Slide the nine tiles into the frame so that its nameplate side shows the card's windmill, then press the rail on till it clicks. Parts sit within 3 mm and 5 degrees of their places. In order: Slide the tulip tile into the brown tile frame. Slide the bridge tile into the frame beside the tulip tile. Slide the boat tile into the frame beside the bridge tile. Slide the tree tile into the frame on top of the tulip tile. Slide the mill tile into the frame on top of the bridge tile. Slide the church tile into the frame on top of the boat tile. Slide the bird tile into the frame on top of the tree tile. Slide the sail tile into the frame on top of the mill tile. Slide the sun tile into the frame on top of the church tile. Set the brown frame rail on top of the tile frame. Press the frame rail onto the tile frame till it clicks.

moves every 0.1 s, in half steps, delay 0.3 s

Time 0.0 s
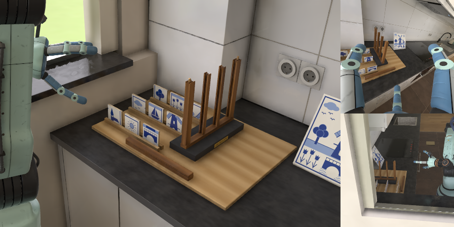C530 R458598471596522516511521403142t500418647i571541647m429541647e443538401

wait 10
R500492500e500494500
R500478502e498478500
R502462502502500500500e498460500
R502456504e496450502
R502464502e494452503
R500478500498500500500e496466504
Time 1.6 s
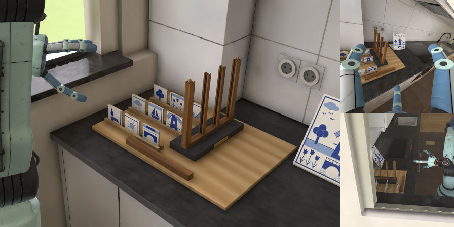C530 R458595471596522516511521403142t500418647i571541647m429541647e443536401

R498496498
hold
hold
hold
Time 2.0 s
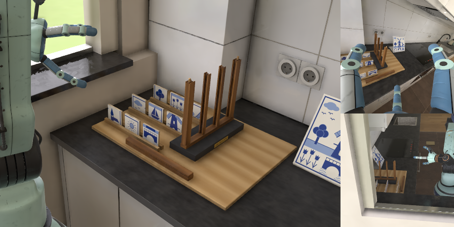C530 R458587471596521516511522403142t500418647i571541647m429541647e442527402

R502498502
hold
B500496498
B499491495
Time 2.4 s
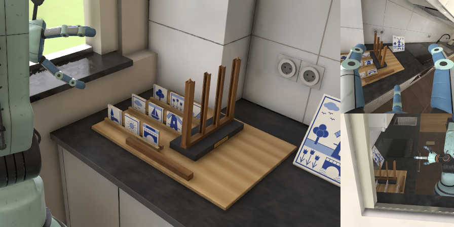C530 R458587470596522516511521403142t500418647i571541647m429541647e442527402

B498485492
B497480489
B496475487
B495471485
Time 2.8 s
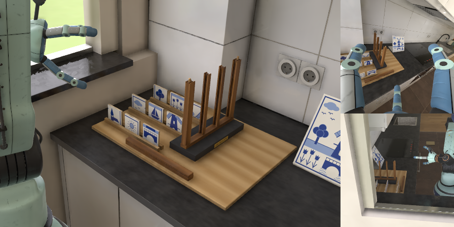C530 R459587470596522515511521403142t500418647i571541647m429541647e444527401

B495468484
B495466482
B494465481
B494465481
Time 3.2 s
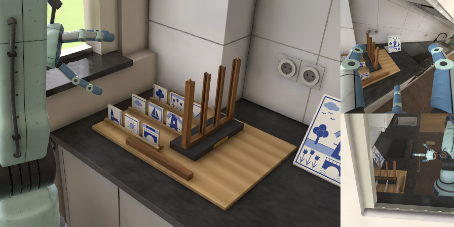C530 R470587463597522512507521403142t500418647i571541647m429541647e452527394

B494465481
B495467483
B495469484
B496473485
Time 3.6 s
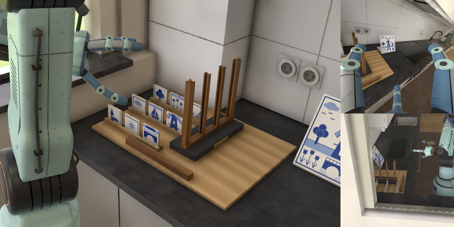C530 R486587451597522506501521402142t500418647i571541647m429541647e463527384

B497477487
B497482490
B498486493
B499492496
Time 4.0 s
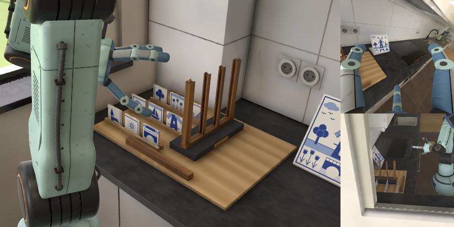C530 R499587440598522501496521402142t500418647i571541647m429541647e473527374

hold
hold
hold
hold
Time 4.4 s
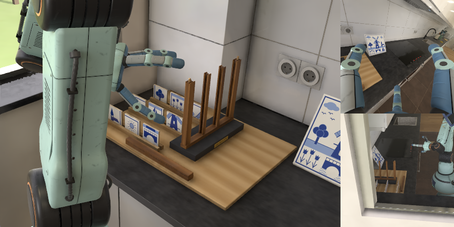C530 R505587434598522499494522403142t500418647i571541647m429541647e477527369

hold
R492502523506502504500t500508500i493496500m507496500
R480506552513504507500t500512500i490494500m510494500
R469512578519508512500t500511500i490495500m510495500
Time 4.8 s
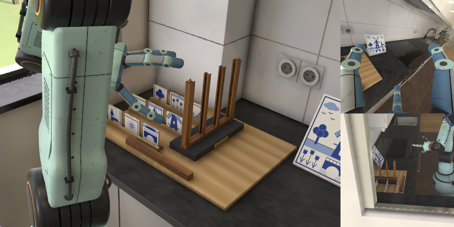C530 R505587435598522499494521402142t500418647i571541647m429541647e477527370

R466520593525510516500t500508499i491495499m509495499
R468528598529512516500t500506500i491495500m509495500
R469534600533512517500t500505500i491494500m509494500
R471540600535514519500t500506500i490494500m510494500
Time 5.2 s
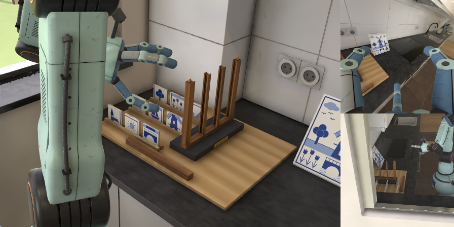C530 R501589445596527497489530405125t500429647i561535647m439535647e472525379

R476546596536516521500t500507500i490494500m510494500
R480552595540518521500t500508500i490494500m510494500
R484556593542522522500t500508500i490494498m510494498
R488560589546526524500t500508500i490494494m510494494
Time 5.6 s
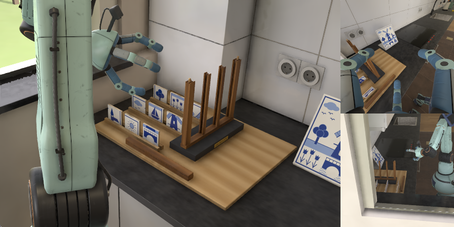C530 R494598469591542495472551419100t500438647i548528647m452528647e463527404

R493562588550530524500t500508500i490494490m510494490
R499558580550532524500t500508500i489494488m511494488
R502554570548532526500t500512494i490495492m510495492
R505548565550534526500t500512491i491495496m509495496
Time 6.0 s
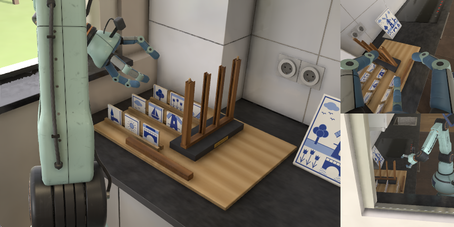C530 R491610487583556494452565441076t500447647i537521644m463521644e460531417

R507540559548536524500t500512488i492495498m508495498
R511534555546538524500t500511491i489493499m511493499
R514530551546538524500t500509495i495497500m505497500
R514526549546540524500t500507498i496498500m504498500
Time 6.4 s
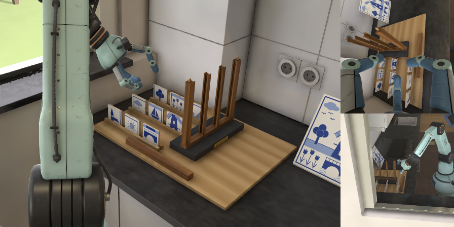C530 R491622503570571497430569483048t500461642i524514633m476514633e461536429

R514522549544540524500t500505500i497498500m503498500
R518518550542540524500t500505500
R520516550542542524500t500507500i498499500m502499500
R522514552542544524500t500506500
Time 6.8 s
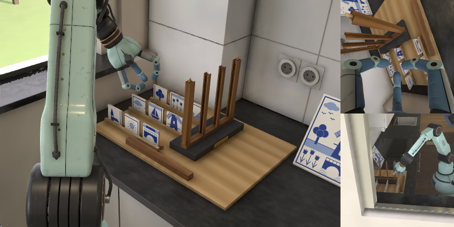C530 R493630515557582504421554528027t500473633i516509633m484509633e464540434

R525512556542544524500t500505500
R527510558540542523500t500501499i498499499m502499499
R529512561540542523500t500504497i492496495m508496495
R535514565540544525500t500502499i497498498m503498498
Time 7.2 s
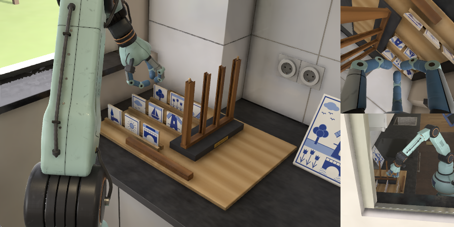C530 R497634527546588514430526567018t500481633i514508633m486508633e468542438

R539522565538542525500t500506497i494497496m506497496
R541540564529530518500t500500502i504502503m496503503
R543558562517518509500i505503503m495503503
R540570552510508505500
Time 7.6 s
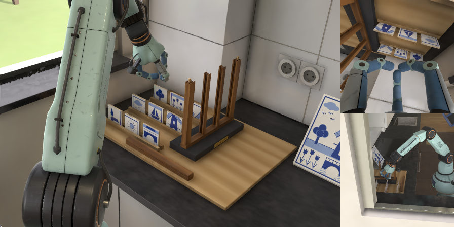C530 R504636541537589527456491589008t500485631i509505630m491505630e472547443

R531570539
R520556522
R509538511500498498500
R504518504
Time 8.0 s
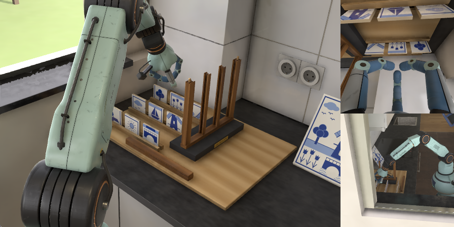C530 R513648554533588534473474593013t500485633i512507632m488507632e478557453

hold
hold
hold
hold
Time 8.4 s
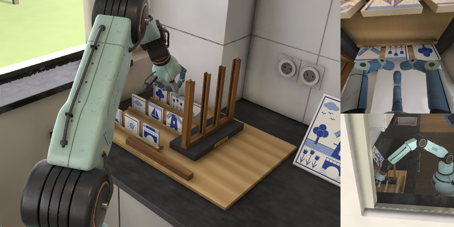C530 R516656557533588535472474592015t500485633i513508632m487508632e480564458

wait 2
Rm504497502
hold
Rm503498502
Rm500500503
Rm498501504
Rm498502504
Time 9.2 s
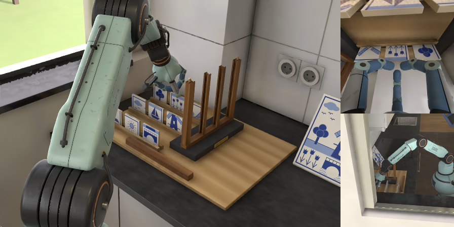C530 R516657557534587535472474592013t500485633i513508632m489506634e480563457

Rm497502504
Rm497502504
Rm497502503
Rm497502503
Rm497502503
Rm497502503
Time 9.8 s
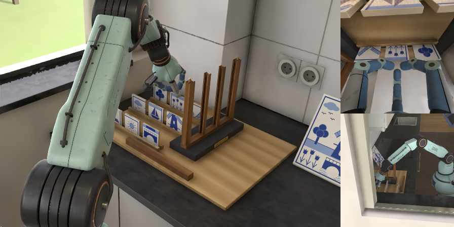C530 R516657557534587535472474592015t500485633i513508632m486508641e480563457

R500502500m497502503
R502514500m498501502
R504528502
R506532504
R506530504
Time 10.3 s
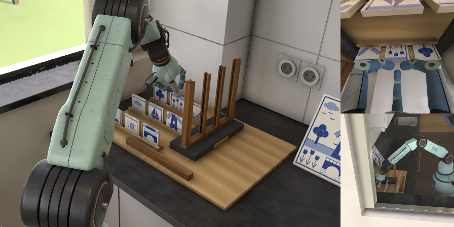C530 R516657557534587535472474592020t500485633i513508632m481511646e480564458

R506526504
R504520504
R502510502
hold
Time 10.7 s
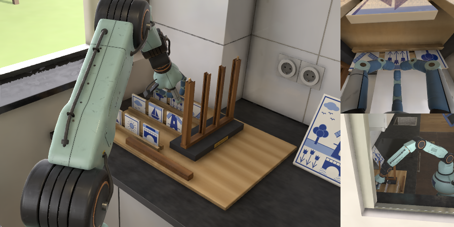C530 R517664558534588535472474592020t500485633i513508632m480512647e480567460

hold
Rm506496500
Rm508495499
Rm509495498
Rm510495497
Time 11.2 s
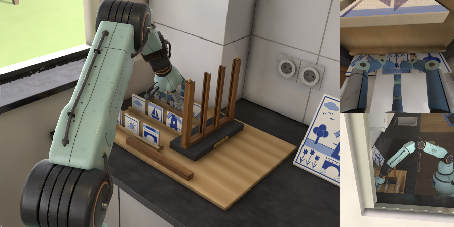C530 R517666558534588535472474592020t500485633i513508632m480512647e481569461

Rm509495497
Rm509495496
Rm510494495
hold
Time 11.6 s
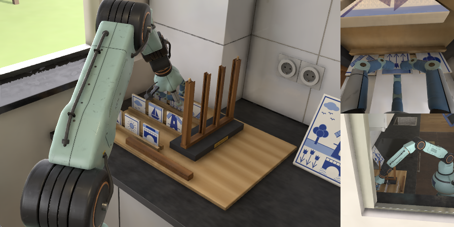C530 R517666558534588535472474592012t500485633i514508632m490506645e481569461

hold
R500472498
R497444492500496500500i499501500
R489430467502480500500
R479432438504462502500
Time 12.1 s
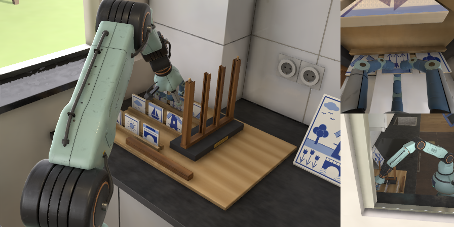C530 R517665558534587535472474592011t500484633i514507632m492505645e481569461

R475432422506450502500
R471432415506444502500
R473434415506444502500
R475436418506446502500
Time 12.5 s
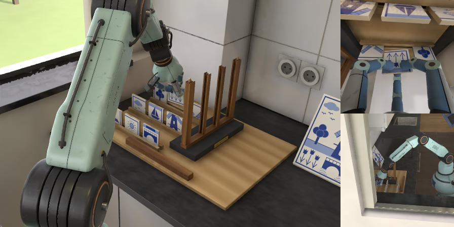C530 R515652551528587541459472587011t500484633i515507633m493504645e481555450

R484438422504444502500
R494434427504440502500
R510430431506438504500
R530424434508438505500
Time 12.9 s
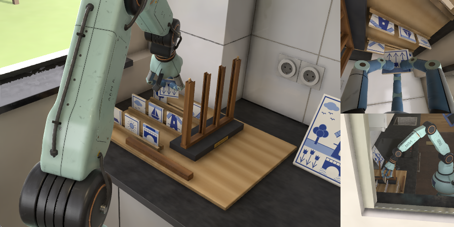C530 R508638533508584553429468562011t500484633i515507633m493504645e480539429

R551420442508438503500
R570422450506438502500
R580432457506440502500
R582440459506444502500
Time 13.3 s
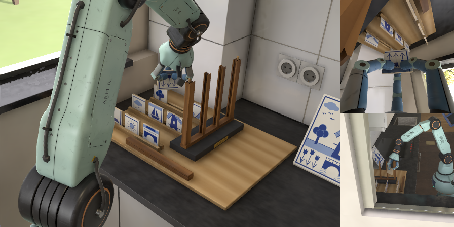C530 R510622518483582555410465524011t500484633i515507633m493504645e482532415

R572456460504460502500
R553480462502480502500
R532496473
hold
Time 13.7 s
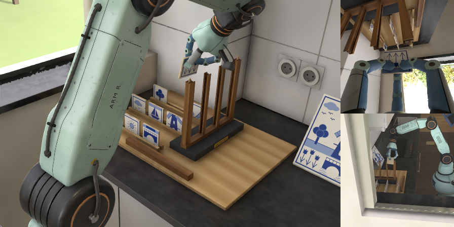C530 R525607507459579546409464481011t500484633i515507633m493504645e492536416

R502500498
hold
hold
hold
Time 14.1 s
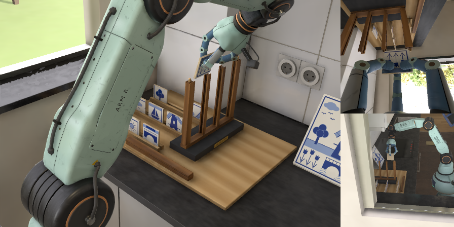C530 R533604501455578543411463473011t500484633i515507633m493504645e497538417

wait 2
R495504508496498498500
R493508511494496496500
R493512511
R493514507498498498500
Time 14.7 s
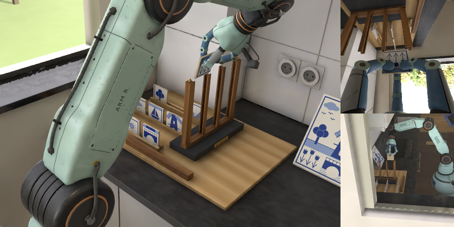C530 R533604501455578543411463473011t500484633i515507633m493504645e497538417

R494516505498500496500
R494516505497500494500
R491522507491500491500
R491536509489500489500
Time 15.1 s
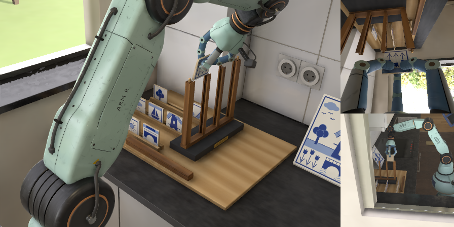C530 R531607503456580540411465472011t500484633i515507633m493504645e497539419

R495556508491500489500
R498574502495500494500
R500580502496500496500
R500582502496500496500
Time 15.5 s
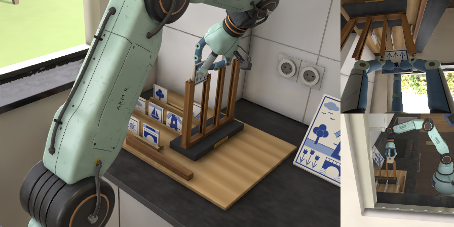C530 R530612505461585535409469474011t500484633i515507633m493504645e496539420

R500584500496500496500
R500582500496500496500
R500582502496500496500
R500578502498502496500
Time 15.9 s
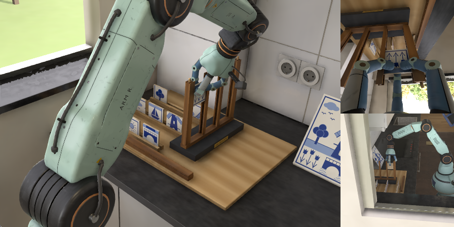C530 R529630505464588532408471475011t500484633i515507633m493505645e498542424

R502564502498502496500
R502548500498500496500
R500532500
R500520500
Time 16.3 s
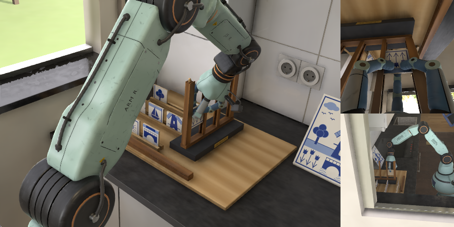C530 R529648505467589530407473476011t500484633i515507633m493505645e501546430

R500510500
hold
hold
Rm494503500
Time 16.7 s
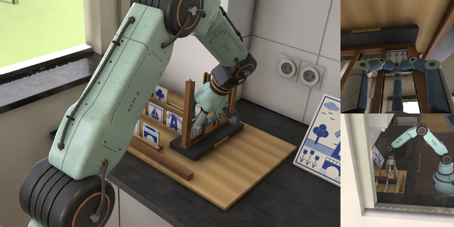C530 R529655505468590529406474476011t500484633i515507633m493505645e503549432

hold
Rm494503500
Rm494504499
Rm494504499
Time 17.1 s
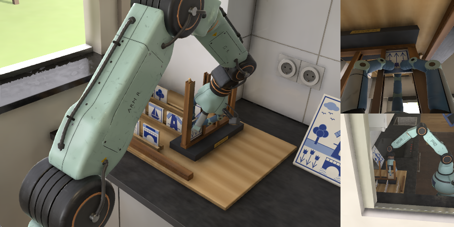C530 R530656505468590529406475476013t500485633i514507633m490507645e503549432

R500500500m493504500
Rm495503501
hold
hold
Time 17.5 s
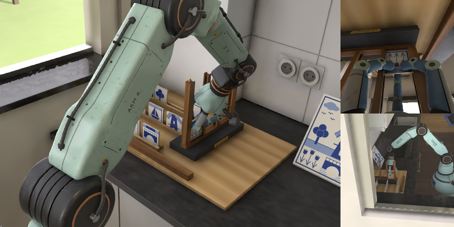C530 R530656505468590529406475476019t500485633i514508633m483511644e503549432

R502476498
R504448496
R504430494502500502500
R502420494503500506500m500499501
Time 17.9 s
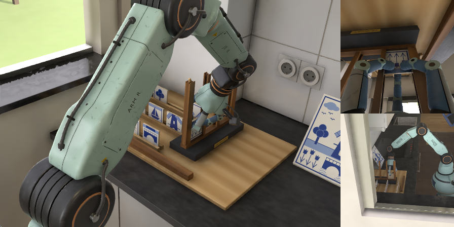C530 R530655505468590529406474476021t500485633i514508633m480513645e503549432

R504406496505500508500
R504396494507500509500m500499501
R504394494507500509500
R500396496507502509500
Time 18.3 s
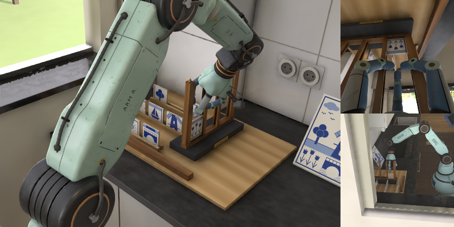C530 R530639504466589531407473476020t500485633i513508633m480513646e500544427

R482416502505512508500
R457440508503526506500
R429478514502544502500
R408508518498560498500
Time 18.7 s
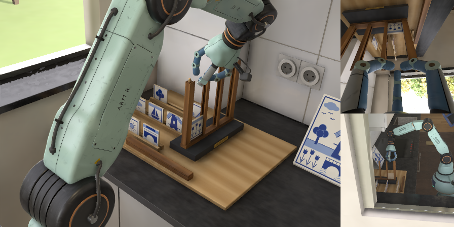C530 R531616503462585537408469476020t500485633i513508633m480512646e497539421

R402524518496566498500
R408532516496566498500
R423540510496564498500
R440544503496560498500
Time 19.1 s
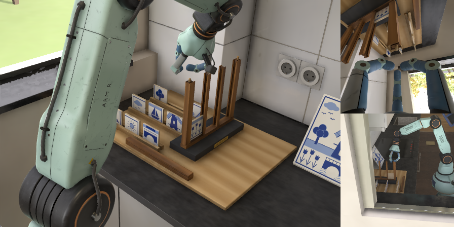C530 R512614508480585549406469516020t500485633i513508632m480512646e480530409

R454548498496554498500
R468550495498548498500
R476554494498546498500
R483558491498546498500
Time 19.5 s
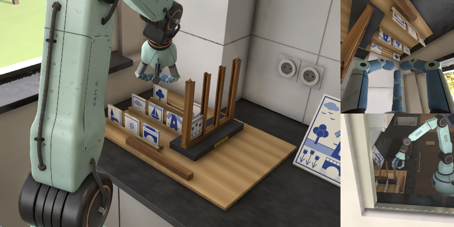C530 R500622509502587550420471553020t500485633i513508632m480512646e473528404

R487564487498546498500
R491566485498546498500
R495574488498548498500
R497584490498548498500
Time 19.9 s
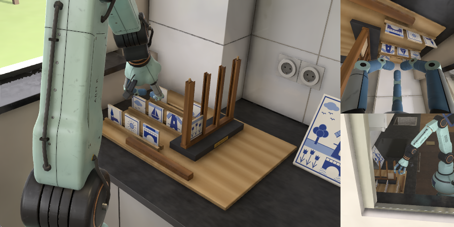C530 R494637507522587544445474579020t500485633i513508632m480512646e471529410

R500574496498532498500
R504554502
R504530502502504500500
hold
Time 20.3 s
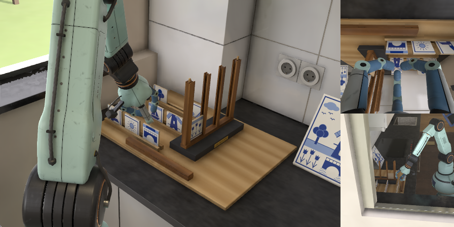C530 R493652504534588534470476592020t500485633i513508632m480512646e470533420

R500500500500500500500
hold
hold
R506518504
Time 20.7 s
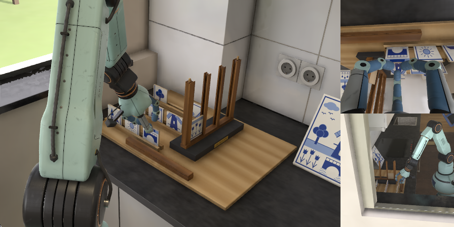C530 R494657504535587533473476593020t500485633i513508632m480512646e470536427

R507536507
R507538509
R505528506
R504514502
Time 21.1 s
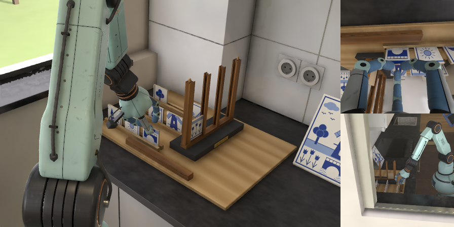C530 R495660505535588533473476593020t500485633i513508632m480512646e470536428

hold
hold
hold
Rm506496501
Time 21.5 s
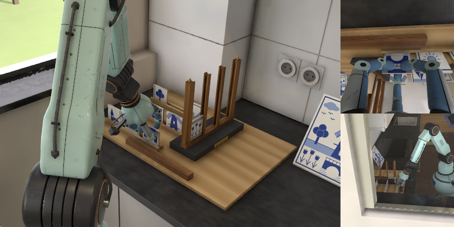C530 R496665506535588533473476593020t500485633i513508632m480512646e471539433

Rm507496500
Rm508495499
Rm510494497
Rm510494496
Rm510494496
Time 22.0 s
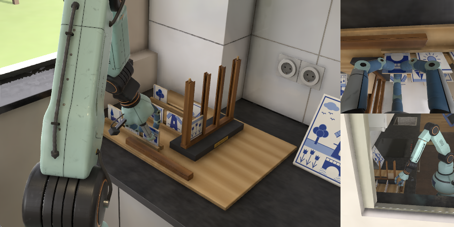C530 R496665506535588533473476593015t500485633i513508632m486508646e471539433

Rm510494495
Rm510494495
R500502500
hold
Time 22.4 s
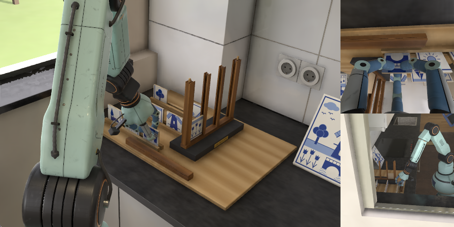C530 R496665506535588533473476593011t500485633i514507632m492504645e471539433

Rm509495495
hold
R500498500
R500476500
R502448502500496500500
R509428511502482500500
R516422523504468500500
R519424532504462502500
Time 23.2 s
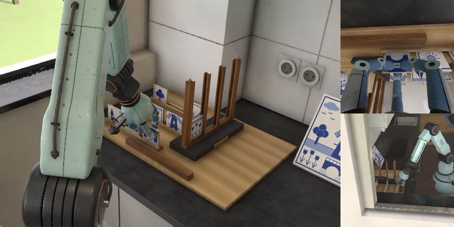C530 R496663506535588533473476593011t500484633i515507633m492504645e471539432

R519430532504460502500
R521434532504460500500
R524438528504460500500
R524440526504460502500
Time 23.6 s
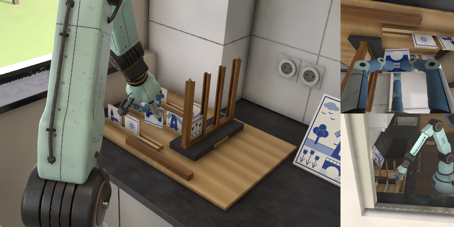C530 R498647511527587541455473585011t500484633i515507633m492504645e472533421

R526442526504458502500
R536438523506454501500
R546436522508448501500
R559436515508442503500
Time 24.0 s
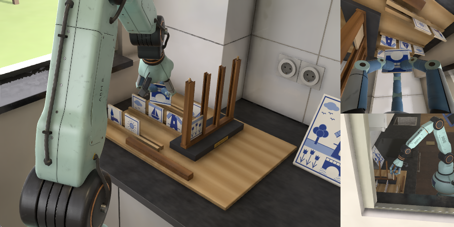C530 R503633518513586550433470568011t500484633i515507633m492504645e475531415

R574438508508436503500
R588442501510432501500
R597450494510432501500
R597458488508436501500
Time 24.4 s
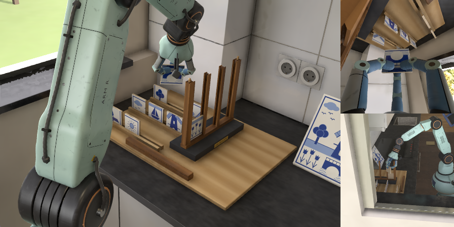C530 R513619522492583555413467538011t500484633i515507633m493504645e481532416

R594466482506444501500
R576478476504460502500
R553494472502482502500
R526502478
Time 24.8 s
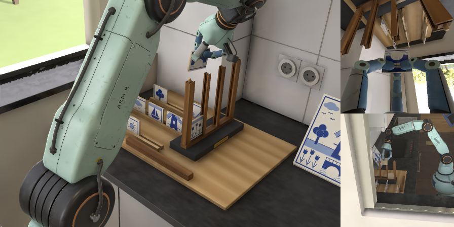C530 R532607521465579550407466490011t500484633i515507633m493504645e497541424

hold
hold
hold
R502502500
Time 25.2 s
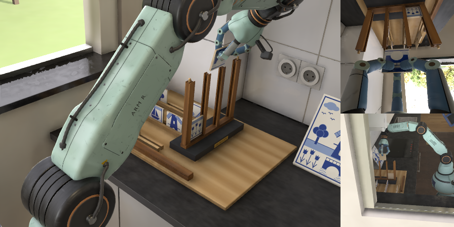C530 R544604515456578544410465472011t500484633i515507633m493504645e508549428

hold
hold
R498500502
R494504505500500496500
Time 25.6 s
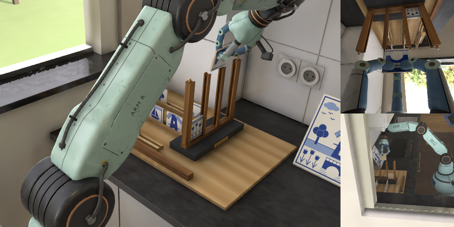C530 R544604515456578544410465473011t500484633i515507633m493504645e508549428

R491508507499500492500
R491510507
R494514505
R496516506496500496500
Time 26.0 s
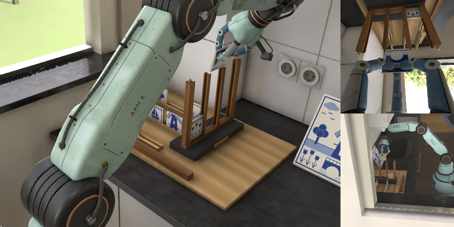C530 R544605515457579544410466473011t500484633i515507633m493504645e507549428

R494518505495500494500
R494530505493500491500
R494544505491500491500
R498560506493500493500
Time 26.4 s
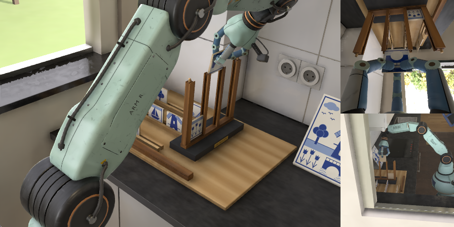C530 R543608517460581543409469473011t500484633i515507633m493504645e506548428

R500574502496500496500
R500580500498500496500
R500580500498500496500
R500578500496500496500
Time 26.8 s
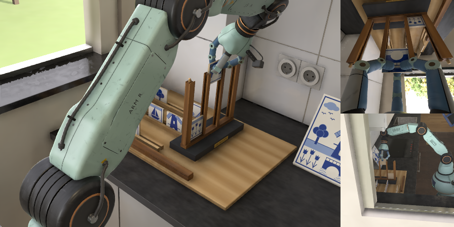C530 R541618518464585538407472475011t500484633i515507632m493504645e505549431

R500580502
R502578502496500496500
R502576500
R500558502
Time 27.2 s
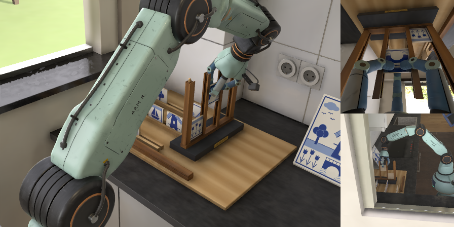C530 R541635518466587536407474475011t500484633i515507633m493504645e507552434

R500544500498502498500
R502530500
R502520500
R502510500
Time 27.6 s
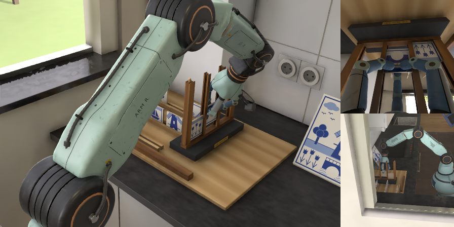C530 R541651518468588535406475475011t500484633i515507633m493505645e509557437

hold
hold
Rm494503500
hold
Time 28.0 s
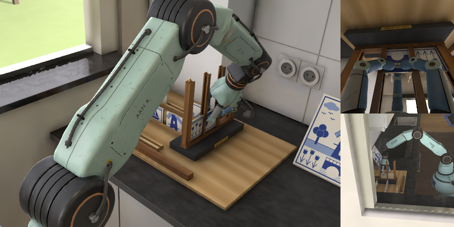C530 R542656518469589534406476476011t500485633i515507633m493505645e510559439

Rm494503500
Rm494504499
Rm494504499
Rm493504500
hold
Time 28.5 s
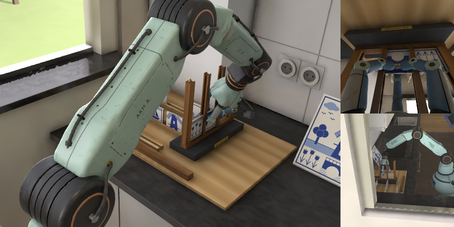C530 R542656518469589534406476476014t500485633i514508632m488508645e510559439

Rm498501501
hold
hold
R502476498
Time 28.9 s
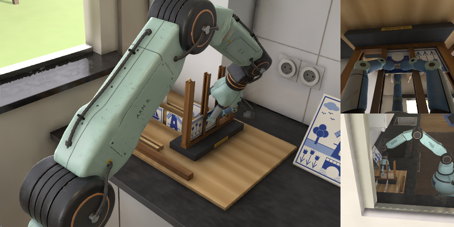C530 R542656518469589534406476476020t500485633i514508632m481512645e510559439

R504450496
R504430494502500500500
R502420494504500504500m500500501
R502408496503498506500m500499501
R502400496504498504500
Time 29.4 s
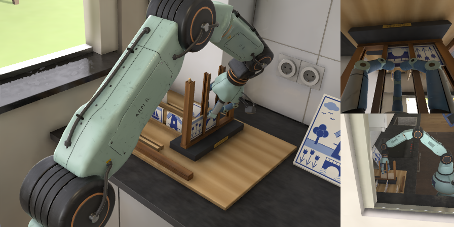C530 R542651517469589534406476476020t500485633i513508632m481512645e509557437

R502396496504500504500
R500396498505502506500
R484416505506514504500
R461446513502528502500
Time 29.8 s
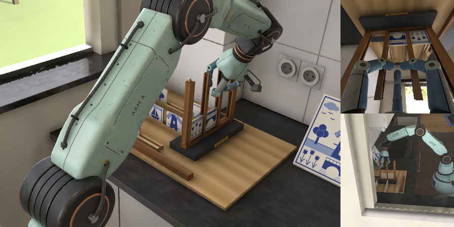C530 R543631517467587537407475475020t500485633i513508632m481512646e506551432

R434484526500544498500
R415518535498558496500
R409536534497564494500
R413540533497566494500
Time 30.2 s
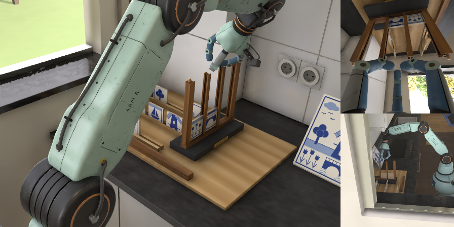C530 R539613518469585543405473485020t500485633i513508632m481511646e501544427

R423542532497564494500
R431546528497560494500
R440554525499558494500
R446558524499556494500
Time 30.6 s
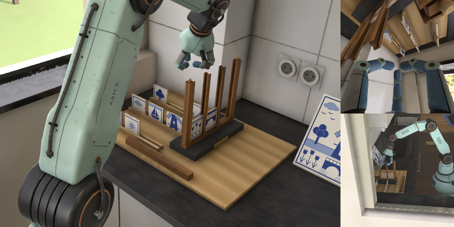C530 R521619526494587550407477529020t500485633i513508632m481511646e485536422

R450562522499556494500
R454568520499558494500
R458574521499560494500
R464578521501556494500
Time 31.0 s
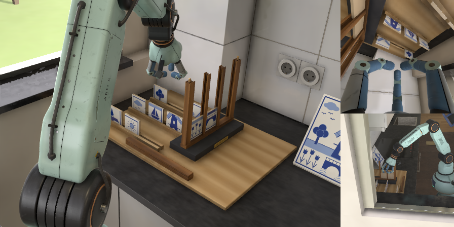C530 R508630531519587545427482566020t500485633i513508632m481511646e477537427

R472576518500546496500
R489560513500526498500
R501546508
R504522502
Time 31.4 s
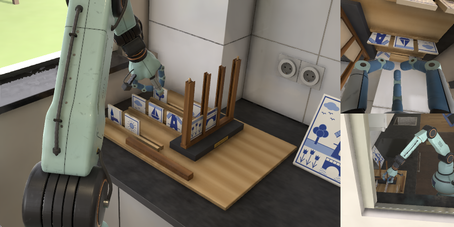C530 R499647535539587531460485591020t500485633i513508632m481511646e470546442

R502506500
hold
hold
hold
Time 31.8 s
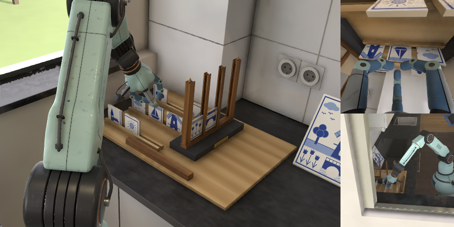C530 R498657537543587526471486595020t500485633i513508632m481511646e469552449

R504514502
R506528504
R505532506
R505528506
R504524504
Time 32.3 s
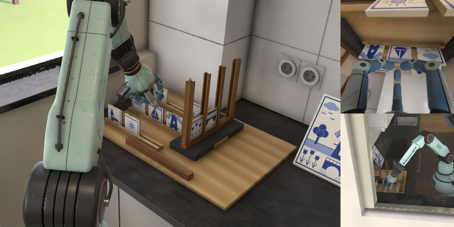C530 R498658537543587526471486595020t500485633i513508632m481511646e469553450

R504518504
R502510502
hold
hold
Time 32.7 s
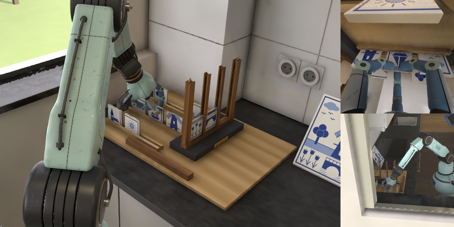C530 R499664539543587526471486595020t500485633i513508632m481511646e470556453

hold
Rm508495499
hold
Rm508495499
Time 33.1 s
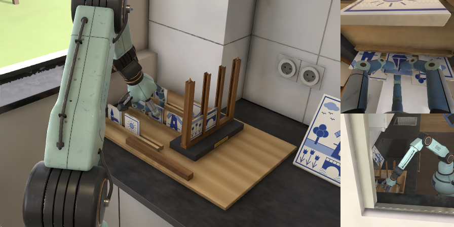C530 R500666539543587526471486595020t500485633i513508632m481511646e470557454

Rm509495498
Rm509495497
Rm510494496
Rm511494494
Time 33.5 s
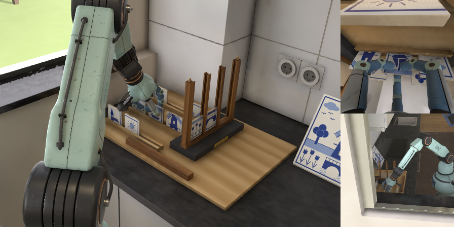C530 R500666539543587526471486595014t500485633i513508632m488507646e470557454

hold
hold
R500472500
R502444500500498500500m509495495
R509422507502484500500
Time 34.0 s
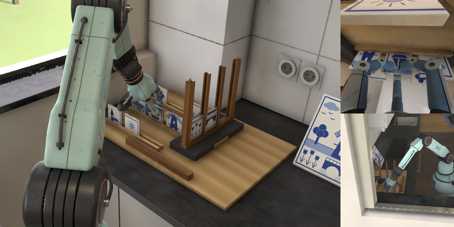C530 R499666539543587526471486595011t500484633i514507632m492504645e470557454

R521412514502468500500
R531404519504456500500
R541402517504450500500
R551408508504446502500
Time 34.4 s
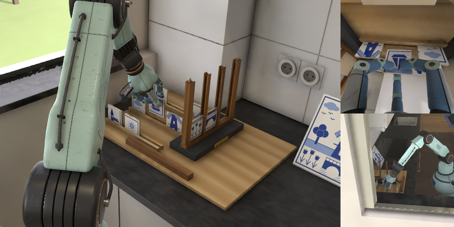C530 R500655540541586529466485593011t500484633i515507633m493504645e470552449

R562420499504444502500
R567434492504444500500
R565448487506444501500
R572452484506440502500
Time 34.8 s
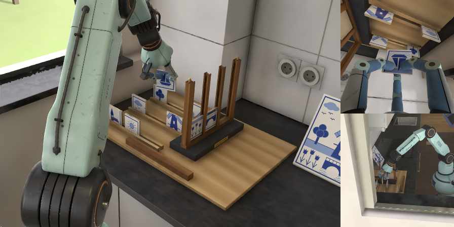C530 R508634543527586544436482575011t500484633i515507633m493504645e476543438

R586446479506436502500
R594444478508432501500
R596444478508430501500
R594448476508434501500
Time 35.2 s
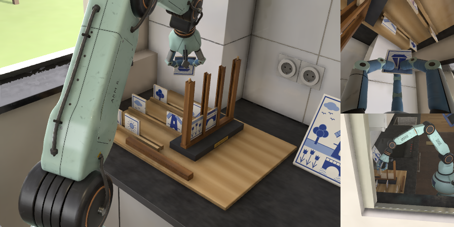C530 R523621541506584554411479541011t500484633i515507633m493504645e486541431

R595454472506438502500
R579470469504454502500
R557490467502478500500
R530500474
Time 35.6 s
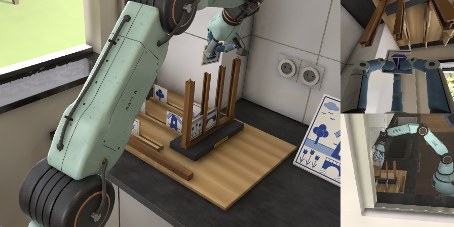C530 R544609535477581555403478493011t500484633i515507633m493504645e503550434

hold
hold
R500502502
hold
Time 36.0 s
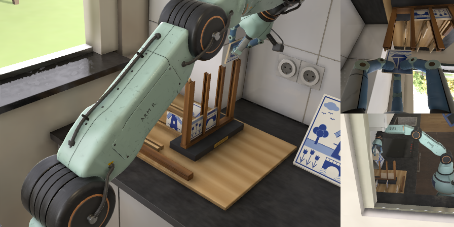C530 R556605529466579551407478472011t500484633i515507633m493504645e515561436

hold
hold
hold
R494502503498500498500
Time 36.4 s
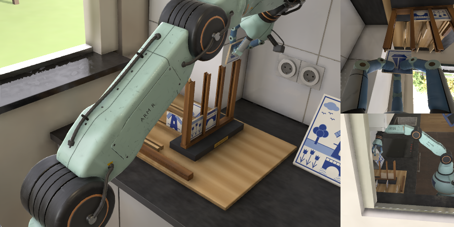C530 R556605528466579550407478472011t500484633i515507633m493504645e515561436

R489506507496500496500
R491512507
R496516506
R496518504496500498500
R496520506493500493500
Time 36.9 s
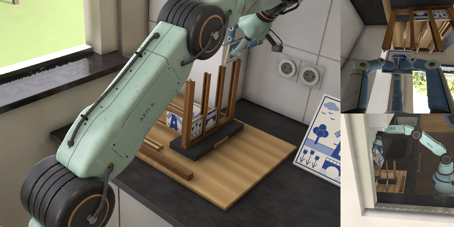C530 R555606529467580549406479472011t500484633i515507633m493504645e514560437

R494532505493500491500
R494546505495500494500
R498560502494500496500
R500574502496500496500
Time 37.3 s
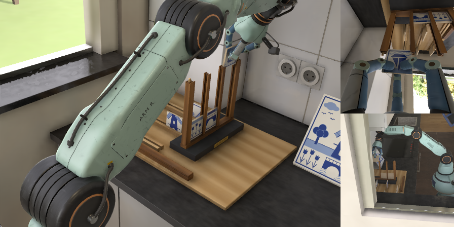C530 R554610530469583547406480473011t500484633i515507633m493504645e513561438

R500580502498500496500
R500578500498500496500
R500578500496500498500
R498580500496500498500
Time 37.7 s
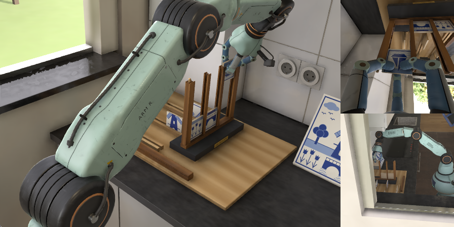C530 R554623531472586544405483473011t500484633i515507632m493504645e512561439

R500580502498500496500
R500574502498500496500
R500560502
R500544500
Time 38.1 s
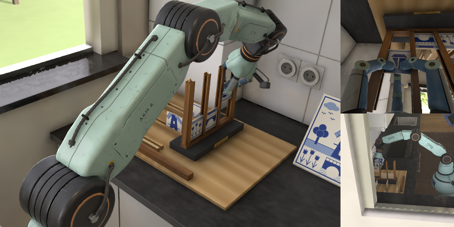C530 R553642531474587542405485474011t500484633i515507632m493504645e513565442

R500530500
R500518500
R500508500
R500504500
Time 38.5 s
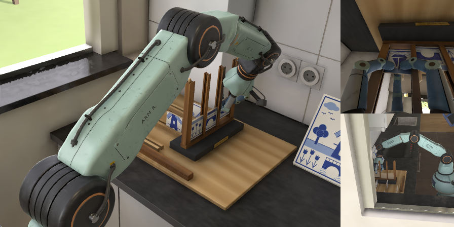C530 R553654531475588541405486474011t500484633i515507632m493505645e514568444

hold
hold
Rm494503500
hold
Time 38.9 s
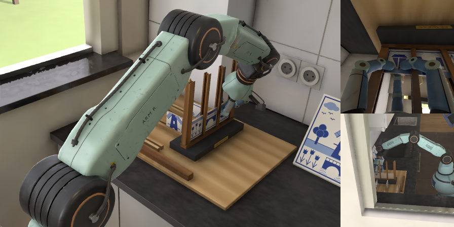C530 R553656531476588541405486474011t500484633i515507632m493505645e515569444

Rm494503500
Rm494504499
Rm494504499
Rm493504500
Rm495503501
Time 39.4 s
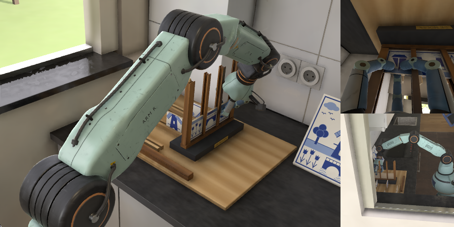C530 R554656531476588541405486474014t500485633i514507633m488507645e515569444

hold
hold
R502474498
R504446496
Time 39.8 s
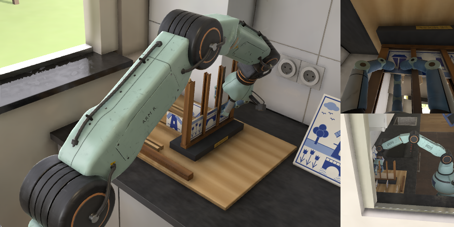C530 R554656531476588541405486474020t500485633i514507633m481511645e515569444

R504424494
R504414494502500504500m500500501
R502400496503500506500
R502394496505500506500
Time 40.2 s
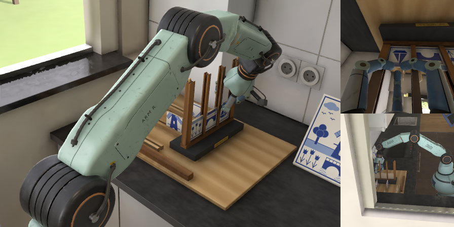C530 R554650530476588541405486474020t500485633i514508633m480512645e514567443

R502386496505500506500
R500396498505502506500
R478428518503518506500
R450468540501536506500
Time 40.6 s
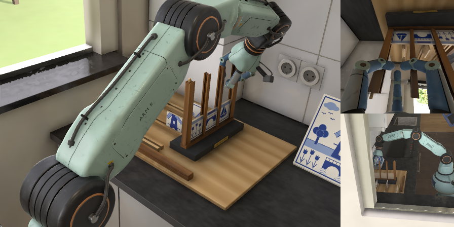C530 R555626529473586544405483474020t500485633i513508632m480512646e513560438

R431504556499548506500
R420528564499554506500
R420540566498556506500
R418544565498560506500
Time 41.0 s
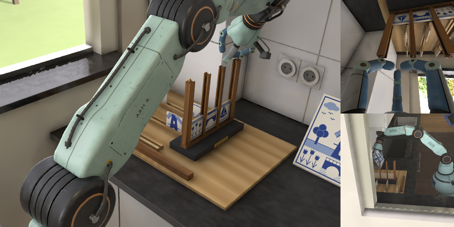C530 R550613534476584549403480486020t500485633i513508632m480512646e508556437

R418550563498562506500
R417554559498564506500
R419560553498564506500
R419566551498566506500
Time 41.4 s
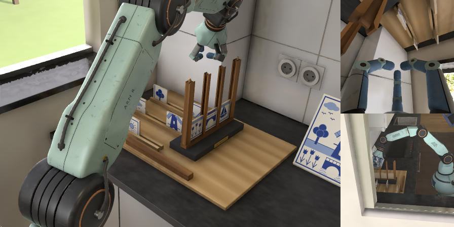C530 R534621548494584554407475528020t500485633i513508632m480512646e495550439

R424568548498566506500
R426572542498566506500
R435576539498562504500
R447574534498554504500
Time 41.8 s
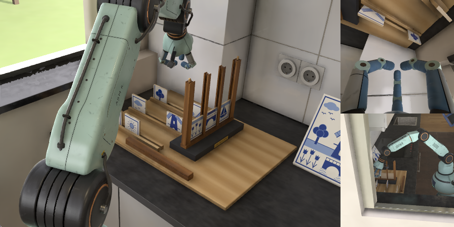C530 R514636561517586549436472572020t500485633i513508632m480512646e481557452

R472564524500532502500
R495548514
R502526504502502500500
hold
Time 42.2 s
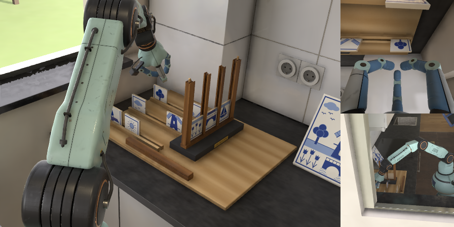C530 R502650568531588537469473591020t500485633i513508632m480512646e473569462

hold
R500500500
hold
hold
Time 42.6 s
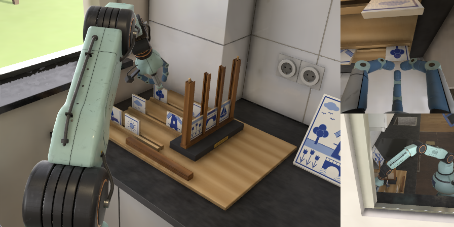C530 R502657570533587536473472592020t500485633i513508632m480512646e473574465

R502514502
R503528506
R505532508
R505528506
R504526504
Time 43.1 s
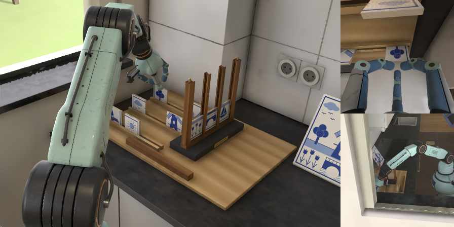C530 R502658570533587536473472592020t500485633i513508632m480512646e473574466

R504518504
R502510502
hold
hold
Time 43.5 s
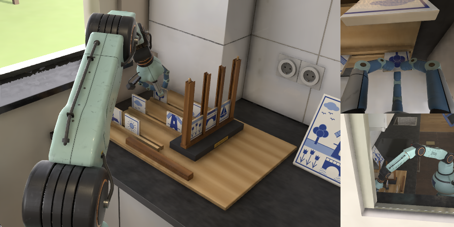C530 R503664572533587536473472592020t500485633i513508632m480512646e473579468

Rm506496501
Rm507496500
Rm508495499
Rm509494497
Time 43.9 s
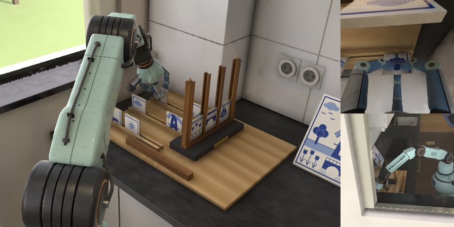C530 R503666572533587536473472592020t500485633i513508632m481511647e473580468

Rm509494497
Rm509495496
Rm510495496
hold
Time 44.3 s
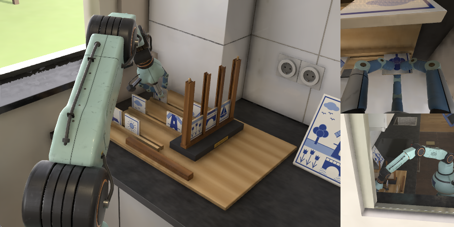C530 R503666572533587536473472592013t500485633i513508632m490506645e473580468

hold
R502474498
R504446496500496500500
R513426487502480502500
R524420476502464502500
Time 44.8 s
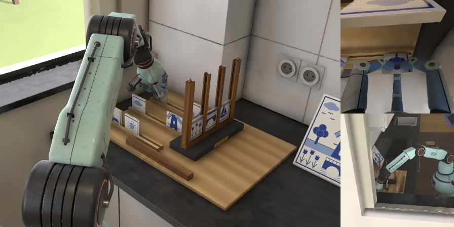C530 R503666572533587536473472592011t500485633i514507632m492504645e473579468

R535410465504450500500
R540410457506442501500
R539412445506440502500
R538420435506442502500
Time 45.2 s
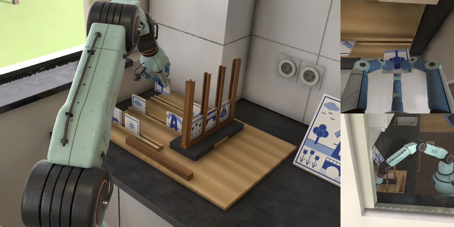C530 R505651569527587541461471587011t500484633i515507633m492504645e476568462

R534430425506442502500
R533438416506442502500
R530444412506446502500
R528448406504446502500
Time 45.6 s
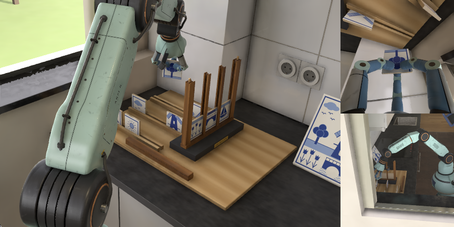C530 R514630556504584554425467557011t500484633i515507633m492504645e486548441

R526452404504448502500
R526454406504450502500
R528454406504450502500
R528456406504450502500
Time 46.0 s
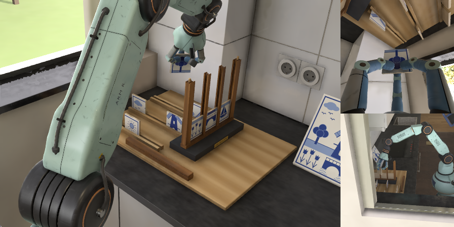C530 R519619539484582555410465527011t500484633i515507633m492504645e489542431

R530460408502454500500
R533468416502460500500
R534482435500474502500
R530498458
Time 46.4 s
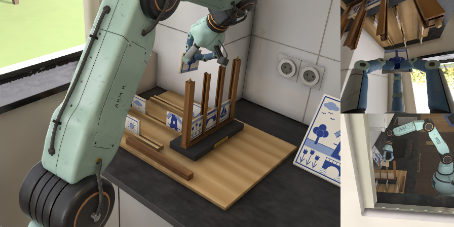C530 R525609518464579549407464491011t500484633i515507633m492504645e493538421

R518502481
R504502494
hold
hold
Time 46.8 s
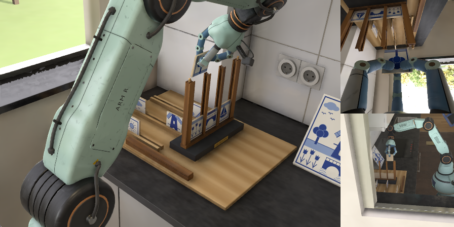C530 R531605504455579543411464473011t500484633i515507633m492504645e497538418

hold
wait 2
R498504502500500498500
R496510506500498496500
R496514506498498496500
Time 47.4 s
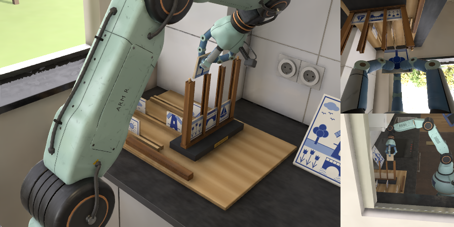C530 R532605503455579542411463473011t500484633i515507633m492504645e497538418

R496520506496500496500
R494530505495500494500
R494542505493500491500
R496560504493500491500
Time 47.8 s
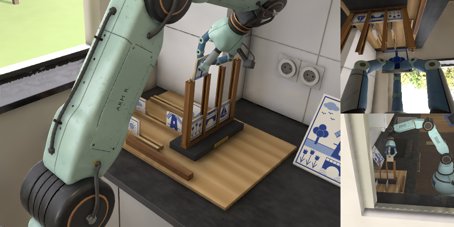C530 R531607504457580541410465473011t500484633i515507633m492504645e497538418

R498576502495500494500
R500584500495500494500
R502582500
R500568500496500496500
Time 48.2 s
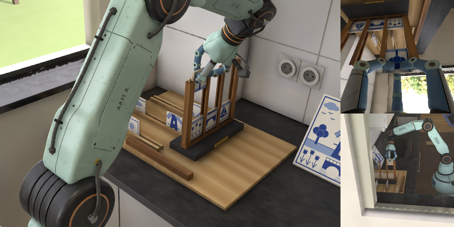C530 R530619505461584537408469474011t500484633i515507633m492505646e496539421

R500550500
R502532500
R502520498
hold
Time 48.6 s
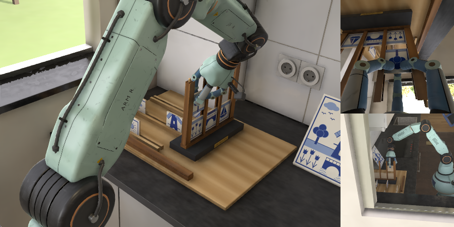C530 R530635505464587534408471475011t500484633i515507633m493505646e499542425

R500504498
hold
hold
Rm494503500
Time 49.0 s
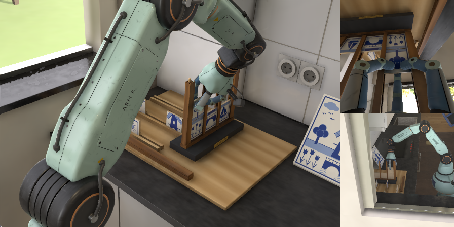C530 R530639505464587534407472475011t500485633i515507633m493505646e500544426

hold
Rm494503500
Rm494504499
Rm493504500
Rm494503501
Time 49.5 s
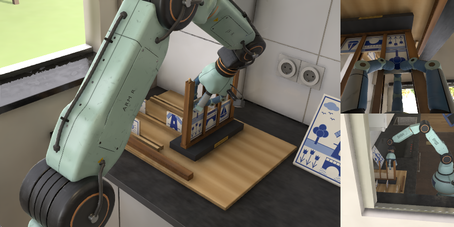C530 R530639505464587534407472475013t500485633i514508633m489507645e500544426

hold
hold
hold
R502474498
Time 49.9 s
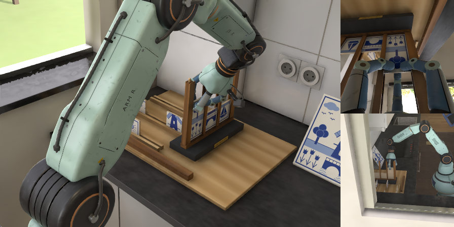C530 R530639504464587534407472475019t500485633i513508632m482511645e500543426

R504446496
R506424495502500502500
R504412496506500504500
R498402498507502507500
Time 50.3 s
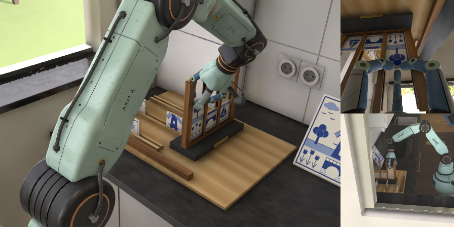C530 R530633504464587534407472475020t500485633i513508632m481512646e499542424

R490410505505508508500
R466456521502532504500
R442506539500556500500
R432534546498568500500
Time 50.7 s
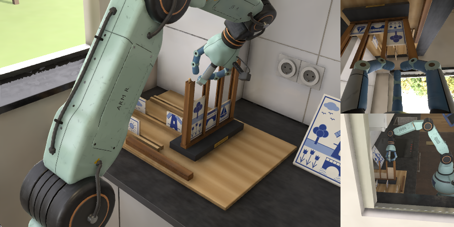C530 R530615504462584538408469475020t500485633i513508632m481512646e496539420

R430544548496570498500
R438552545494572498500
R451554538496570498500
R465554529496564496500
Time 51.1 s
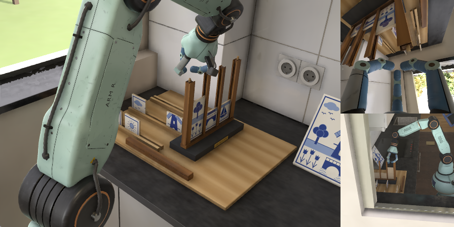C530 R519617513480585549406469515020t500485633i513508632m481511646e486533415

R476554522496556496500
R487556517498552498500
R497562510498554498500
R503564506498556498500
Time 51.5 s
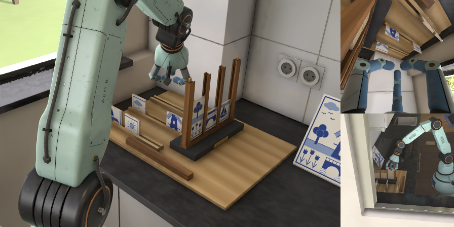C530 R510629520507587549424472559020t500485633i513508632m481512646e479532417

R509568507498554498500
R513576507498554496500
R513570507498540498500
R509556509
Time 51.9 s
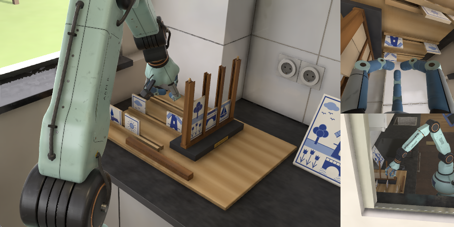C530 R509642522526588541453474584020t500485633i513508632m481512646e477536425

R508534505
R504512500
hold
hold
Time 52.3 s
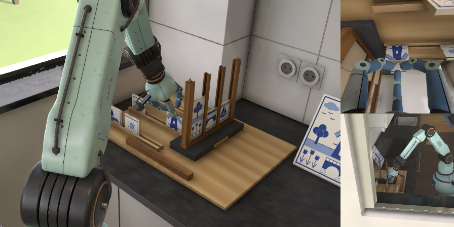C530 R512657524535588533472476593020t500485633i513508632m481512646e477543437

hold
R506520504
R509538509
R509540511
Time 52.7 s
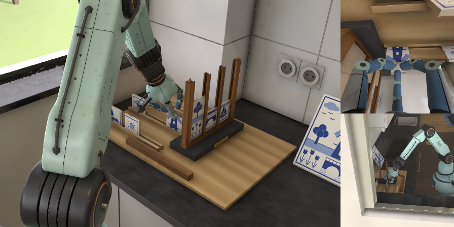C530 R512657523535588533472476593020t500485633i513508632m481512646e477544438

R505528508
R502516502
hold
hold
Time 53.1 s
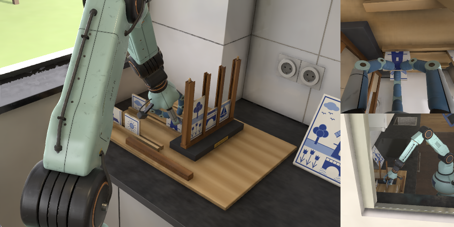C530 R514664525535588533473476593020t500485633i513508632m481512646e479547442

hold
Rm506496501
Rm507496500
Rm508495499
Rm510494497
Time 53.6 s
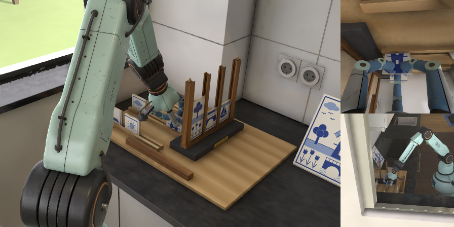C530 R514665525535588533472476593020t500485633i513508632m481512646e479548444

Rm510494496
Rm510494496
Rm511494495
Rm510494494
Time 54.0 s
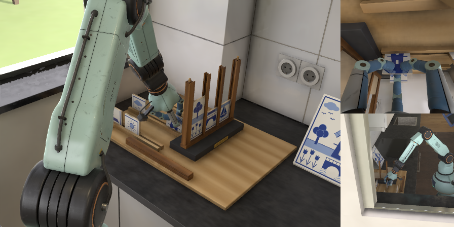C530 R514665525535588533472476593013t500485633i513508632m489506646e479548444

hold
hold
R500474500
R498446498500498498500
R490426495502484498500
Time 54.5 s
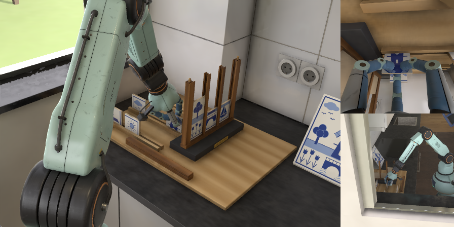C530 R514665525535588533472476593011t500484633i514507632m492504645e479548443

R481418492504466500500
R475414490506454502500
R473410488506448502500
R481418488506450501500
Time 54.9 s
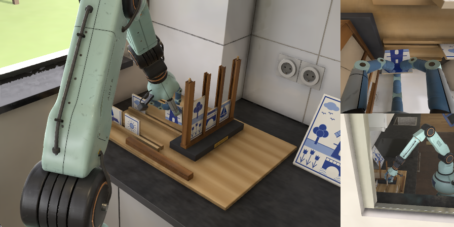C530 R512653525533587537465475590011t500484633i515507633m492504645e478543437

R491424491506452501500
R501430494504452502500
R516432495506448502500
R533434495508442501500
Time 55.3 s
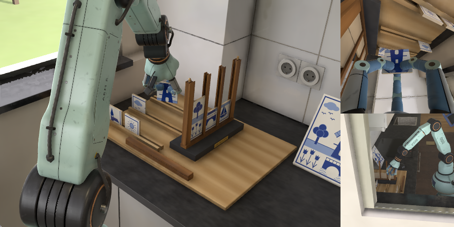C530 R507634523516585550435471570011t500484633i515507633m492504645e477534422

R553438494508438501500
R571442496508436501500
R587446497508434501500
R595452498508436501500
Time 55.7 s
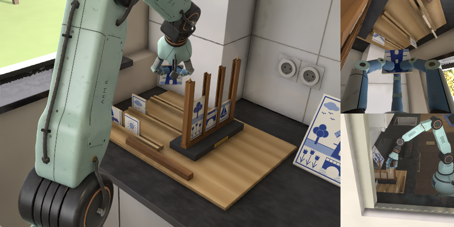C530 R512619522495583556413468538011t500484633i515507633m492504645e479532415

R597458492508440501500
R594466486508448501500
R574480480504464500500
R550496476
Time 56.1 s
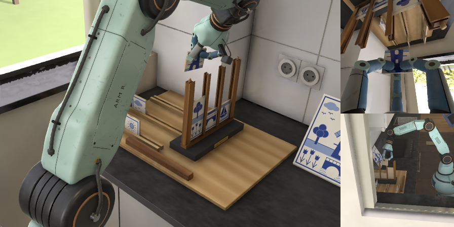C530 R530608521468579552406467492011t500484633i515507633m492504645e492538421

R526502480
R509502491500500500500
hold
hold
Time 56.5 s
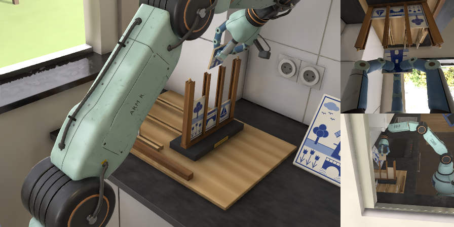C530 R544604516457578546410467471011t500484633i515507633m492504645e506548427

hold
hold
hold
R496506504496500498500
R493510507490500497500
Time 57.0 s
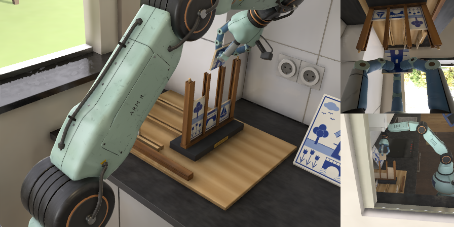C530 R544604515457578546410467471011t500484633i515507633m492504645e507548427

R493514509
R494516505496500498500
R494518503496500496500
R494518505495500494500
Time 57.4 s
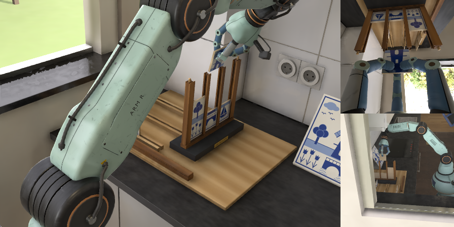C530 R543606516458580543410467472011t500484633i515507633m492504645e507549428

R493532507491500491500
R495548508491500489500
R498564504493500491500
R500576502495502494500
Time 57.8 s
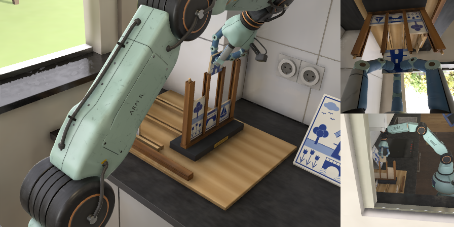C530 R542610517461583540409469474011t500484633i515507633m492504645e506549430

R500582502495500494500
R500578500495500494500
R500562500
R500544500498500498500
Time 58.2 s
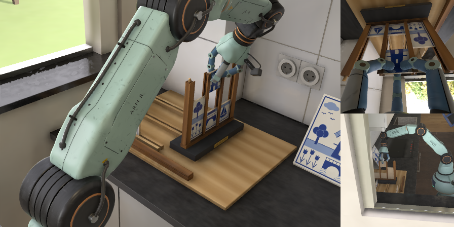C530 R541625518466587535407473476011t500484633i515507632m493504645e505550432

R500530500498500498500
R500522500
hold
R502502500
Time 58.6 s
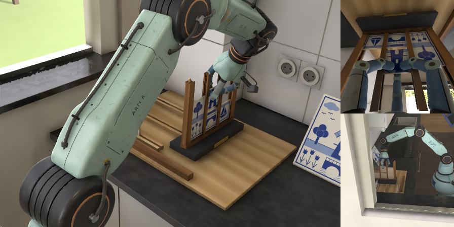C530 R541638518468589533406475476011t500484633i515507633m493504645e507553435

hold
hold
Rm494503500
hold
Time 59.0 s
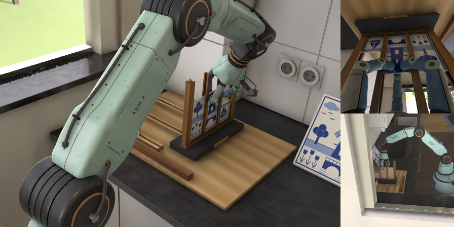C530 R541640518468589532406475476011t500484633i515507633m493504645e507554436

Rm494503500
Rm494504499
Rm494504499
Rm493504500
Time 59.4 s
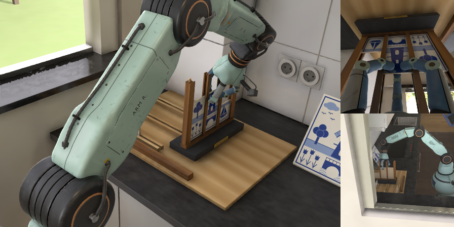C530 R542640518468589532406475476014t500485633i514508633m488507645e507554436

Rm495503501
hold
Rm499500500
hold
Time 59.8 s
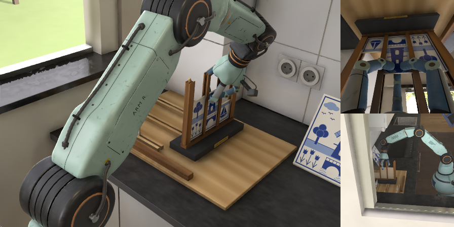C530 R542640518468589532406475476019t500485633i514508633m481511644e507554436

hold
R500476498
R502450494
R505430492504500502500
R504420494505500506500m500500501
R504408494507500511500m500500502
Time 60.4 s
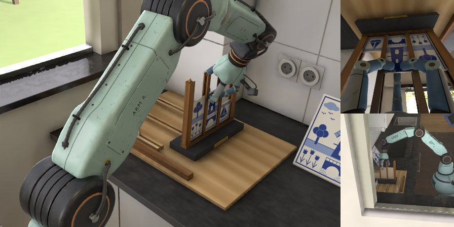C530 R542638518468589532406475476020t500485633i514508633m480511645e507553435

R496408496509502511500
R462440501508518505500m501500501
R421482507504536500500
R399510510500546498500
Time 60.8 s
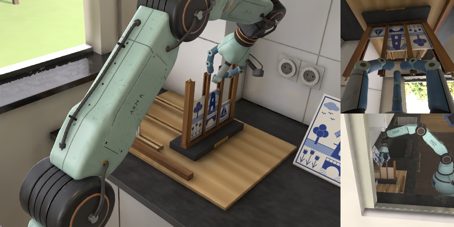C530 R543620517465586536407472475020t500485633i513508632m479512646e506550431

R397526511498546496500
R402538514498546496500
R404544516496548496500
R408546514496550496500
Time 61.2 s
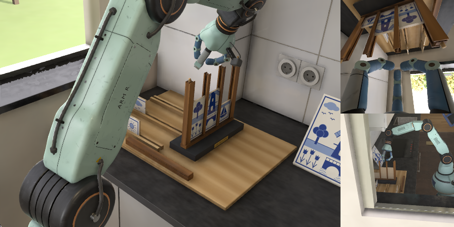C530 R526614519476585547404472501020t500485633i513508632m480512646e489536420

R417544513497552494500
R423544514497550494500
R426542516498546496500
R430542516498544496500
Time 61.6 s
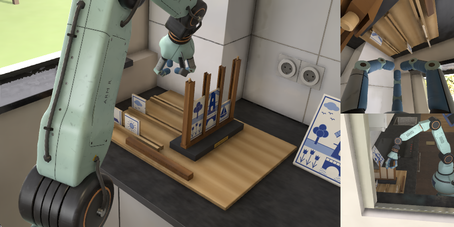C530 R508623522494586550408476532020t500485633i513508632m480512646e480533417

R430542516498544496500
R430542516498544496500
R424546520499548494500
R418552521501552494500
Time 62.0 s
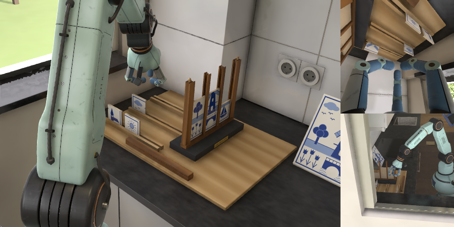C530 R492632525515587546424480562020t500485633i513508632m480512646e472533421

R418558521501552494500
R428560522498548496500
R450558518498534498500
R483550511
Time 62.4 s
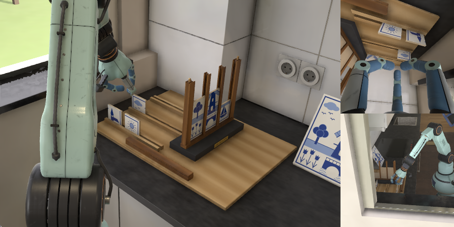C530 R475643529533587537449484584020t500485633i513508632m480512646e463539433

R502534504502502500500
R504514502
hold
hold
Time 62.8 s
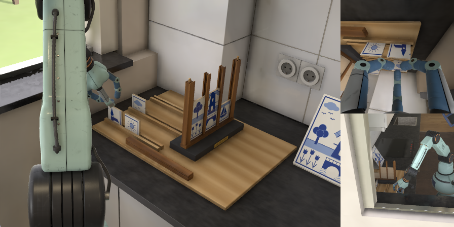C530 R465655532543587526471486595020t500485633i513508632m480512646e454550446

hold
R502502500
R504514502
R504526504
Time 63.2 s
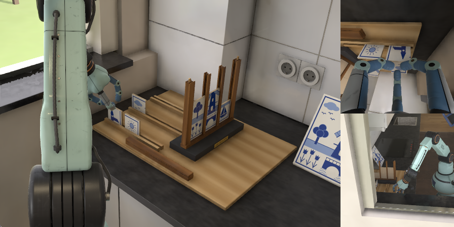C530 R465657532543586527471485594020t500485633i513508632m480512646e454550447

R504530504
R504528504
R506524502
R504518502
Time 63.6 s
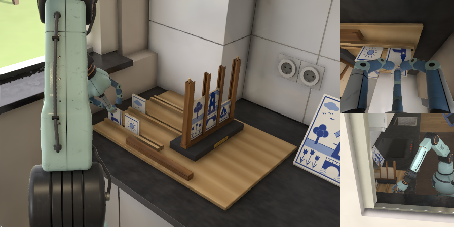C530 R466662533543586527471485594020t500485633i513508632m480512646e454553449

R502510502
hold
hold
hold
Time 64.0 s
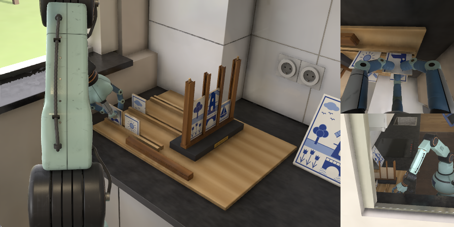C530 R467666533543586527471486594020t500485633i513508632m480512646e454554451

Rm508495499
hold
Rm508495499
Rm509495497
Rm509495497
Rm509495496
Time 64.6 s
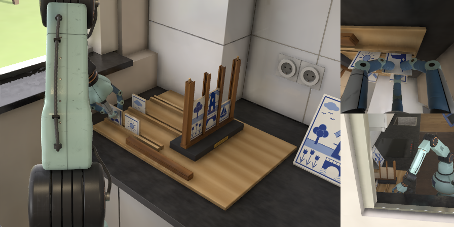C530 R467666534543586527471485594016t500485633i513508632m486508646e454555451

Rm510494496
Rm510494495
Rm509495495
hold
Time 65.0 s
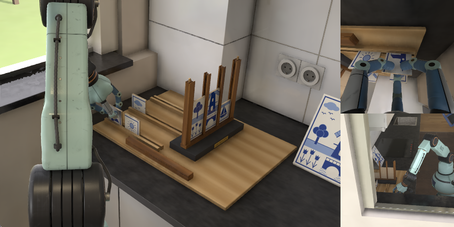C530 R467665534543586527471485594011t500484633i514507632m492504645e454555451

hold
R502474500
R506448502500498500500
R525434510502484500500
R549432516502466500500
R566428524504454500500
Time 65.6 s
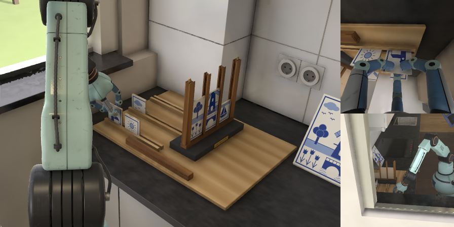C530 R467662534543586527470485594011t500484633i515507633m492504645e455554450

R576428527504448500500
R578434525504448500500
R577438521504448500500
R577442515504450500500
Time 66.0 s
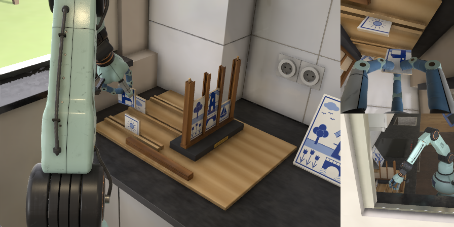C530 R478646538533586539446483583011t500484633i515507633m492504645e462545442

R578446509504454500500
R580446503506456501500
R587448497504456500500
R591450492504456500500
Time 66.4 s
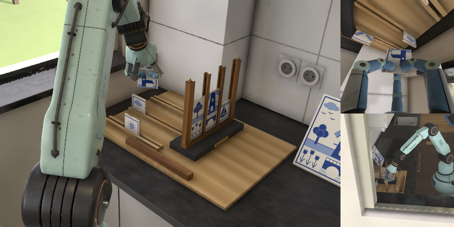C530 R495633543516584551420480557011t500484633i515507633m492504645e473540434

R594452486506456501500
R596452482506456501500
R596454480506456501500
R598456480504456500500
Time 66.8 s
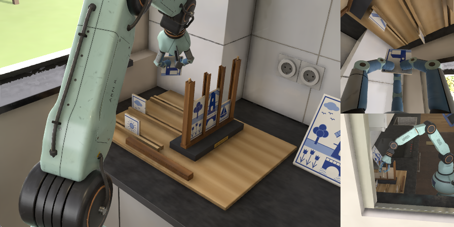C530 R514622541498583556407478529011t500484633i515507633m493504645e482539430

R598458482504458500500
R596460480504460500500
R592464476504462500500
R581474473502470500500
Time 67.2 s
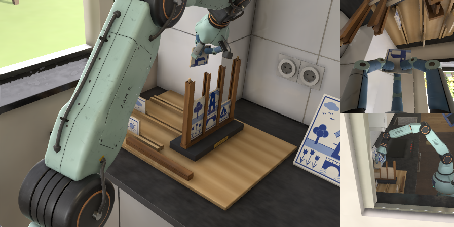C530 R535611537479580556403477496011t500484633i515507633m493504645e495545431

R557490473
R532500479
R511502489502500500500
hold
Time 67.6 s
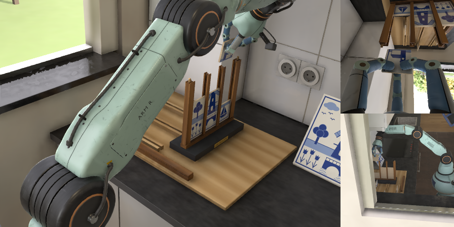C530 R554604531466579551407478472011t500484633i515507633m492504645e512559437

hold
hold
R500500500
hold
hold
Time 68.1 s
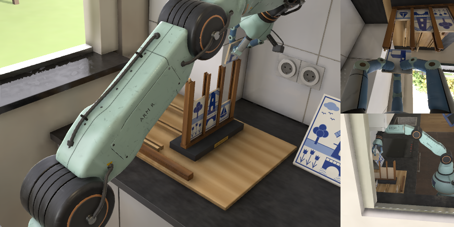C530 R556605529466579551407478472011t500484633i515507633m492504645e515560436

R496506504496500498500
R492510505
R492512505496500498500
R494514503
R496520504496502496500
R496524506495500494500
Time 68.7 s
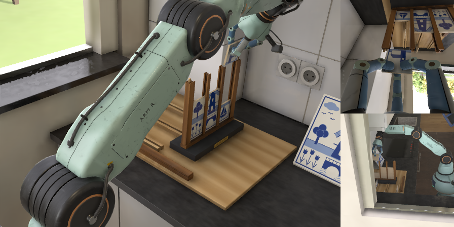C530 R555606529466580550407478472011t500484633i515507633m492504645e514560436

R494536505493500491500
R496552504493500493500
R498566502495500494500
R500576500496500496500
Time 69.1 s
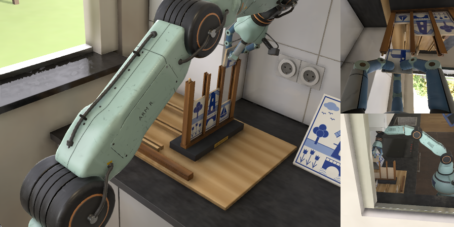C530 R554611530470583547406481473011t500484633i515507633m492504645e512560438

R500578500496500496500
R500576502496500496500
R500558502496500496500
R500542500
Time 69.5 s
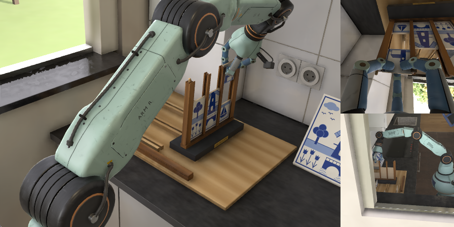C530 R553624530472586544405483474011t500484633i515507633m493504645e512560439

R500528498
R500518498
R500508498
hold
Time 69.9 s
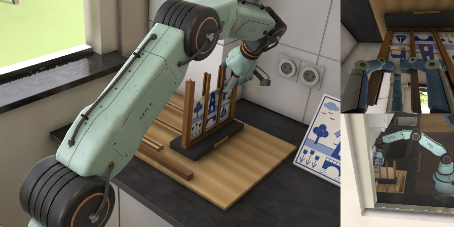C530 R553637530474587542405485474011t500484633i515507633m493504645e512563441

R500500500
hold
hold
Rm494503500
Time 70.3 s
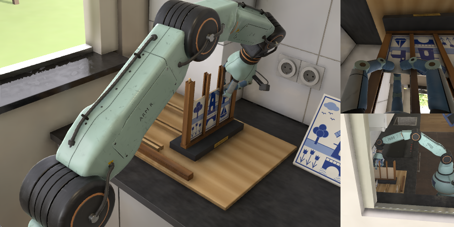C530 R553640530475587542405485474011t500484633i515507633m493504645e513563441

hold
Rm494503500
R500500500m494504499
Rm494504499
Rm493504500
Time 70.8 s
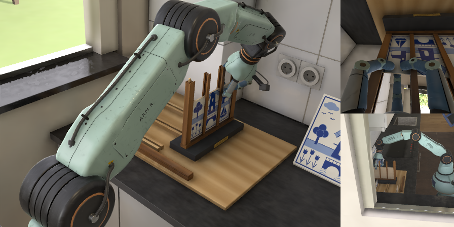C530 R553640530475587542405485474014t500485633i514508632m488507645e513563441

Rm495503501
hold
Rm499500500
hold
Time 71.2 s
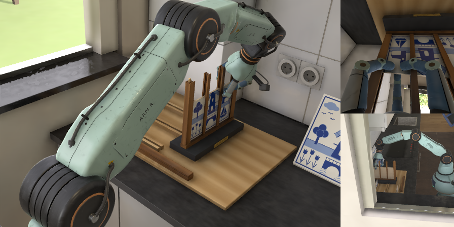C530 R553640530475587542405485474019t500485633i514508632m481511644e513563441

hold
R502476498
R504450496
R504432494502500502500m500500501
R504424494504500504500
R504408494505500506500m501500501
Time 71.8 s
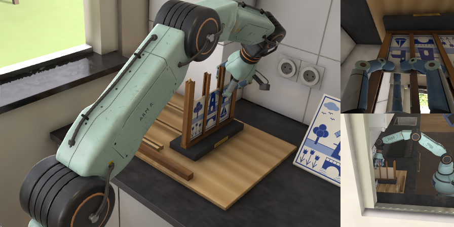C530 R554638530475587542405485474020t500485633i513508632m480511645e512563441

R498406496505504506500m501500501
R467436507505520508500
R432470520503538508500
R411500527499548506500
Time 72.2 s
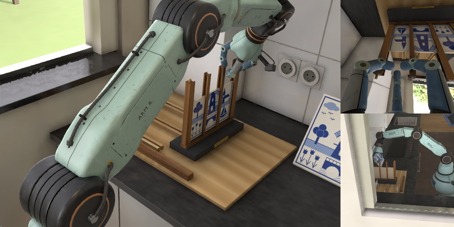C530 R555621529473585544405483474020t500485633i513508632m480512646e512560438

R403516528498552506500
R401528528498554506500
R401534528498554506500
R403542526496554506500
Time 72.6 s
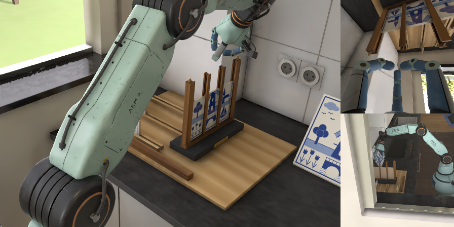C530 R543612533480583552402478497020t500485633i513508632m480512646e501548433

R410548524496554506500
R414554525498554504500
R416558523498554504500
R416562521498556506500
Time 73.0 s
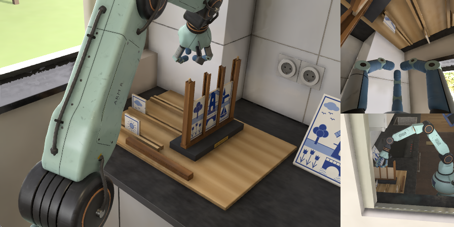C530 R522620539498584554410475536020t500485633i513508632m480512646e487541430

R420562521498554506500
R420564519498552506500
R422566520499552506500
R432568520500548504500
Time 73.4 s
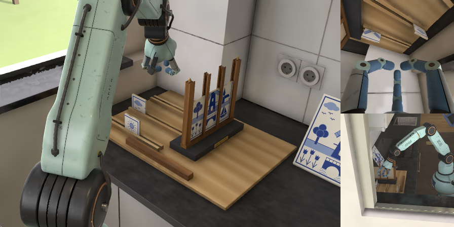C530 R503633544516585549433473569020t500485633i513508632m480512646e477542435

R446566520500540504500
R471558516500524502500
R493544509
R504524502
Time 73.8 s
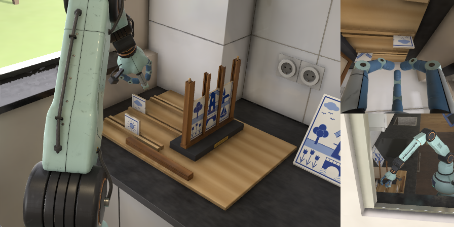C530 R487647548530587539464472589020t500485633i513508632m480512646e468550447

hold
hold
R500500500
hold
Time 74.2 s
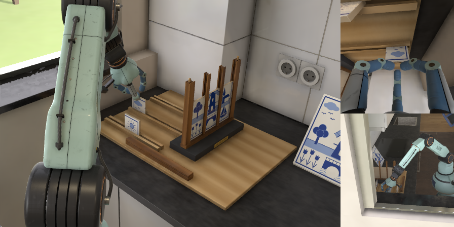C530 R483657551533587536474472592020t500485633i513508632m480512646e465556453

hold
R504520504
R505540508
R505540510
R505528508
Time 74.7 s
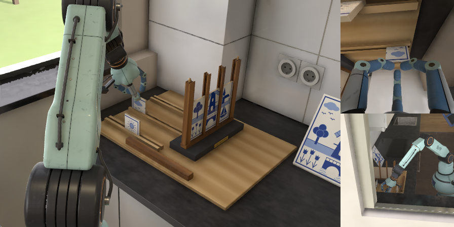C530 R483657551533587536474472592020t500485633i513508632m480512646e465556453

R504514502
R500506500
hold
hold
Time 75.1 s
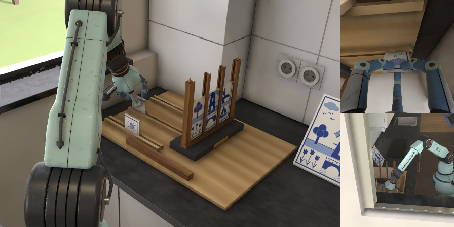C530 R485665552533587536474472592020t500485633i513508632m480512646e466561457

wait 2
Rm508495499
hold
Rm508495499
Rm509495498
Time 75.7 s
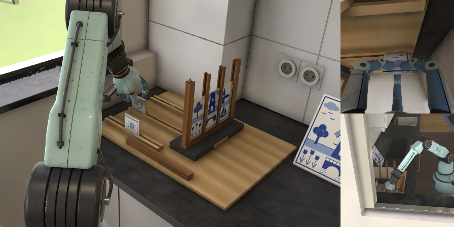C530 R485665552533587536474472592020t500485633i513508632m481511646e466561457

Rm509495497
Rm510494496
Rm510494495
hold
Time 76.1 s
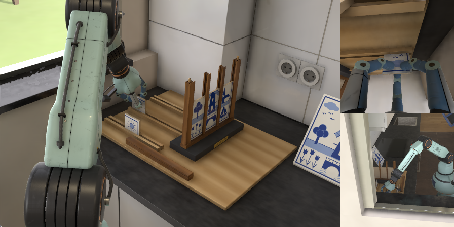C530 R485665552533587536474472592012t500485633i513508632m490506645e466561457

hold
R502474498
R505446492500496500500
R514428473502480500500i498502500
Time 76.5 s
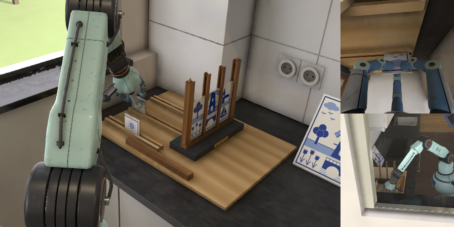C530 R485665553533587536473472592011t500485633i514507632m492504645e466561457

R526428450504464502500
R536426435504452502500
R540430429504446500500
R540438435504450500500
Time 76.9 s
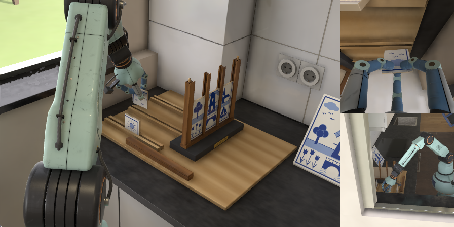C530 R487654549529587540464471589011t500484633i515507633m492504645e467554452

R539442443504454502500
R538446449504456502500
R542446453504456500500
R546446456504454500500
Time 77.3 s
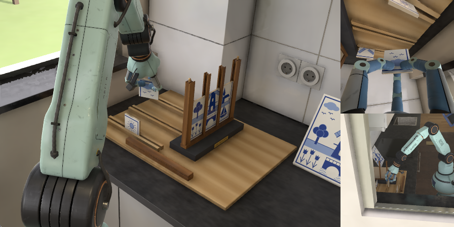C530 R495639535511585551435468569011t500484633i515507633m492504645e474539432

R552442454506448502500
R562436453506440502500
R572430452508434501500
R576432452508434501500
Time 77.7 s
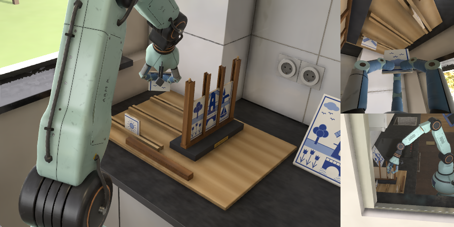C530 R504627524493583555416465542011t500484633i515507633m492504645e478533419

R578438452506438501500
R578444452504442500500
R568460454504456500500
R552486460
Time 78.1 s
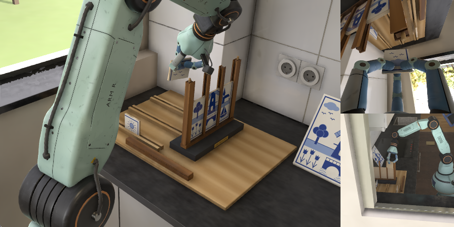C530 R518612513467580550407463497011t500484633i515507633m492504645e486534416

R528500474498494500500
R511502489
hold
hold
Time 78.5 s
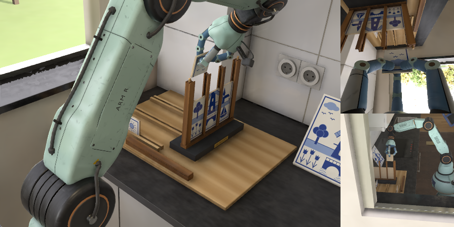C530 R531605504455578543411464473011t500484633i515507633m492504645e496538418

R500500500
hold
hold
hold
R498502502502496498500
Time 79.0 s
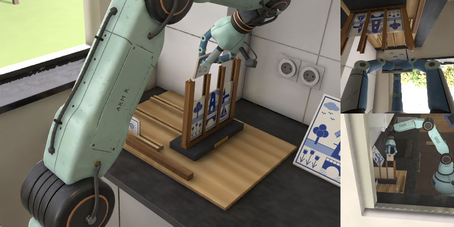C530 R532605503455579542411464473011t500484633i515507633m492504645e497538418

R494504501502490496500
R494510501
R496516504
R496520506496500496500
R493522507491500491500
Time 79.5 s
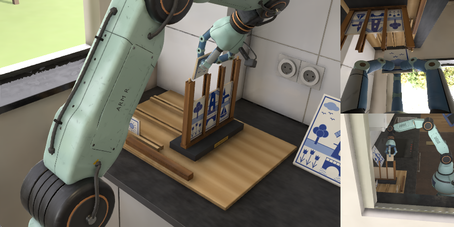C530 R531606503455579541411466469011t500484633i515507633m492504645e497538418

R494538505489500489500
R496554504489500487500
R498552502491500489500
R500540500495500494500
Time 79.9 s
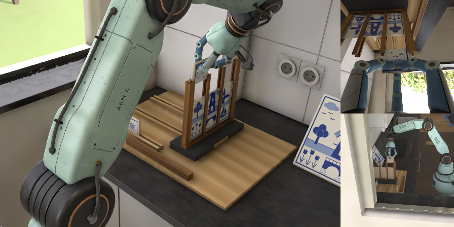C530 R530611504458583537410468470011t500484633i514507633m492504645e497539420

R500530500
R500520500498500498500
R500510498
hold
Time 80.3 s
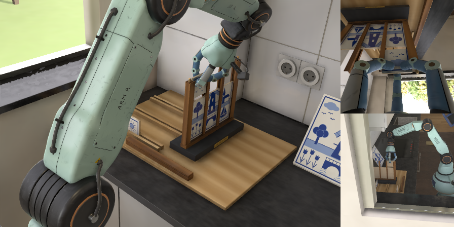C530 R529621505463587532408472472011t500484633i514507633m492504646e496540422

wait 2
Rm494503500
hold
Rm494503500
Rm494504499
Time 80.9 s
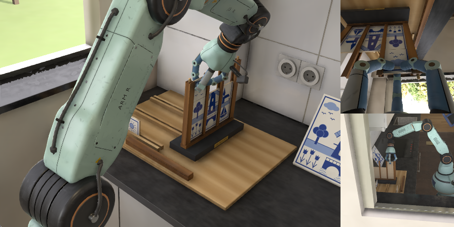C530 R529623505464588532408472472011t500484633i514507633m492504646e497540423

Rm493504500
Rm494504501
hold
hold
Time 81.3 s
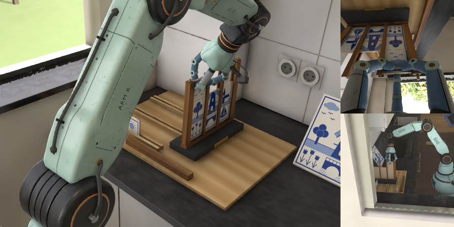C530 R530623504464588532408472472016t500485633i513509633m486508645e497540423

Rm500500501
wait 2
R504476498504500504500
R506452497507500507500
R502442498507502509500
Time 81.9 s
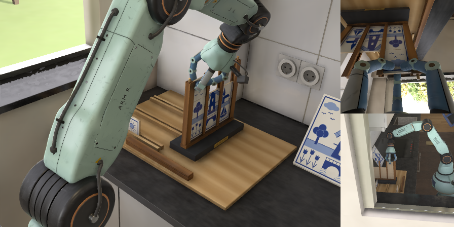C530 R530623504464588532408472472020t500485633i513509633m480511647e497540423

R494448505507508509500
R478470524504528504500
R460494545500548500500
R445510558498560498500
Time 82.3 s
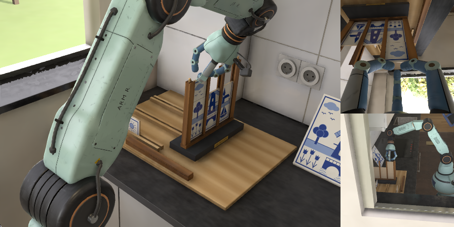C530 R530615504460585536409470471020t500485633i513509633m480511647e496539421

R440520565496566498500
R448526564496566498500
R461534563496566498500
R475546558496568498500
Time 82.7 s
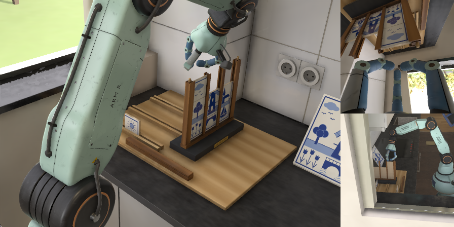C530 R523612513473584547405469501020t500485633i513509633m480511647e488535417

R491556555496566498500
R512572553496566496500
R530582547498564496500
R543588540498562496500
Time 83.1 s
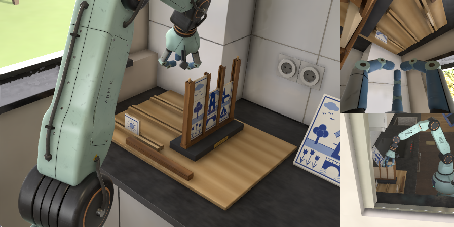C530 R515620527499586551417471547020t500485633i513509633m480511647e482534420

R549588534498558496500
R547586532498550496500
R542582528498540498500
R531568519498524498500
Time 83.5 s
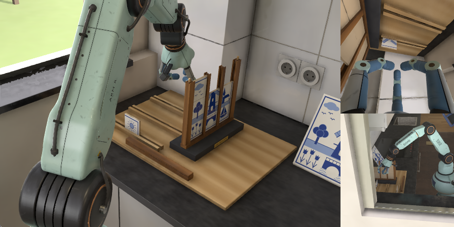C530 R521637536523587543447474581020t500485633i513509633m480511647e482542435

R517550509
R508526503
hold
hold
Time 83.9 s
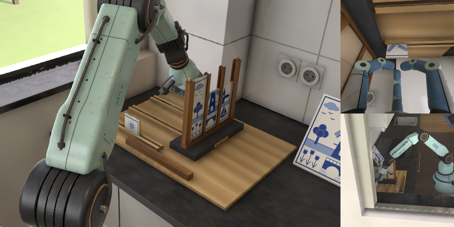C530 R529654542535588533473476593020t500485633i513509633m480511647e485555448

hold
hold
R504514504
R505528508
R507532509
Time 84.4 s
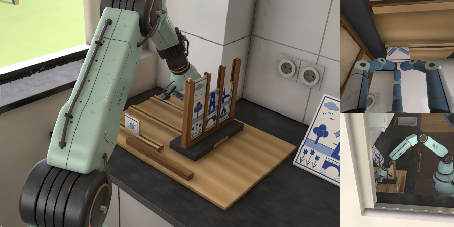C530 R530657542535588533473476593020t500485633i513509633m480511647e486557450

R507528507
R506524504
R504518504
hold
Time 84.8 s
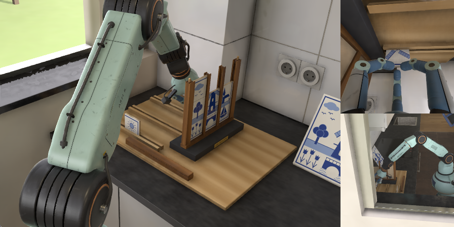C530 R531662544535588533473476593020t500485633i513509633m480511647e487560452

R500504502
hold
hold
Rm506497501
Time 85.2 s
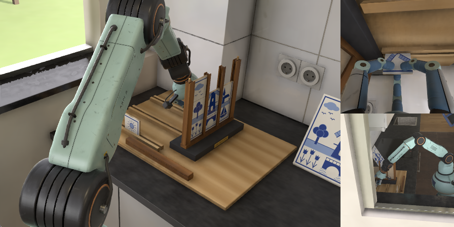C530 R532665544535588533473476593020t500485633i513509633m480511647e488562454

Rm508495499
Rm509495498
Rm511494496
Rm510494496
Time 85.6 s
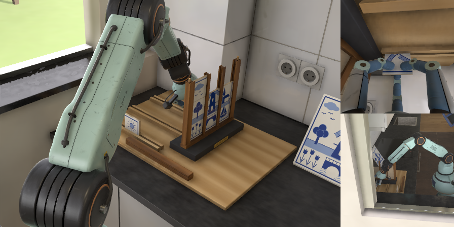C530 R532666544535588533473476593018t500485633i513509633m483510648e488562454

Rm510494495
Rm511494494
hold
hold
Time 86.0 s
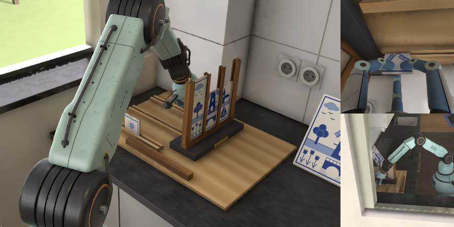C530 R532666545535588533473476593012t500485633i514508633m491505645e488562454

R500476498
R496448496500498500500
R485428489502488500500
R474424478504476500500
R464416469504464500500
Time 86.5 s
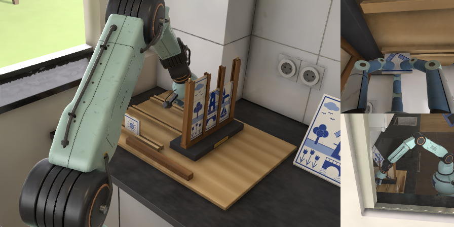C530 R532664544535588533473476593011t500484633i514507633m492504645e487561454

R457412466504458500500
R455414464504458500500
R455412464504456502500
R465410463504452502500
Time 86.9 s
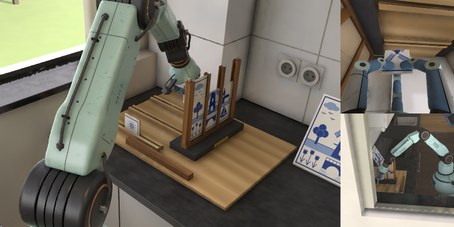C530 R527647541529587540458474587011t500484633i514507633m492504645e485549443

R477410460504446502500
R497418462506440502500
R519432467508436503500
R540446475508434501500
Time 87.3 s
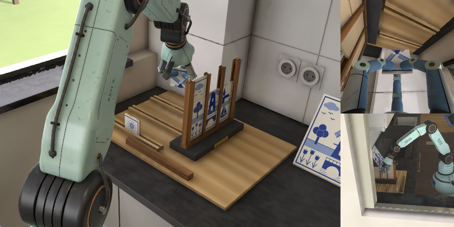C530 R517628533514585551432471567011t500484633i514507633m492504645e481537427

R558456479508434501500
R572466480508432503500
R580472481508434503500
R580478477508440501500
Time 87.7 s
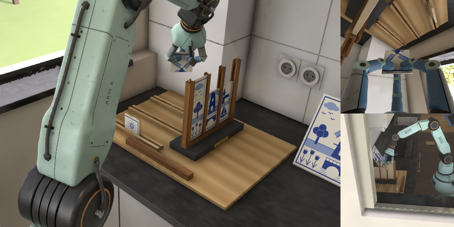C530 R520612526489582556409469529011t500484633i514507633m492504645e484534419

R572484474506452501500
R557494473502472500500
R538502473
R517502483
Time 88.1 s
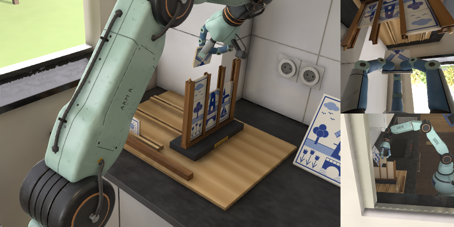C530 R535605521463579549407468482011t500484633i514507633m492504645e500543426

R504500494
hold
hold
hold
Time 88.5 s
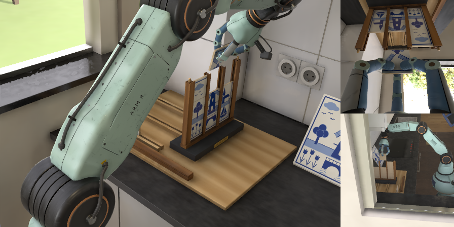C530 R544605515457578545410468470011t500484633i514507633m492504645e507548427

hold
hold
R498506504498498498500
R495512508496496496500
R495516508496498498500
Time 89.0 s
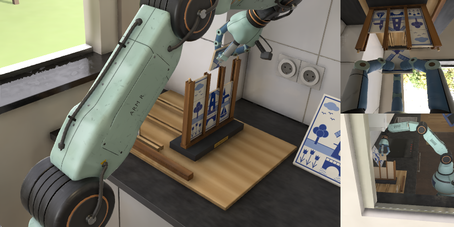C530 R544605515457578545410468470011t500484633i514507633m492504645e507548427

R496516506496500498500
R494518505494500496500
R491522507491500489500
R493538507487500487500
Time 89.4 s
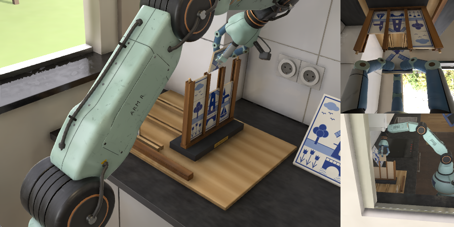C530 R543607516458580543410469469011t500484633i514507633m492504645e507549429

R494552505487500485500
R498552504489500487500
R498540502493500491500
R500530500
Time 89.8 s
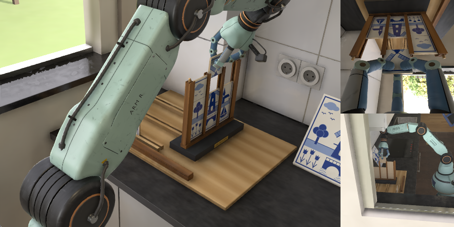C530 R542613518463585537408473471011t500484633i514507633m492504645e505550431

R502520498
R500510498
hold
R500500500
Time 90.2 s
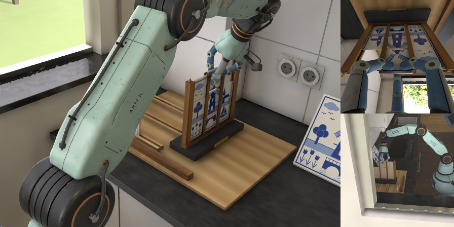C530 R541622518469589532407477472011t500484633i514507633m492504645e504550433

hold
Rm494503500
hold
Rm494503500
Rm494504499
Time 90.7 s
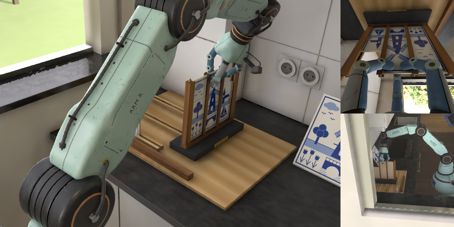C530 R542624518469590532407477472011t500484633i514507633m492504645e504550433

Rm494504499
Rm493504500
Rm495503501
hold
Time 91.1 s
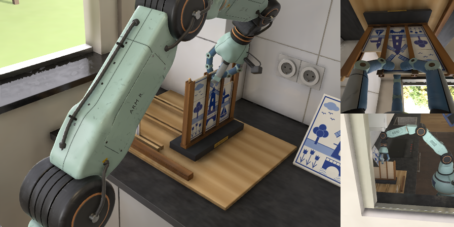C530 R542624518469590532407477472016t500485633i513508633m486508645e505550433

Rm499500500
hold
hold
R502476498504500504500
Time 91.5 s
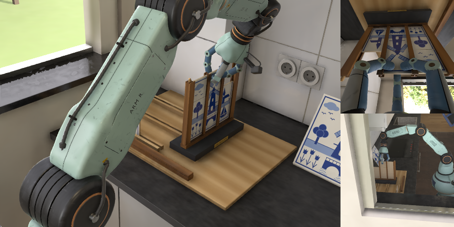C530 R542624518469590532407477472021t500485633i513508633m479512645e505550433

R504452494507500509500
R503442492511500511500
R491446493511506513500m501500501
R460470499507526507500
R427496504502546500500m501500502
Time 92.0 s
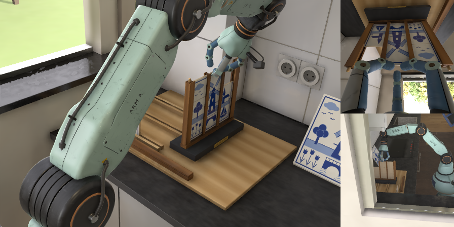C530 R542617517465587535408475472020t500485633i513509633m479511645e505550432

R401510506496558496500
R395520505497560494500
R397532507497562494500
R401540506494562496500
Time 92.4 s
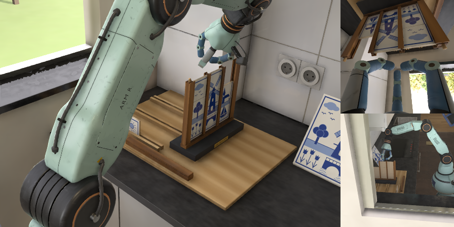C530 R531612518473584546404472494020t500485633i513509633m480512646e497541424

R413542503496558496500
R428542500498552496500
R434546500498550496500
R440552499498548496500
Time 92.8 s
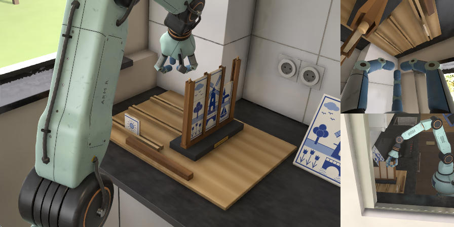C530 R508621519502587550412478543020t500485633i513509633m480511647e477531413

R442556499498548496500
R440562497498550498500
R438568497498554496500
R440574497498554496500
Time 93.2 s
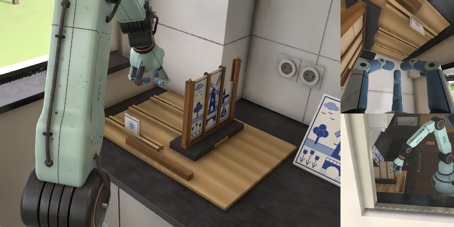C530 R496630519519587545429481568020t500485633i513509633m480511647e473531415

R446580501498552496500
R464574503498538498500
R486558505
R502534504502504500500
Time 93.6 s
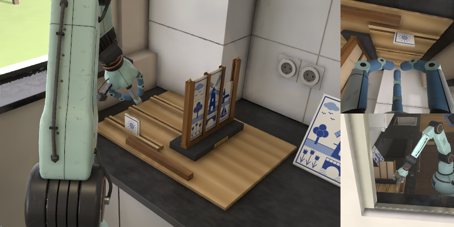C530 R482646518537587532460484590020t500485633i513509633m480511647e466536427

R504514500
hold
hold
hold
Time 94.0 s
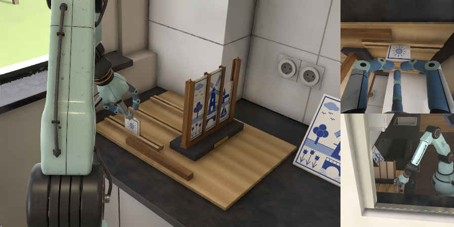C530 R480657519542587527471485595020t500485633i513509633m480511647e462542438

hold
R504522504
R507540507
R507540507
R506530504
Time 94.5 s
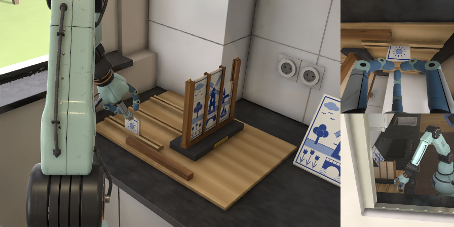C530 R480657518542587527471484594020t500485633i513509633m480511647e462542438

R502516502
hold
R500500500
hold
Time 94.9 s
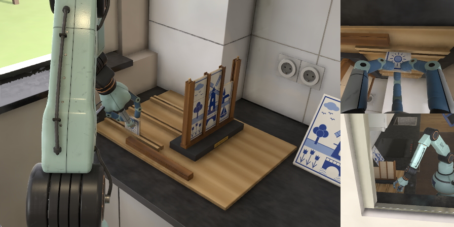C530 R481665520542587527471484594020t500485633i513509633m480511647e462546443

Rm507496500
Rm508495499
Rm509495498
Rm510494497
Rm510494496
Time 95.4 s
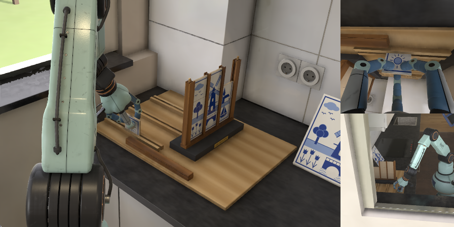C530 R481665520542587527471484594018t500485633i513509633m483510647e462547443

Rm510494496
Rm510494495
Rm509495495
hold
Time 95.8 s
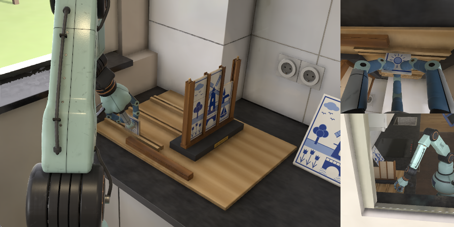C530 R481665520542587527471484594011t500485633i514508633m491505645e462546443

hold
R502472500
R506444502500496500500
R525430516502480500500
R548428530502462500500
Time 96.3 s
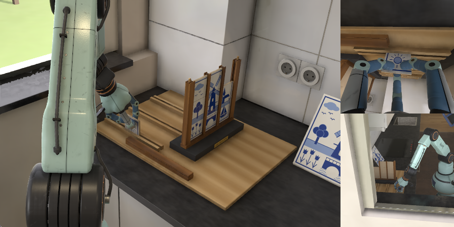C530 R481663520542587527471484594011t500484633i514508633m492504645e462545442

R561428539504450500500
R565428542504446500500
R561434539504450500500
R555440537504454500500
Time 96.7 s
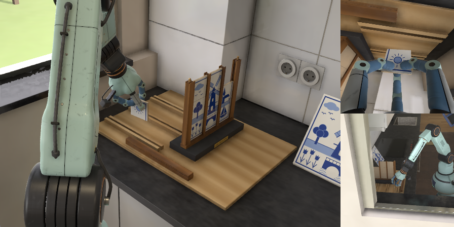C530 R488649525535586536453483587011t500484633i514508633m492504645e466540435

R553442537504454500500
R553444535506454501500
R553444533506454501500
R562442531506448501500
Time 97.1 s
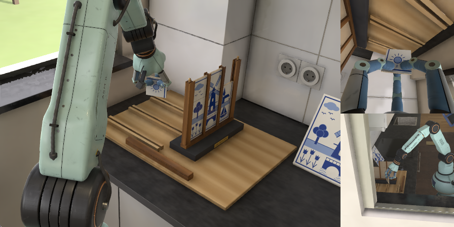C530 R501635534519585549426480564011t500484633i514508633m492504645e474537429

R574436530506440501500
R587434519508438501500
R596438504508444501500
R601448488506452501500
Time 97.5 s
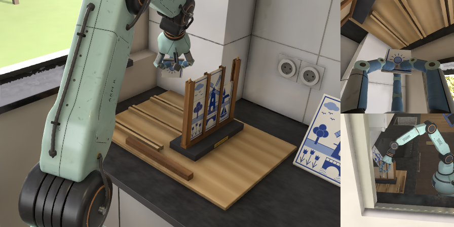C530 R514622541499583556408478532011t500484633i514508633m492504645e482539429

R603460473506456501500
R600470462506460501500
R596476458504462500500
R582484459502472500500
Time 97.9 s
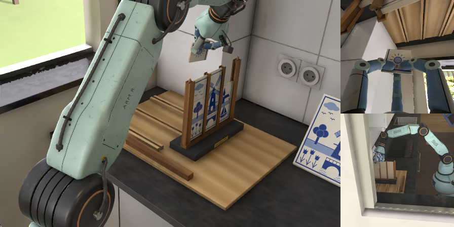C530 R535609540476580555403477493011t500484633i514508633m492504645e497547434

R559496465
R532502477500496500500
R511504489
R500502498
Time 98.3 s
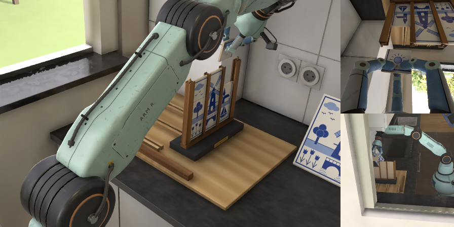C530 R554604531464579550408477469011t500484633i514508633m492504645e513561438

hold
hold
hold
hold
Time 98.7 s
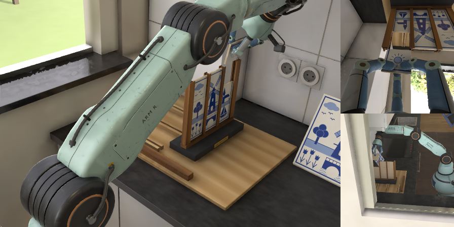C530 R556605529463579549408477468011t500484633i514508633m492504645e516563437

hold
R498506502500498498500
R494510503498498496500
R494514505498498496500
R494516503498498496500
R494518505495500494500
R493522507489500489500
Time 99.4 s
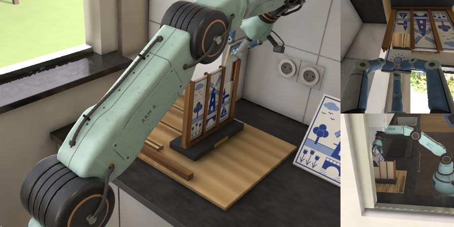C530 R555606529464580549408479468011t500484633i514508633m492504645e515562438

R494540505487500487500
R496554506489500487500
R498550502491500491500
R500540500495500494500
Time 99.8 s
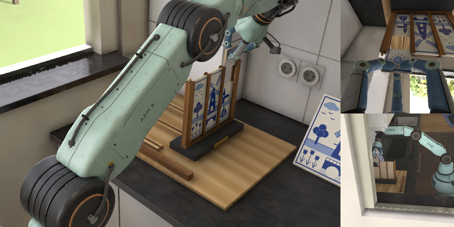C530 R554610530468584545407482468011t500484633i514508633m492504645e514562439

R502526500
R500518498498502498500
hold
hold
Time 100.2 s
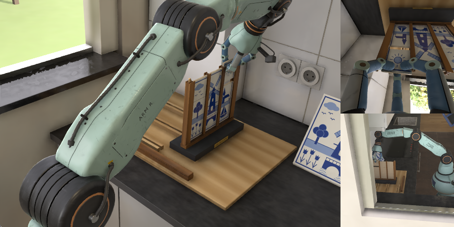C530 R554621531474588539406486469011t500484633i514508633m492505645e512562441

R502500500
hold
R500500500m494503500
hold
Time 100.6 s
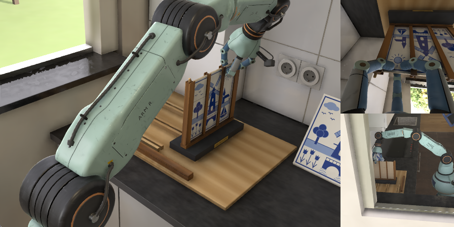C530 R554623530475589538406487470011t500484633i514508633m492505645e511562441

Rm494503500
Rm494504499
Rm494504499
Rm494504499
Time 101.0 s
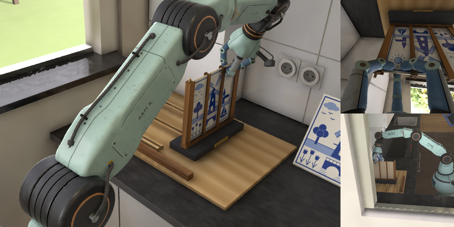C530 R554623530475589538406487470014t500485633i513509633m488507645e512562441

Rm492505501
Rm491505501
Rm491505501
hold
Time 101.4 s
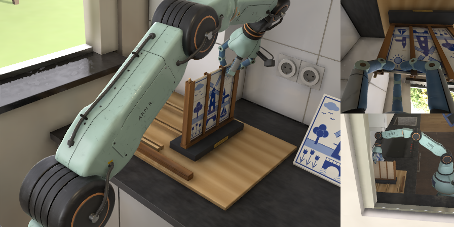C530 R554623530475589538406487470020t500485633i513509633m480512644e512562441

hold
R502474498
R509452493500498502500
R528452472499498508500
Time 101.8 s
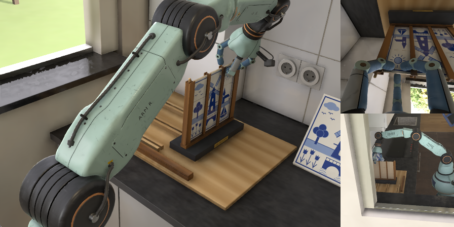C530 R554623530475589538406487470027t500485633i513509633m471516645e512562441

R546470454497500514500m500500501
R545486438497510516500
R530502430497522516500m500500501
R497512438497536510500
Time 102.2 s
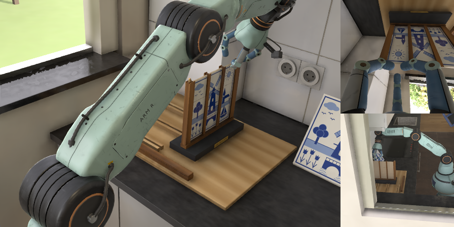C530 R558615526471588538406483469027t500485633i513509633m471517645e514564440

R470520449498548504500
R454526452496556500500
R446532447494564499500
R443534443494566499500
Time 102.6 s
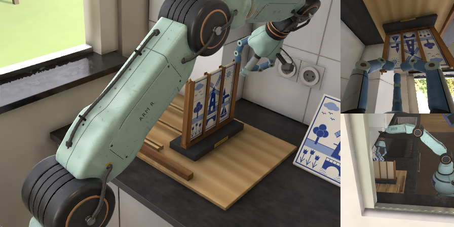C530 R561616513472586543404474489027t500485633i513509633m471517647e515556431

R441536441494568499500
R441536443494568499500
R444534445494568499500
R446534449494564499500
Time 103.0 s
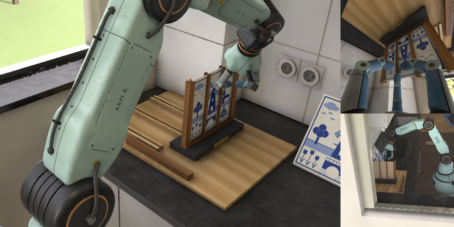C530 R550623501494587549411474537027t500485633i513509633m471517647e496537417

R450534456494560501500
R451534462494558501500
R449538468496554500500
R444544473496546500500
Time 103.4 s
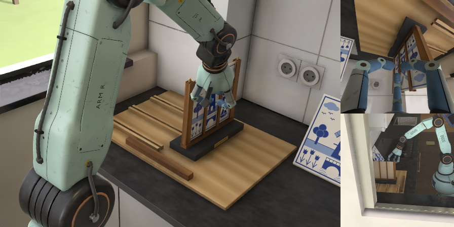C530 R538630490518589543439476575027t500485633i513509633m471517647e481529406

R433556482498528500500
R426566494
R421572503500502500500
R421574507
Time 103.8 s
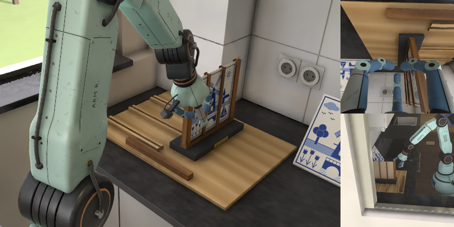C530 R526639483531590532469478593027t500485633i513509633m471517647e475528403

R425570510
R431564510
R449548508502500500500
R468532503
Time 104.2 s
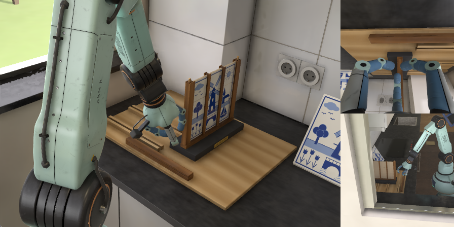C530 R508655484532590530471479593027t500485633i513509633m471517647e474529410

R484516501
hold
hold
hold
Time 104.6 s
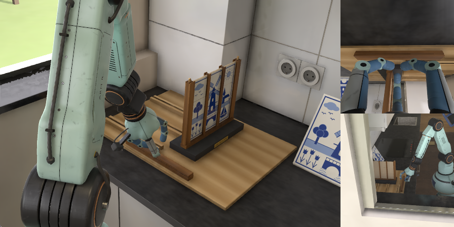C530 R498664485532590530471479593027t500485633i513509633m471517647e473533420

hold
R502514502
R503528506
R505532508
R503530506502500502500
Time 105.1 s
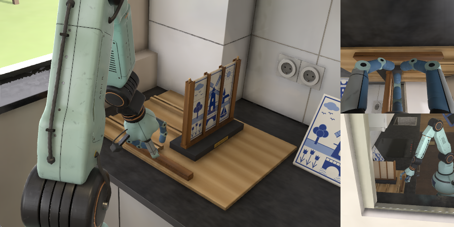C530 R498665485531590531471478593027t500485633i513509633m471517647e473533421

R502524504
R502518502
R500516502
R500514502
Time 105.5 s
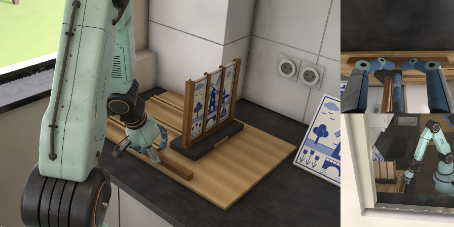C530 R499671486531590531471478593027t500485633i513509633m471517647e474536427

R502512500
hold
hold
hold
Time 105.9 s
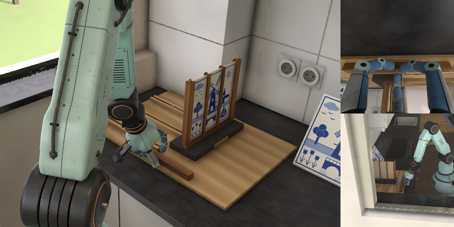C530 R499674486531590531471478593025t500485633i509509629m471517647e475538431

hold
Rm509495500
Rm507496502
Rm507496502
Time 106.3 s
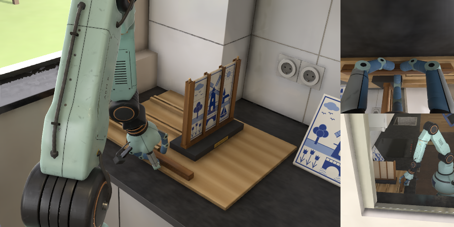C530 R499675486531590531471478593027t500485633i512509632m471517647e475539431

Rm507496501
Rm507496501
Rm507496501
Rm509495499
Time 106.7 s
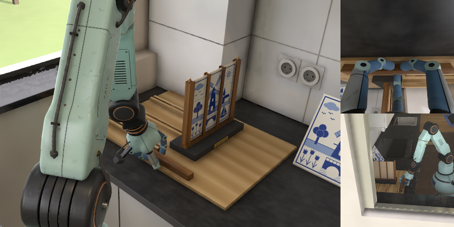C530 R499675486531590531471478593023t500485633i513508632m475514649e475539431

hold
Rm507496498
hold
hold
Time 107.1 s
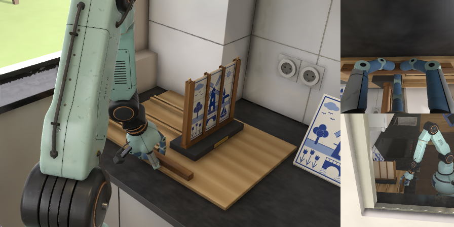C530 R499675486531590531471478593021t500485633i513508632m478513651e475539431

hold
R500476498
R502450496
R513432485
R526424474498502500500
R537416465
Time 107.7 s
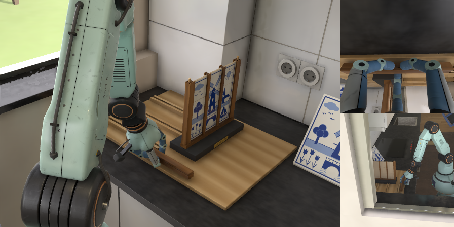C530 R499672486531590531471478593021t500485633i514508633m479512651e475538429

R541414463498498500500
R549416472498494500500
R553424486498488500500
R548444498498474500500
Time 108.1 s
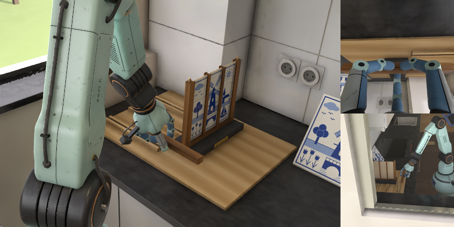C530 R506654481531590531472477593021t500485633i514508633m479512651e473530411

R542460506500464502500
R541468512502460502500
R545468518502456500500
R546468522502454498500
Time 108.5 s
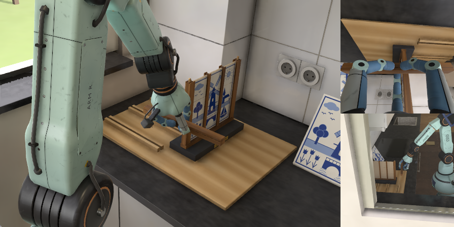C530 R516640478526590535459478588021t500485633i514508633m479512651e471526397

R552466528502450498500
R560464531502448500500
R562464531502446500500
R562466531504446500500
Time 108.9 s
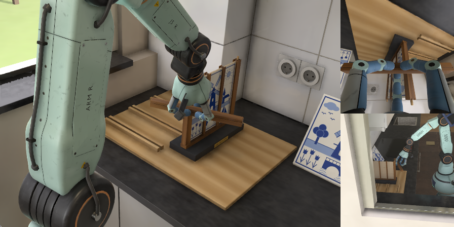C530 R526632482513590543433476570021t500485633i514508633m479512651e473526397

R562464531502446500500
R562464531502446500500
R560466531502446500500
R557466533504446500500
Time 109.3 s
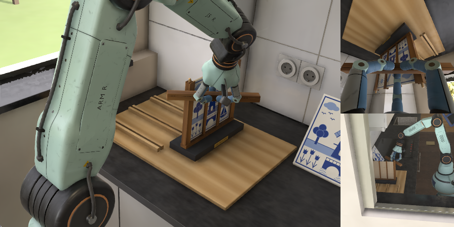C530 R539624489494589546411475538021t500485633i514508633m479512651e484530405

R543470536504446500500
R529476539502450500500
R506480547502466500500
R485482557502482500500
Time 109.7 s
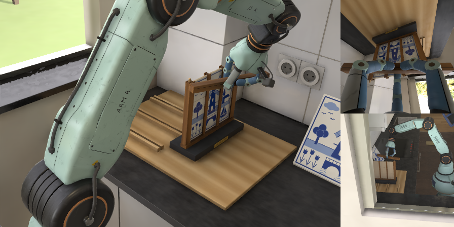C530 R551617496476588541403474498021t500485633i514508633m479512651e499538416

R465486559
R453496556
R456498544
R467498533
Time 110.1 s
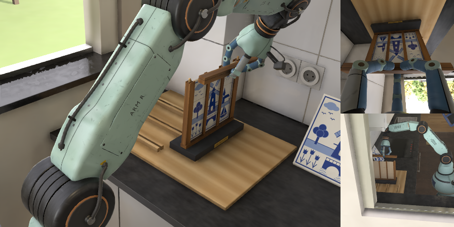C530 R551613507467588535406474476021t500485633i514508633m479512651e508547426

R483498517
hold
R500500500
hold
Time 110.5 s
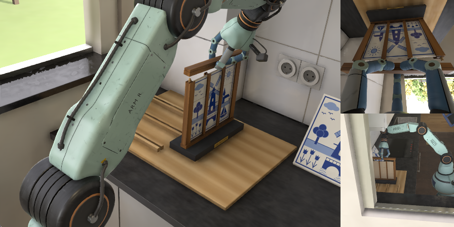C530 R543612516467588535406474476021t500485633i514508633m479512651e505548430

hold
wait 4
R500504500500494498500
R500508498502490498500
R500508500502492498500
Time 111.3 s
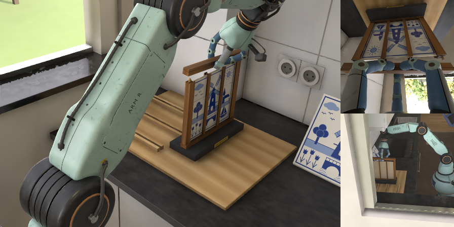C530 R543612516467588535406474476021t500485633i514508633m479512651e504548430

R500506500500494498500
R500506500
R500508500
hold
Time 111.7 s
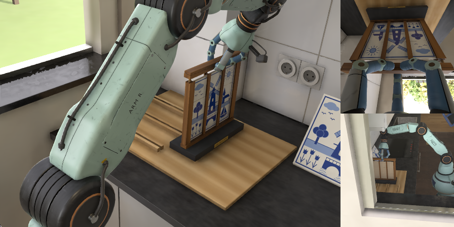C530 R543614516466588534407476471021t500485633i514508633m479512651e505549431

hold
hold
R500506500
R500510500
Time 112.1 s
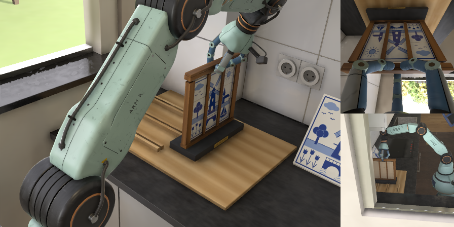C530 R543615516466588534408476470021t500485633i514508633m479512651e505549431

hold
hold
Rm494504500
Rm490506500
R500502500
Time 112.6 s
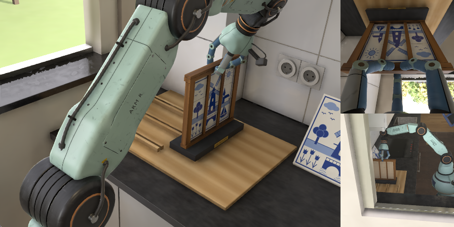C530 R543616516466588534408476470021t500485633i514508633m479512651e505549431

Rm495503500
Rm501499500
Rm503498500
R500500500m504498500
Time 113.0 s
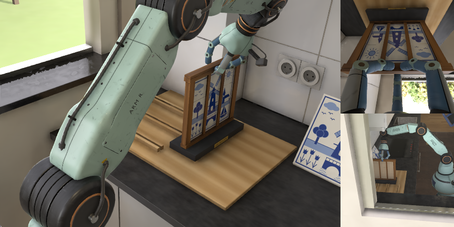C530 R543616516466588534408476470028t500485633i513508632m470517651e505549431

hold
hold
R500488498
R500474500498498498500
R493472507
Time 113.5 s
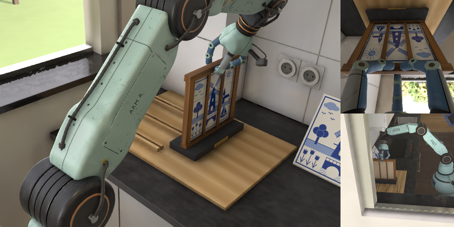C530 R543616516466588534408476470025t500485633i513508632m473516651e505549431

R484480519498498498500m498501498
R480492524498498498500m497501497
R478504522m496502497
R487512513m498501497
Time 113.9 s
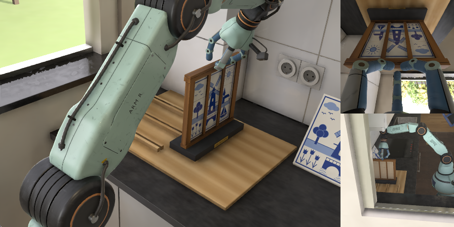C530 R542612516467589533408477470025t500485633i513509633m474515651e505549431

R496516506
R498516502
R498520502
R496524502
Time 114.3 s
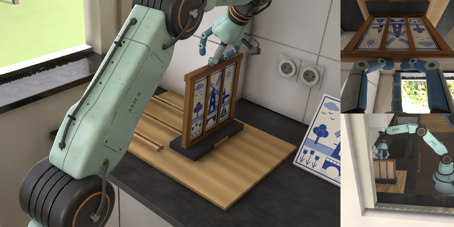C530 R538612521467589531408477469027t500485633i513509633m471517648e503550434

R496530504
hold
hold
hold
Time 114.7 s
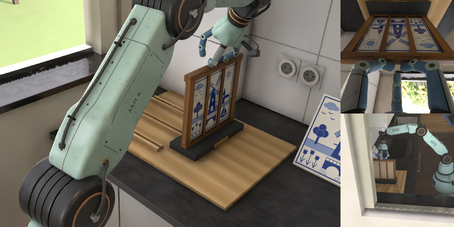C530 R539613521468589532408478469025t500486630i511509631m471517647e503550434

R498508502503500506500t500499501i501500501
R502488496507500511500t500500501i501500500
R518476481509500513500t500498500i502502500m498501500
R535468463511502513500t500488500i511506500m491505501
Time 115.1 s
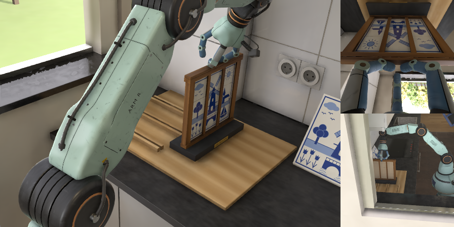C530 R539614521469590531408479469025t500487630i511510631m471517647e503550434

R545476440511512511500t500481506i523512514m478513501
R543486421509522509500t500471515i530515516m471517501
R530492404506534504500t500473514m479512499
R521496393502544502500i513506504m491505498
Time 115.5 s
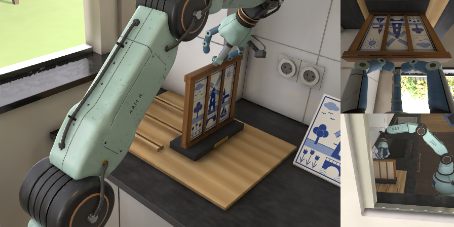C530 R542609517462585537409473468032t500483631i514511631m468518647e506550430

R517498395502546500500m501500498
R516500405500544500500m505497499
R512502429498532500500t500499500m507496500
R508502453498520500500t500499500i501500500m507496500
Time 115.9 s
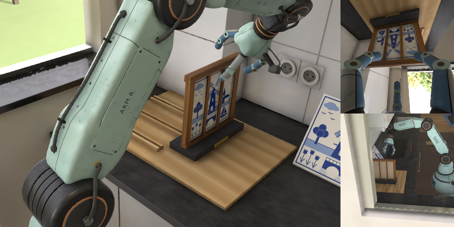C530 R550607497469581550405471489094t500451647i543526647m443533648e500538414

R504502478498510500500m508496500
Rm505497500
hold
hold
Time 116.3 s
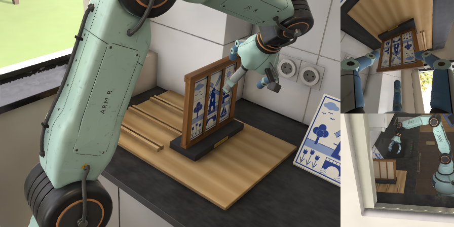C530 R553607481483581557405471513092t500448647i544526647m449529647e491531403

R500500500
hold
hold
hold
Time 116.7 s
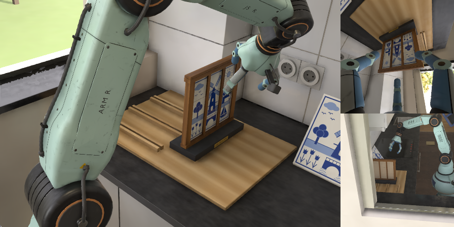C530 R553607480484581556406471515089t500448647i545526647m454527647e490531403

hold
hold
hold
hold
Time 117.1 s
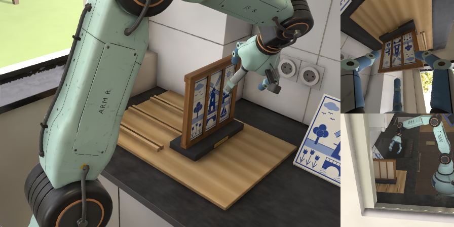C530 R553607480484581556406471515089t500448647i545526647m454527647e490531403

hold
hold
hold
hold
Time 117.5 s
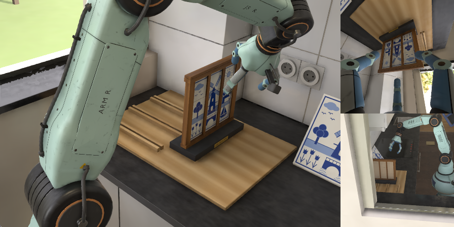C530 R553607480484581556406471515089t500448647i545526647m454527647e490531403

done
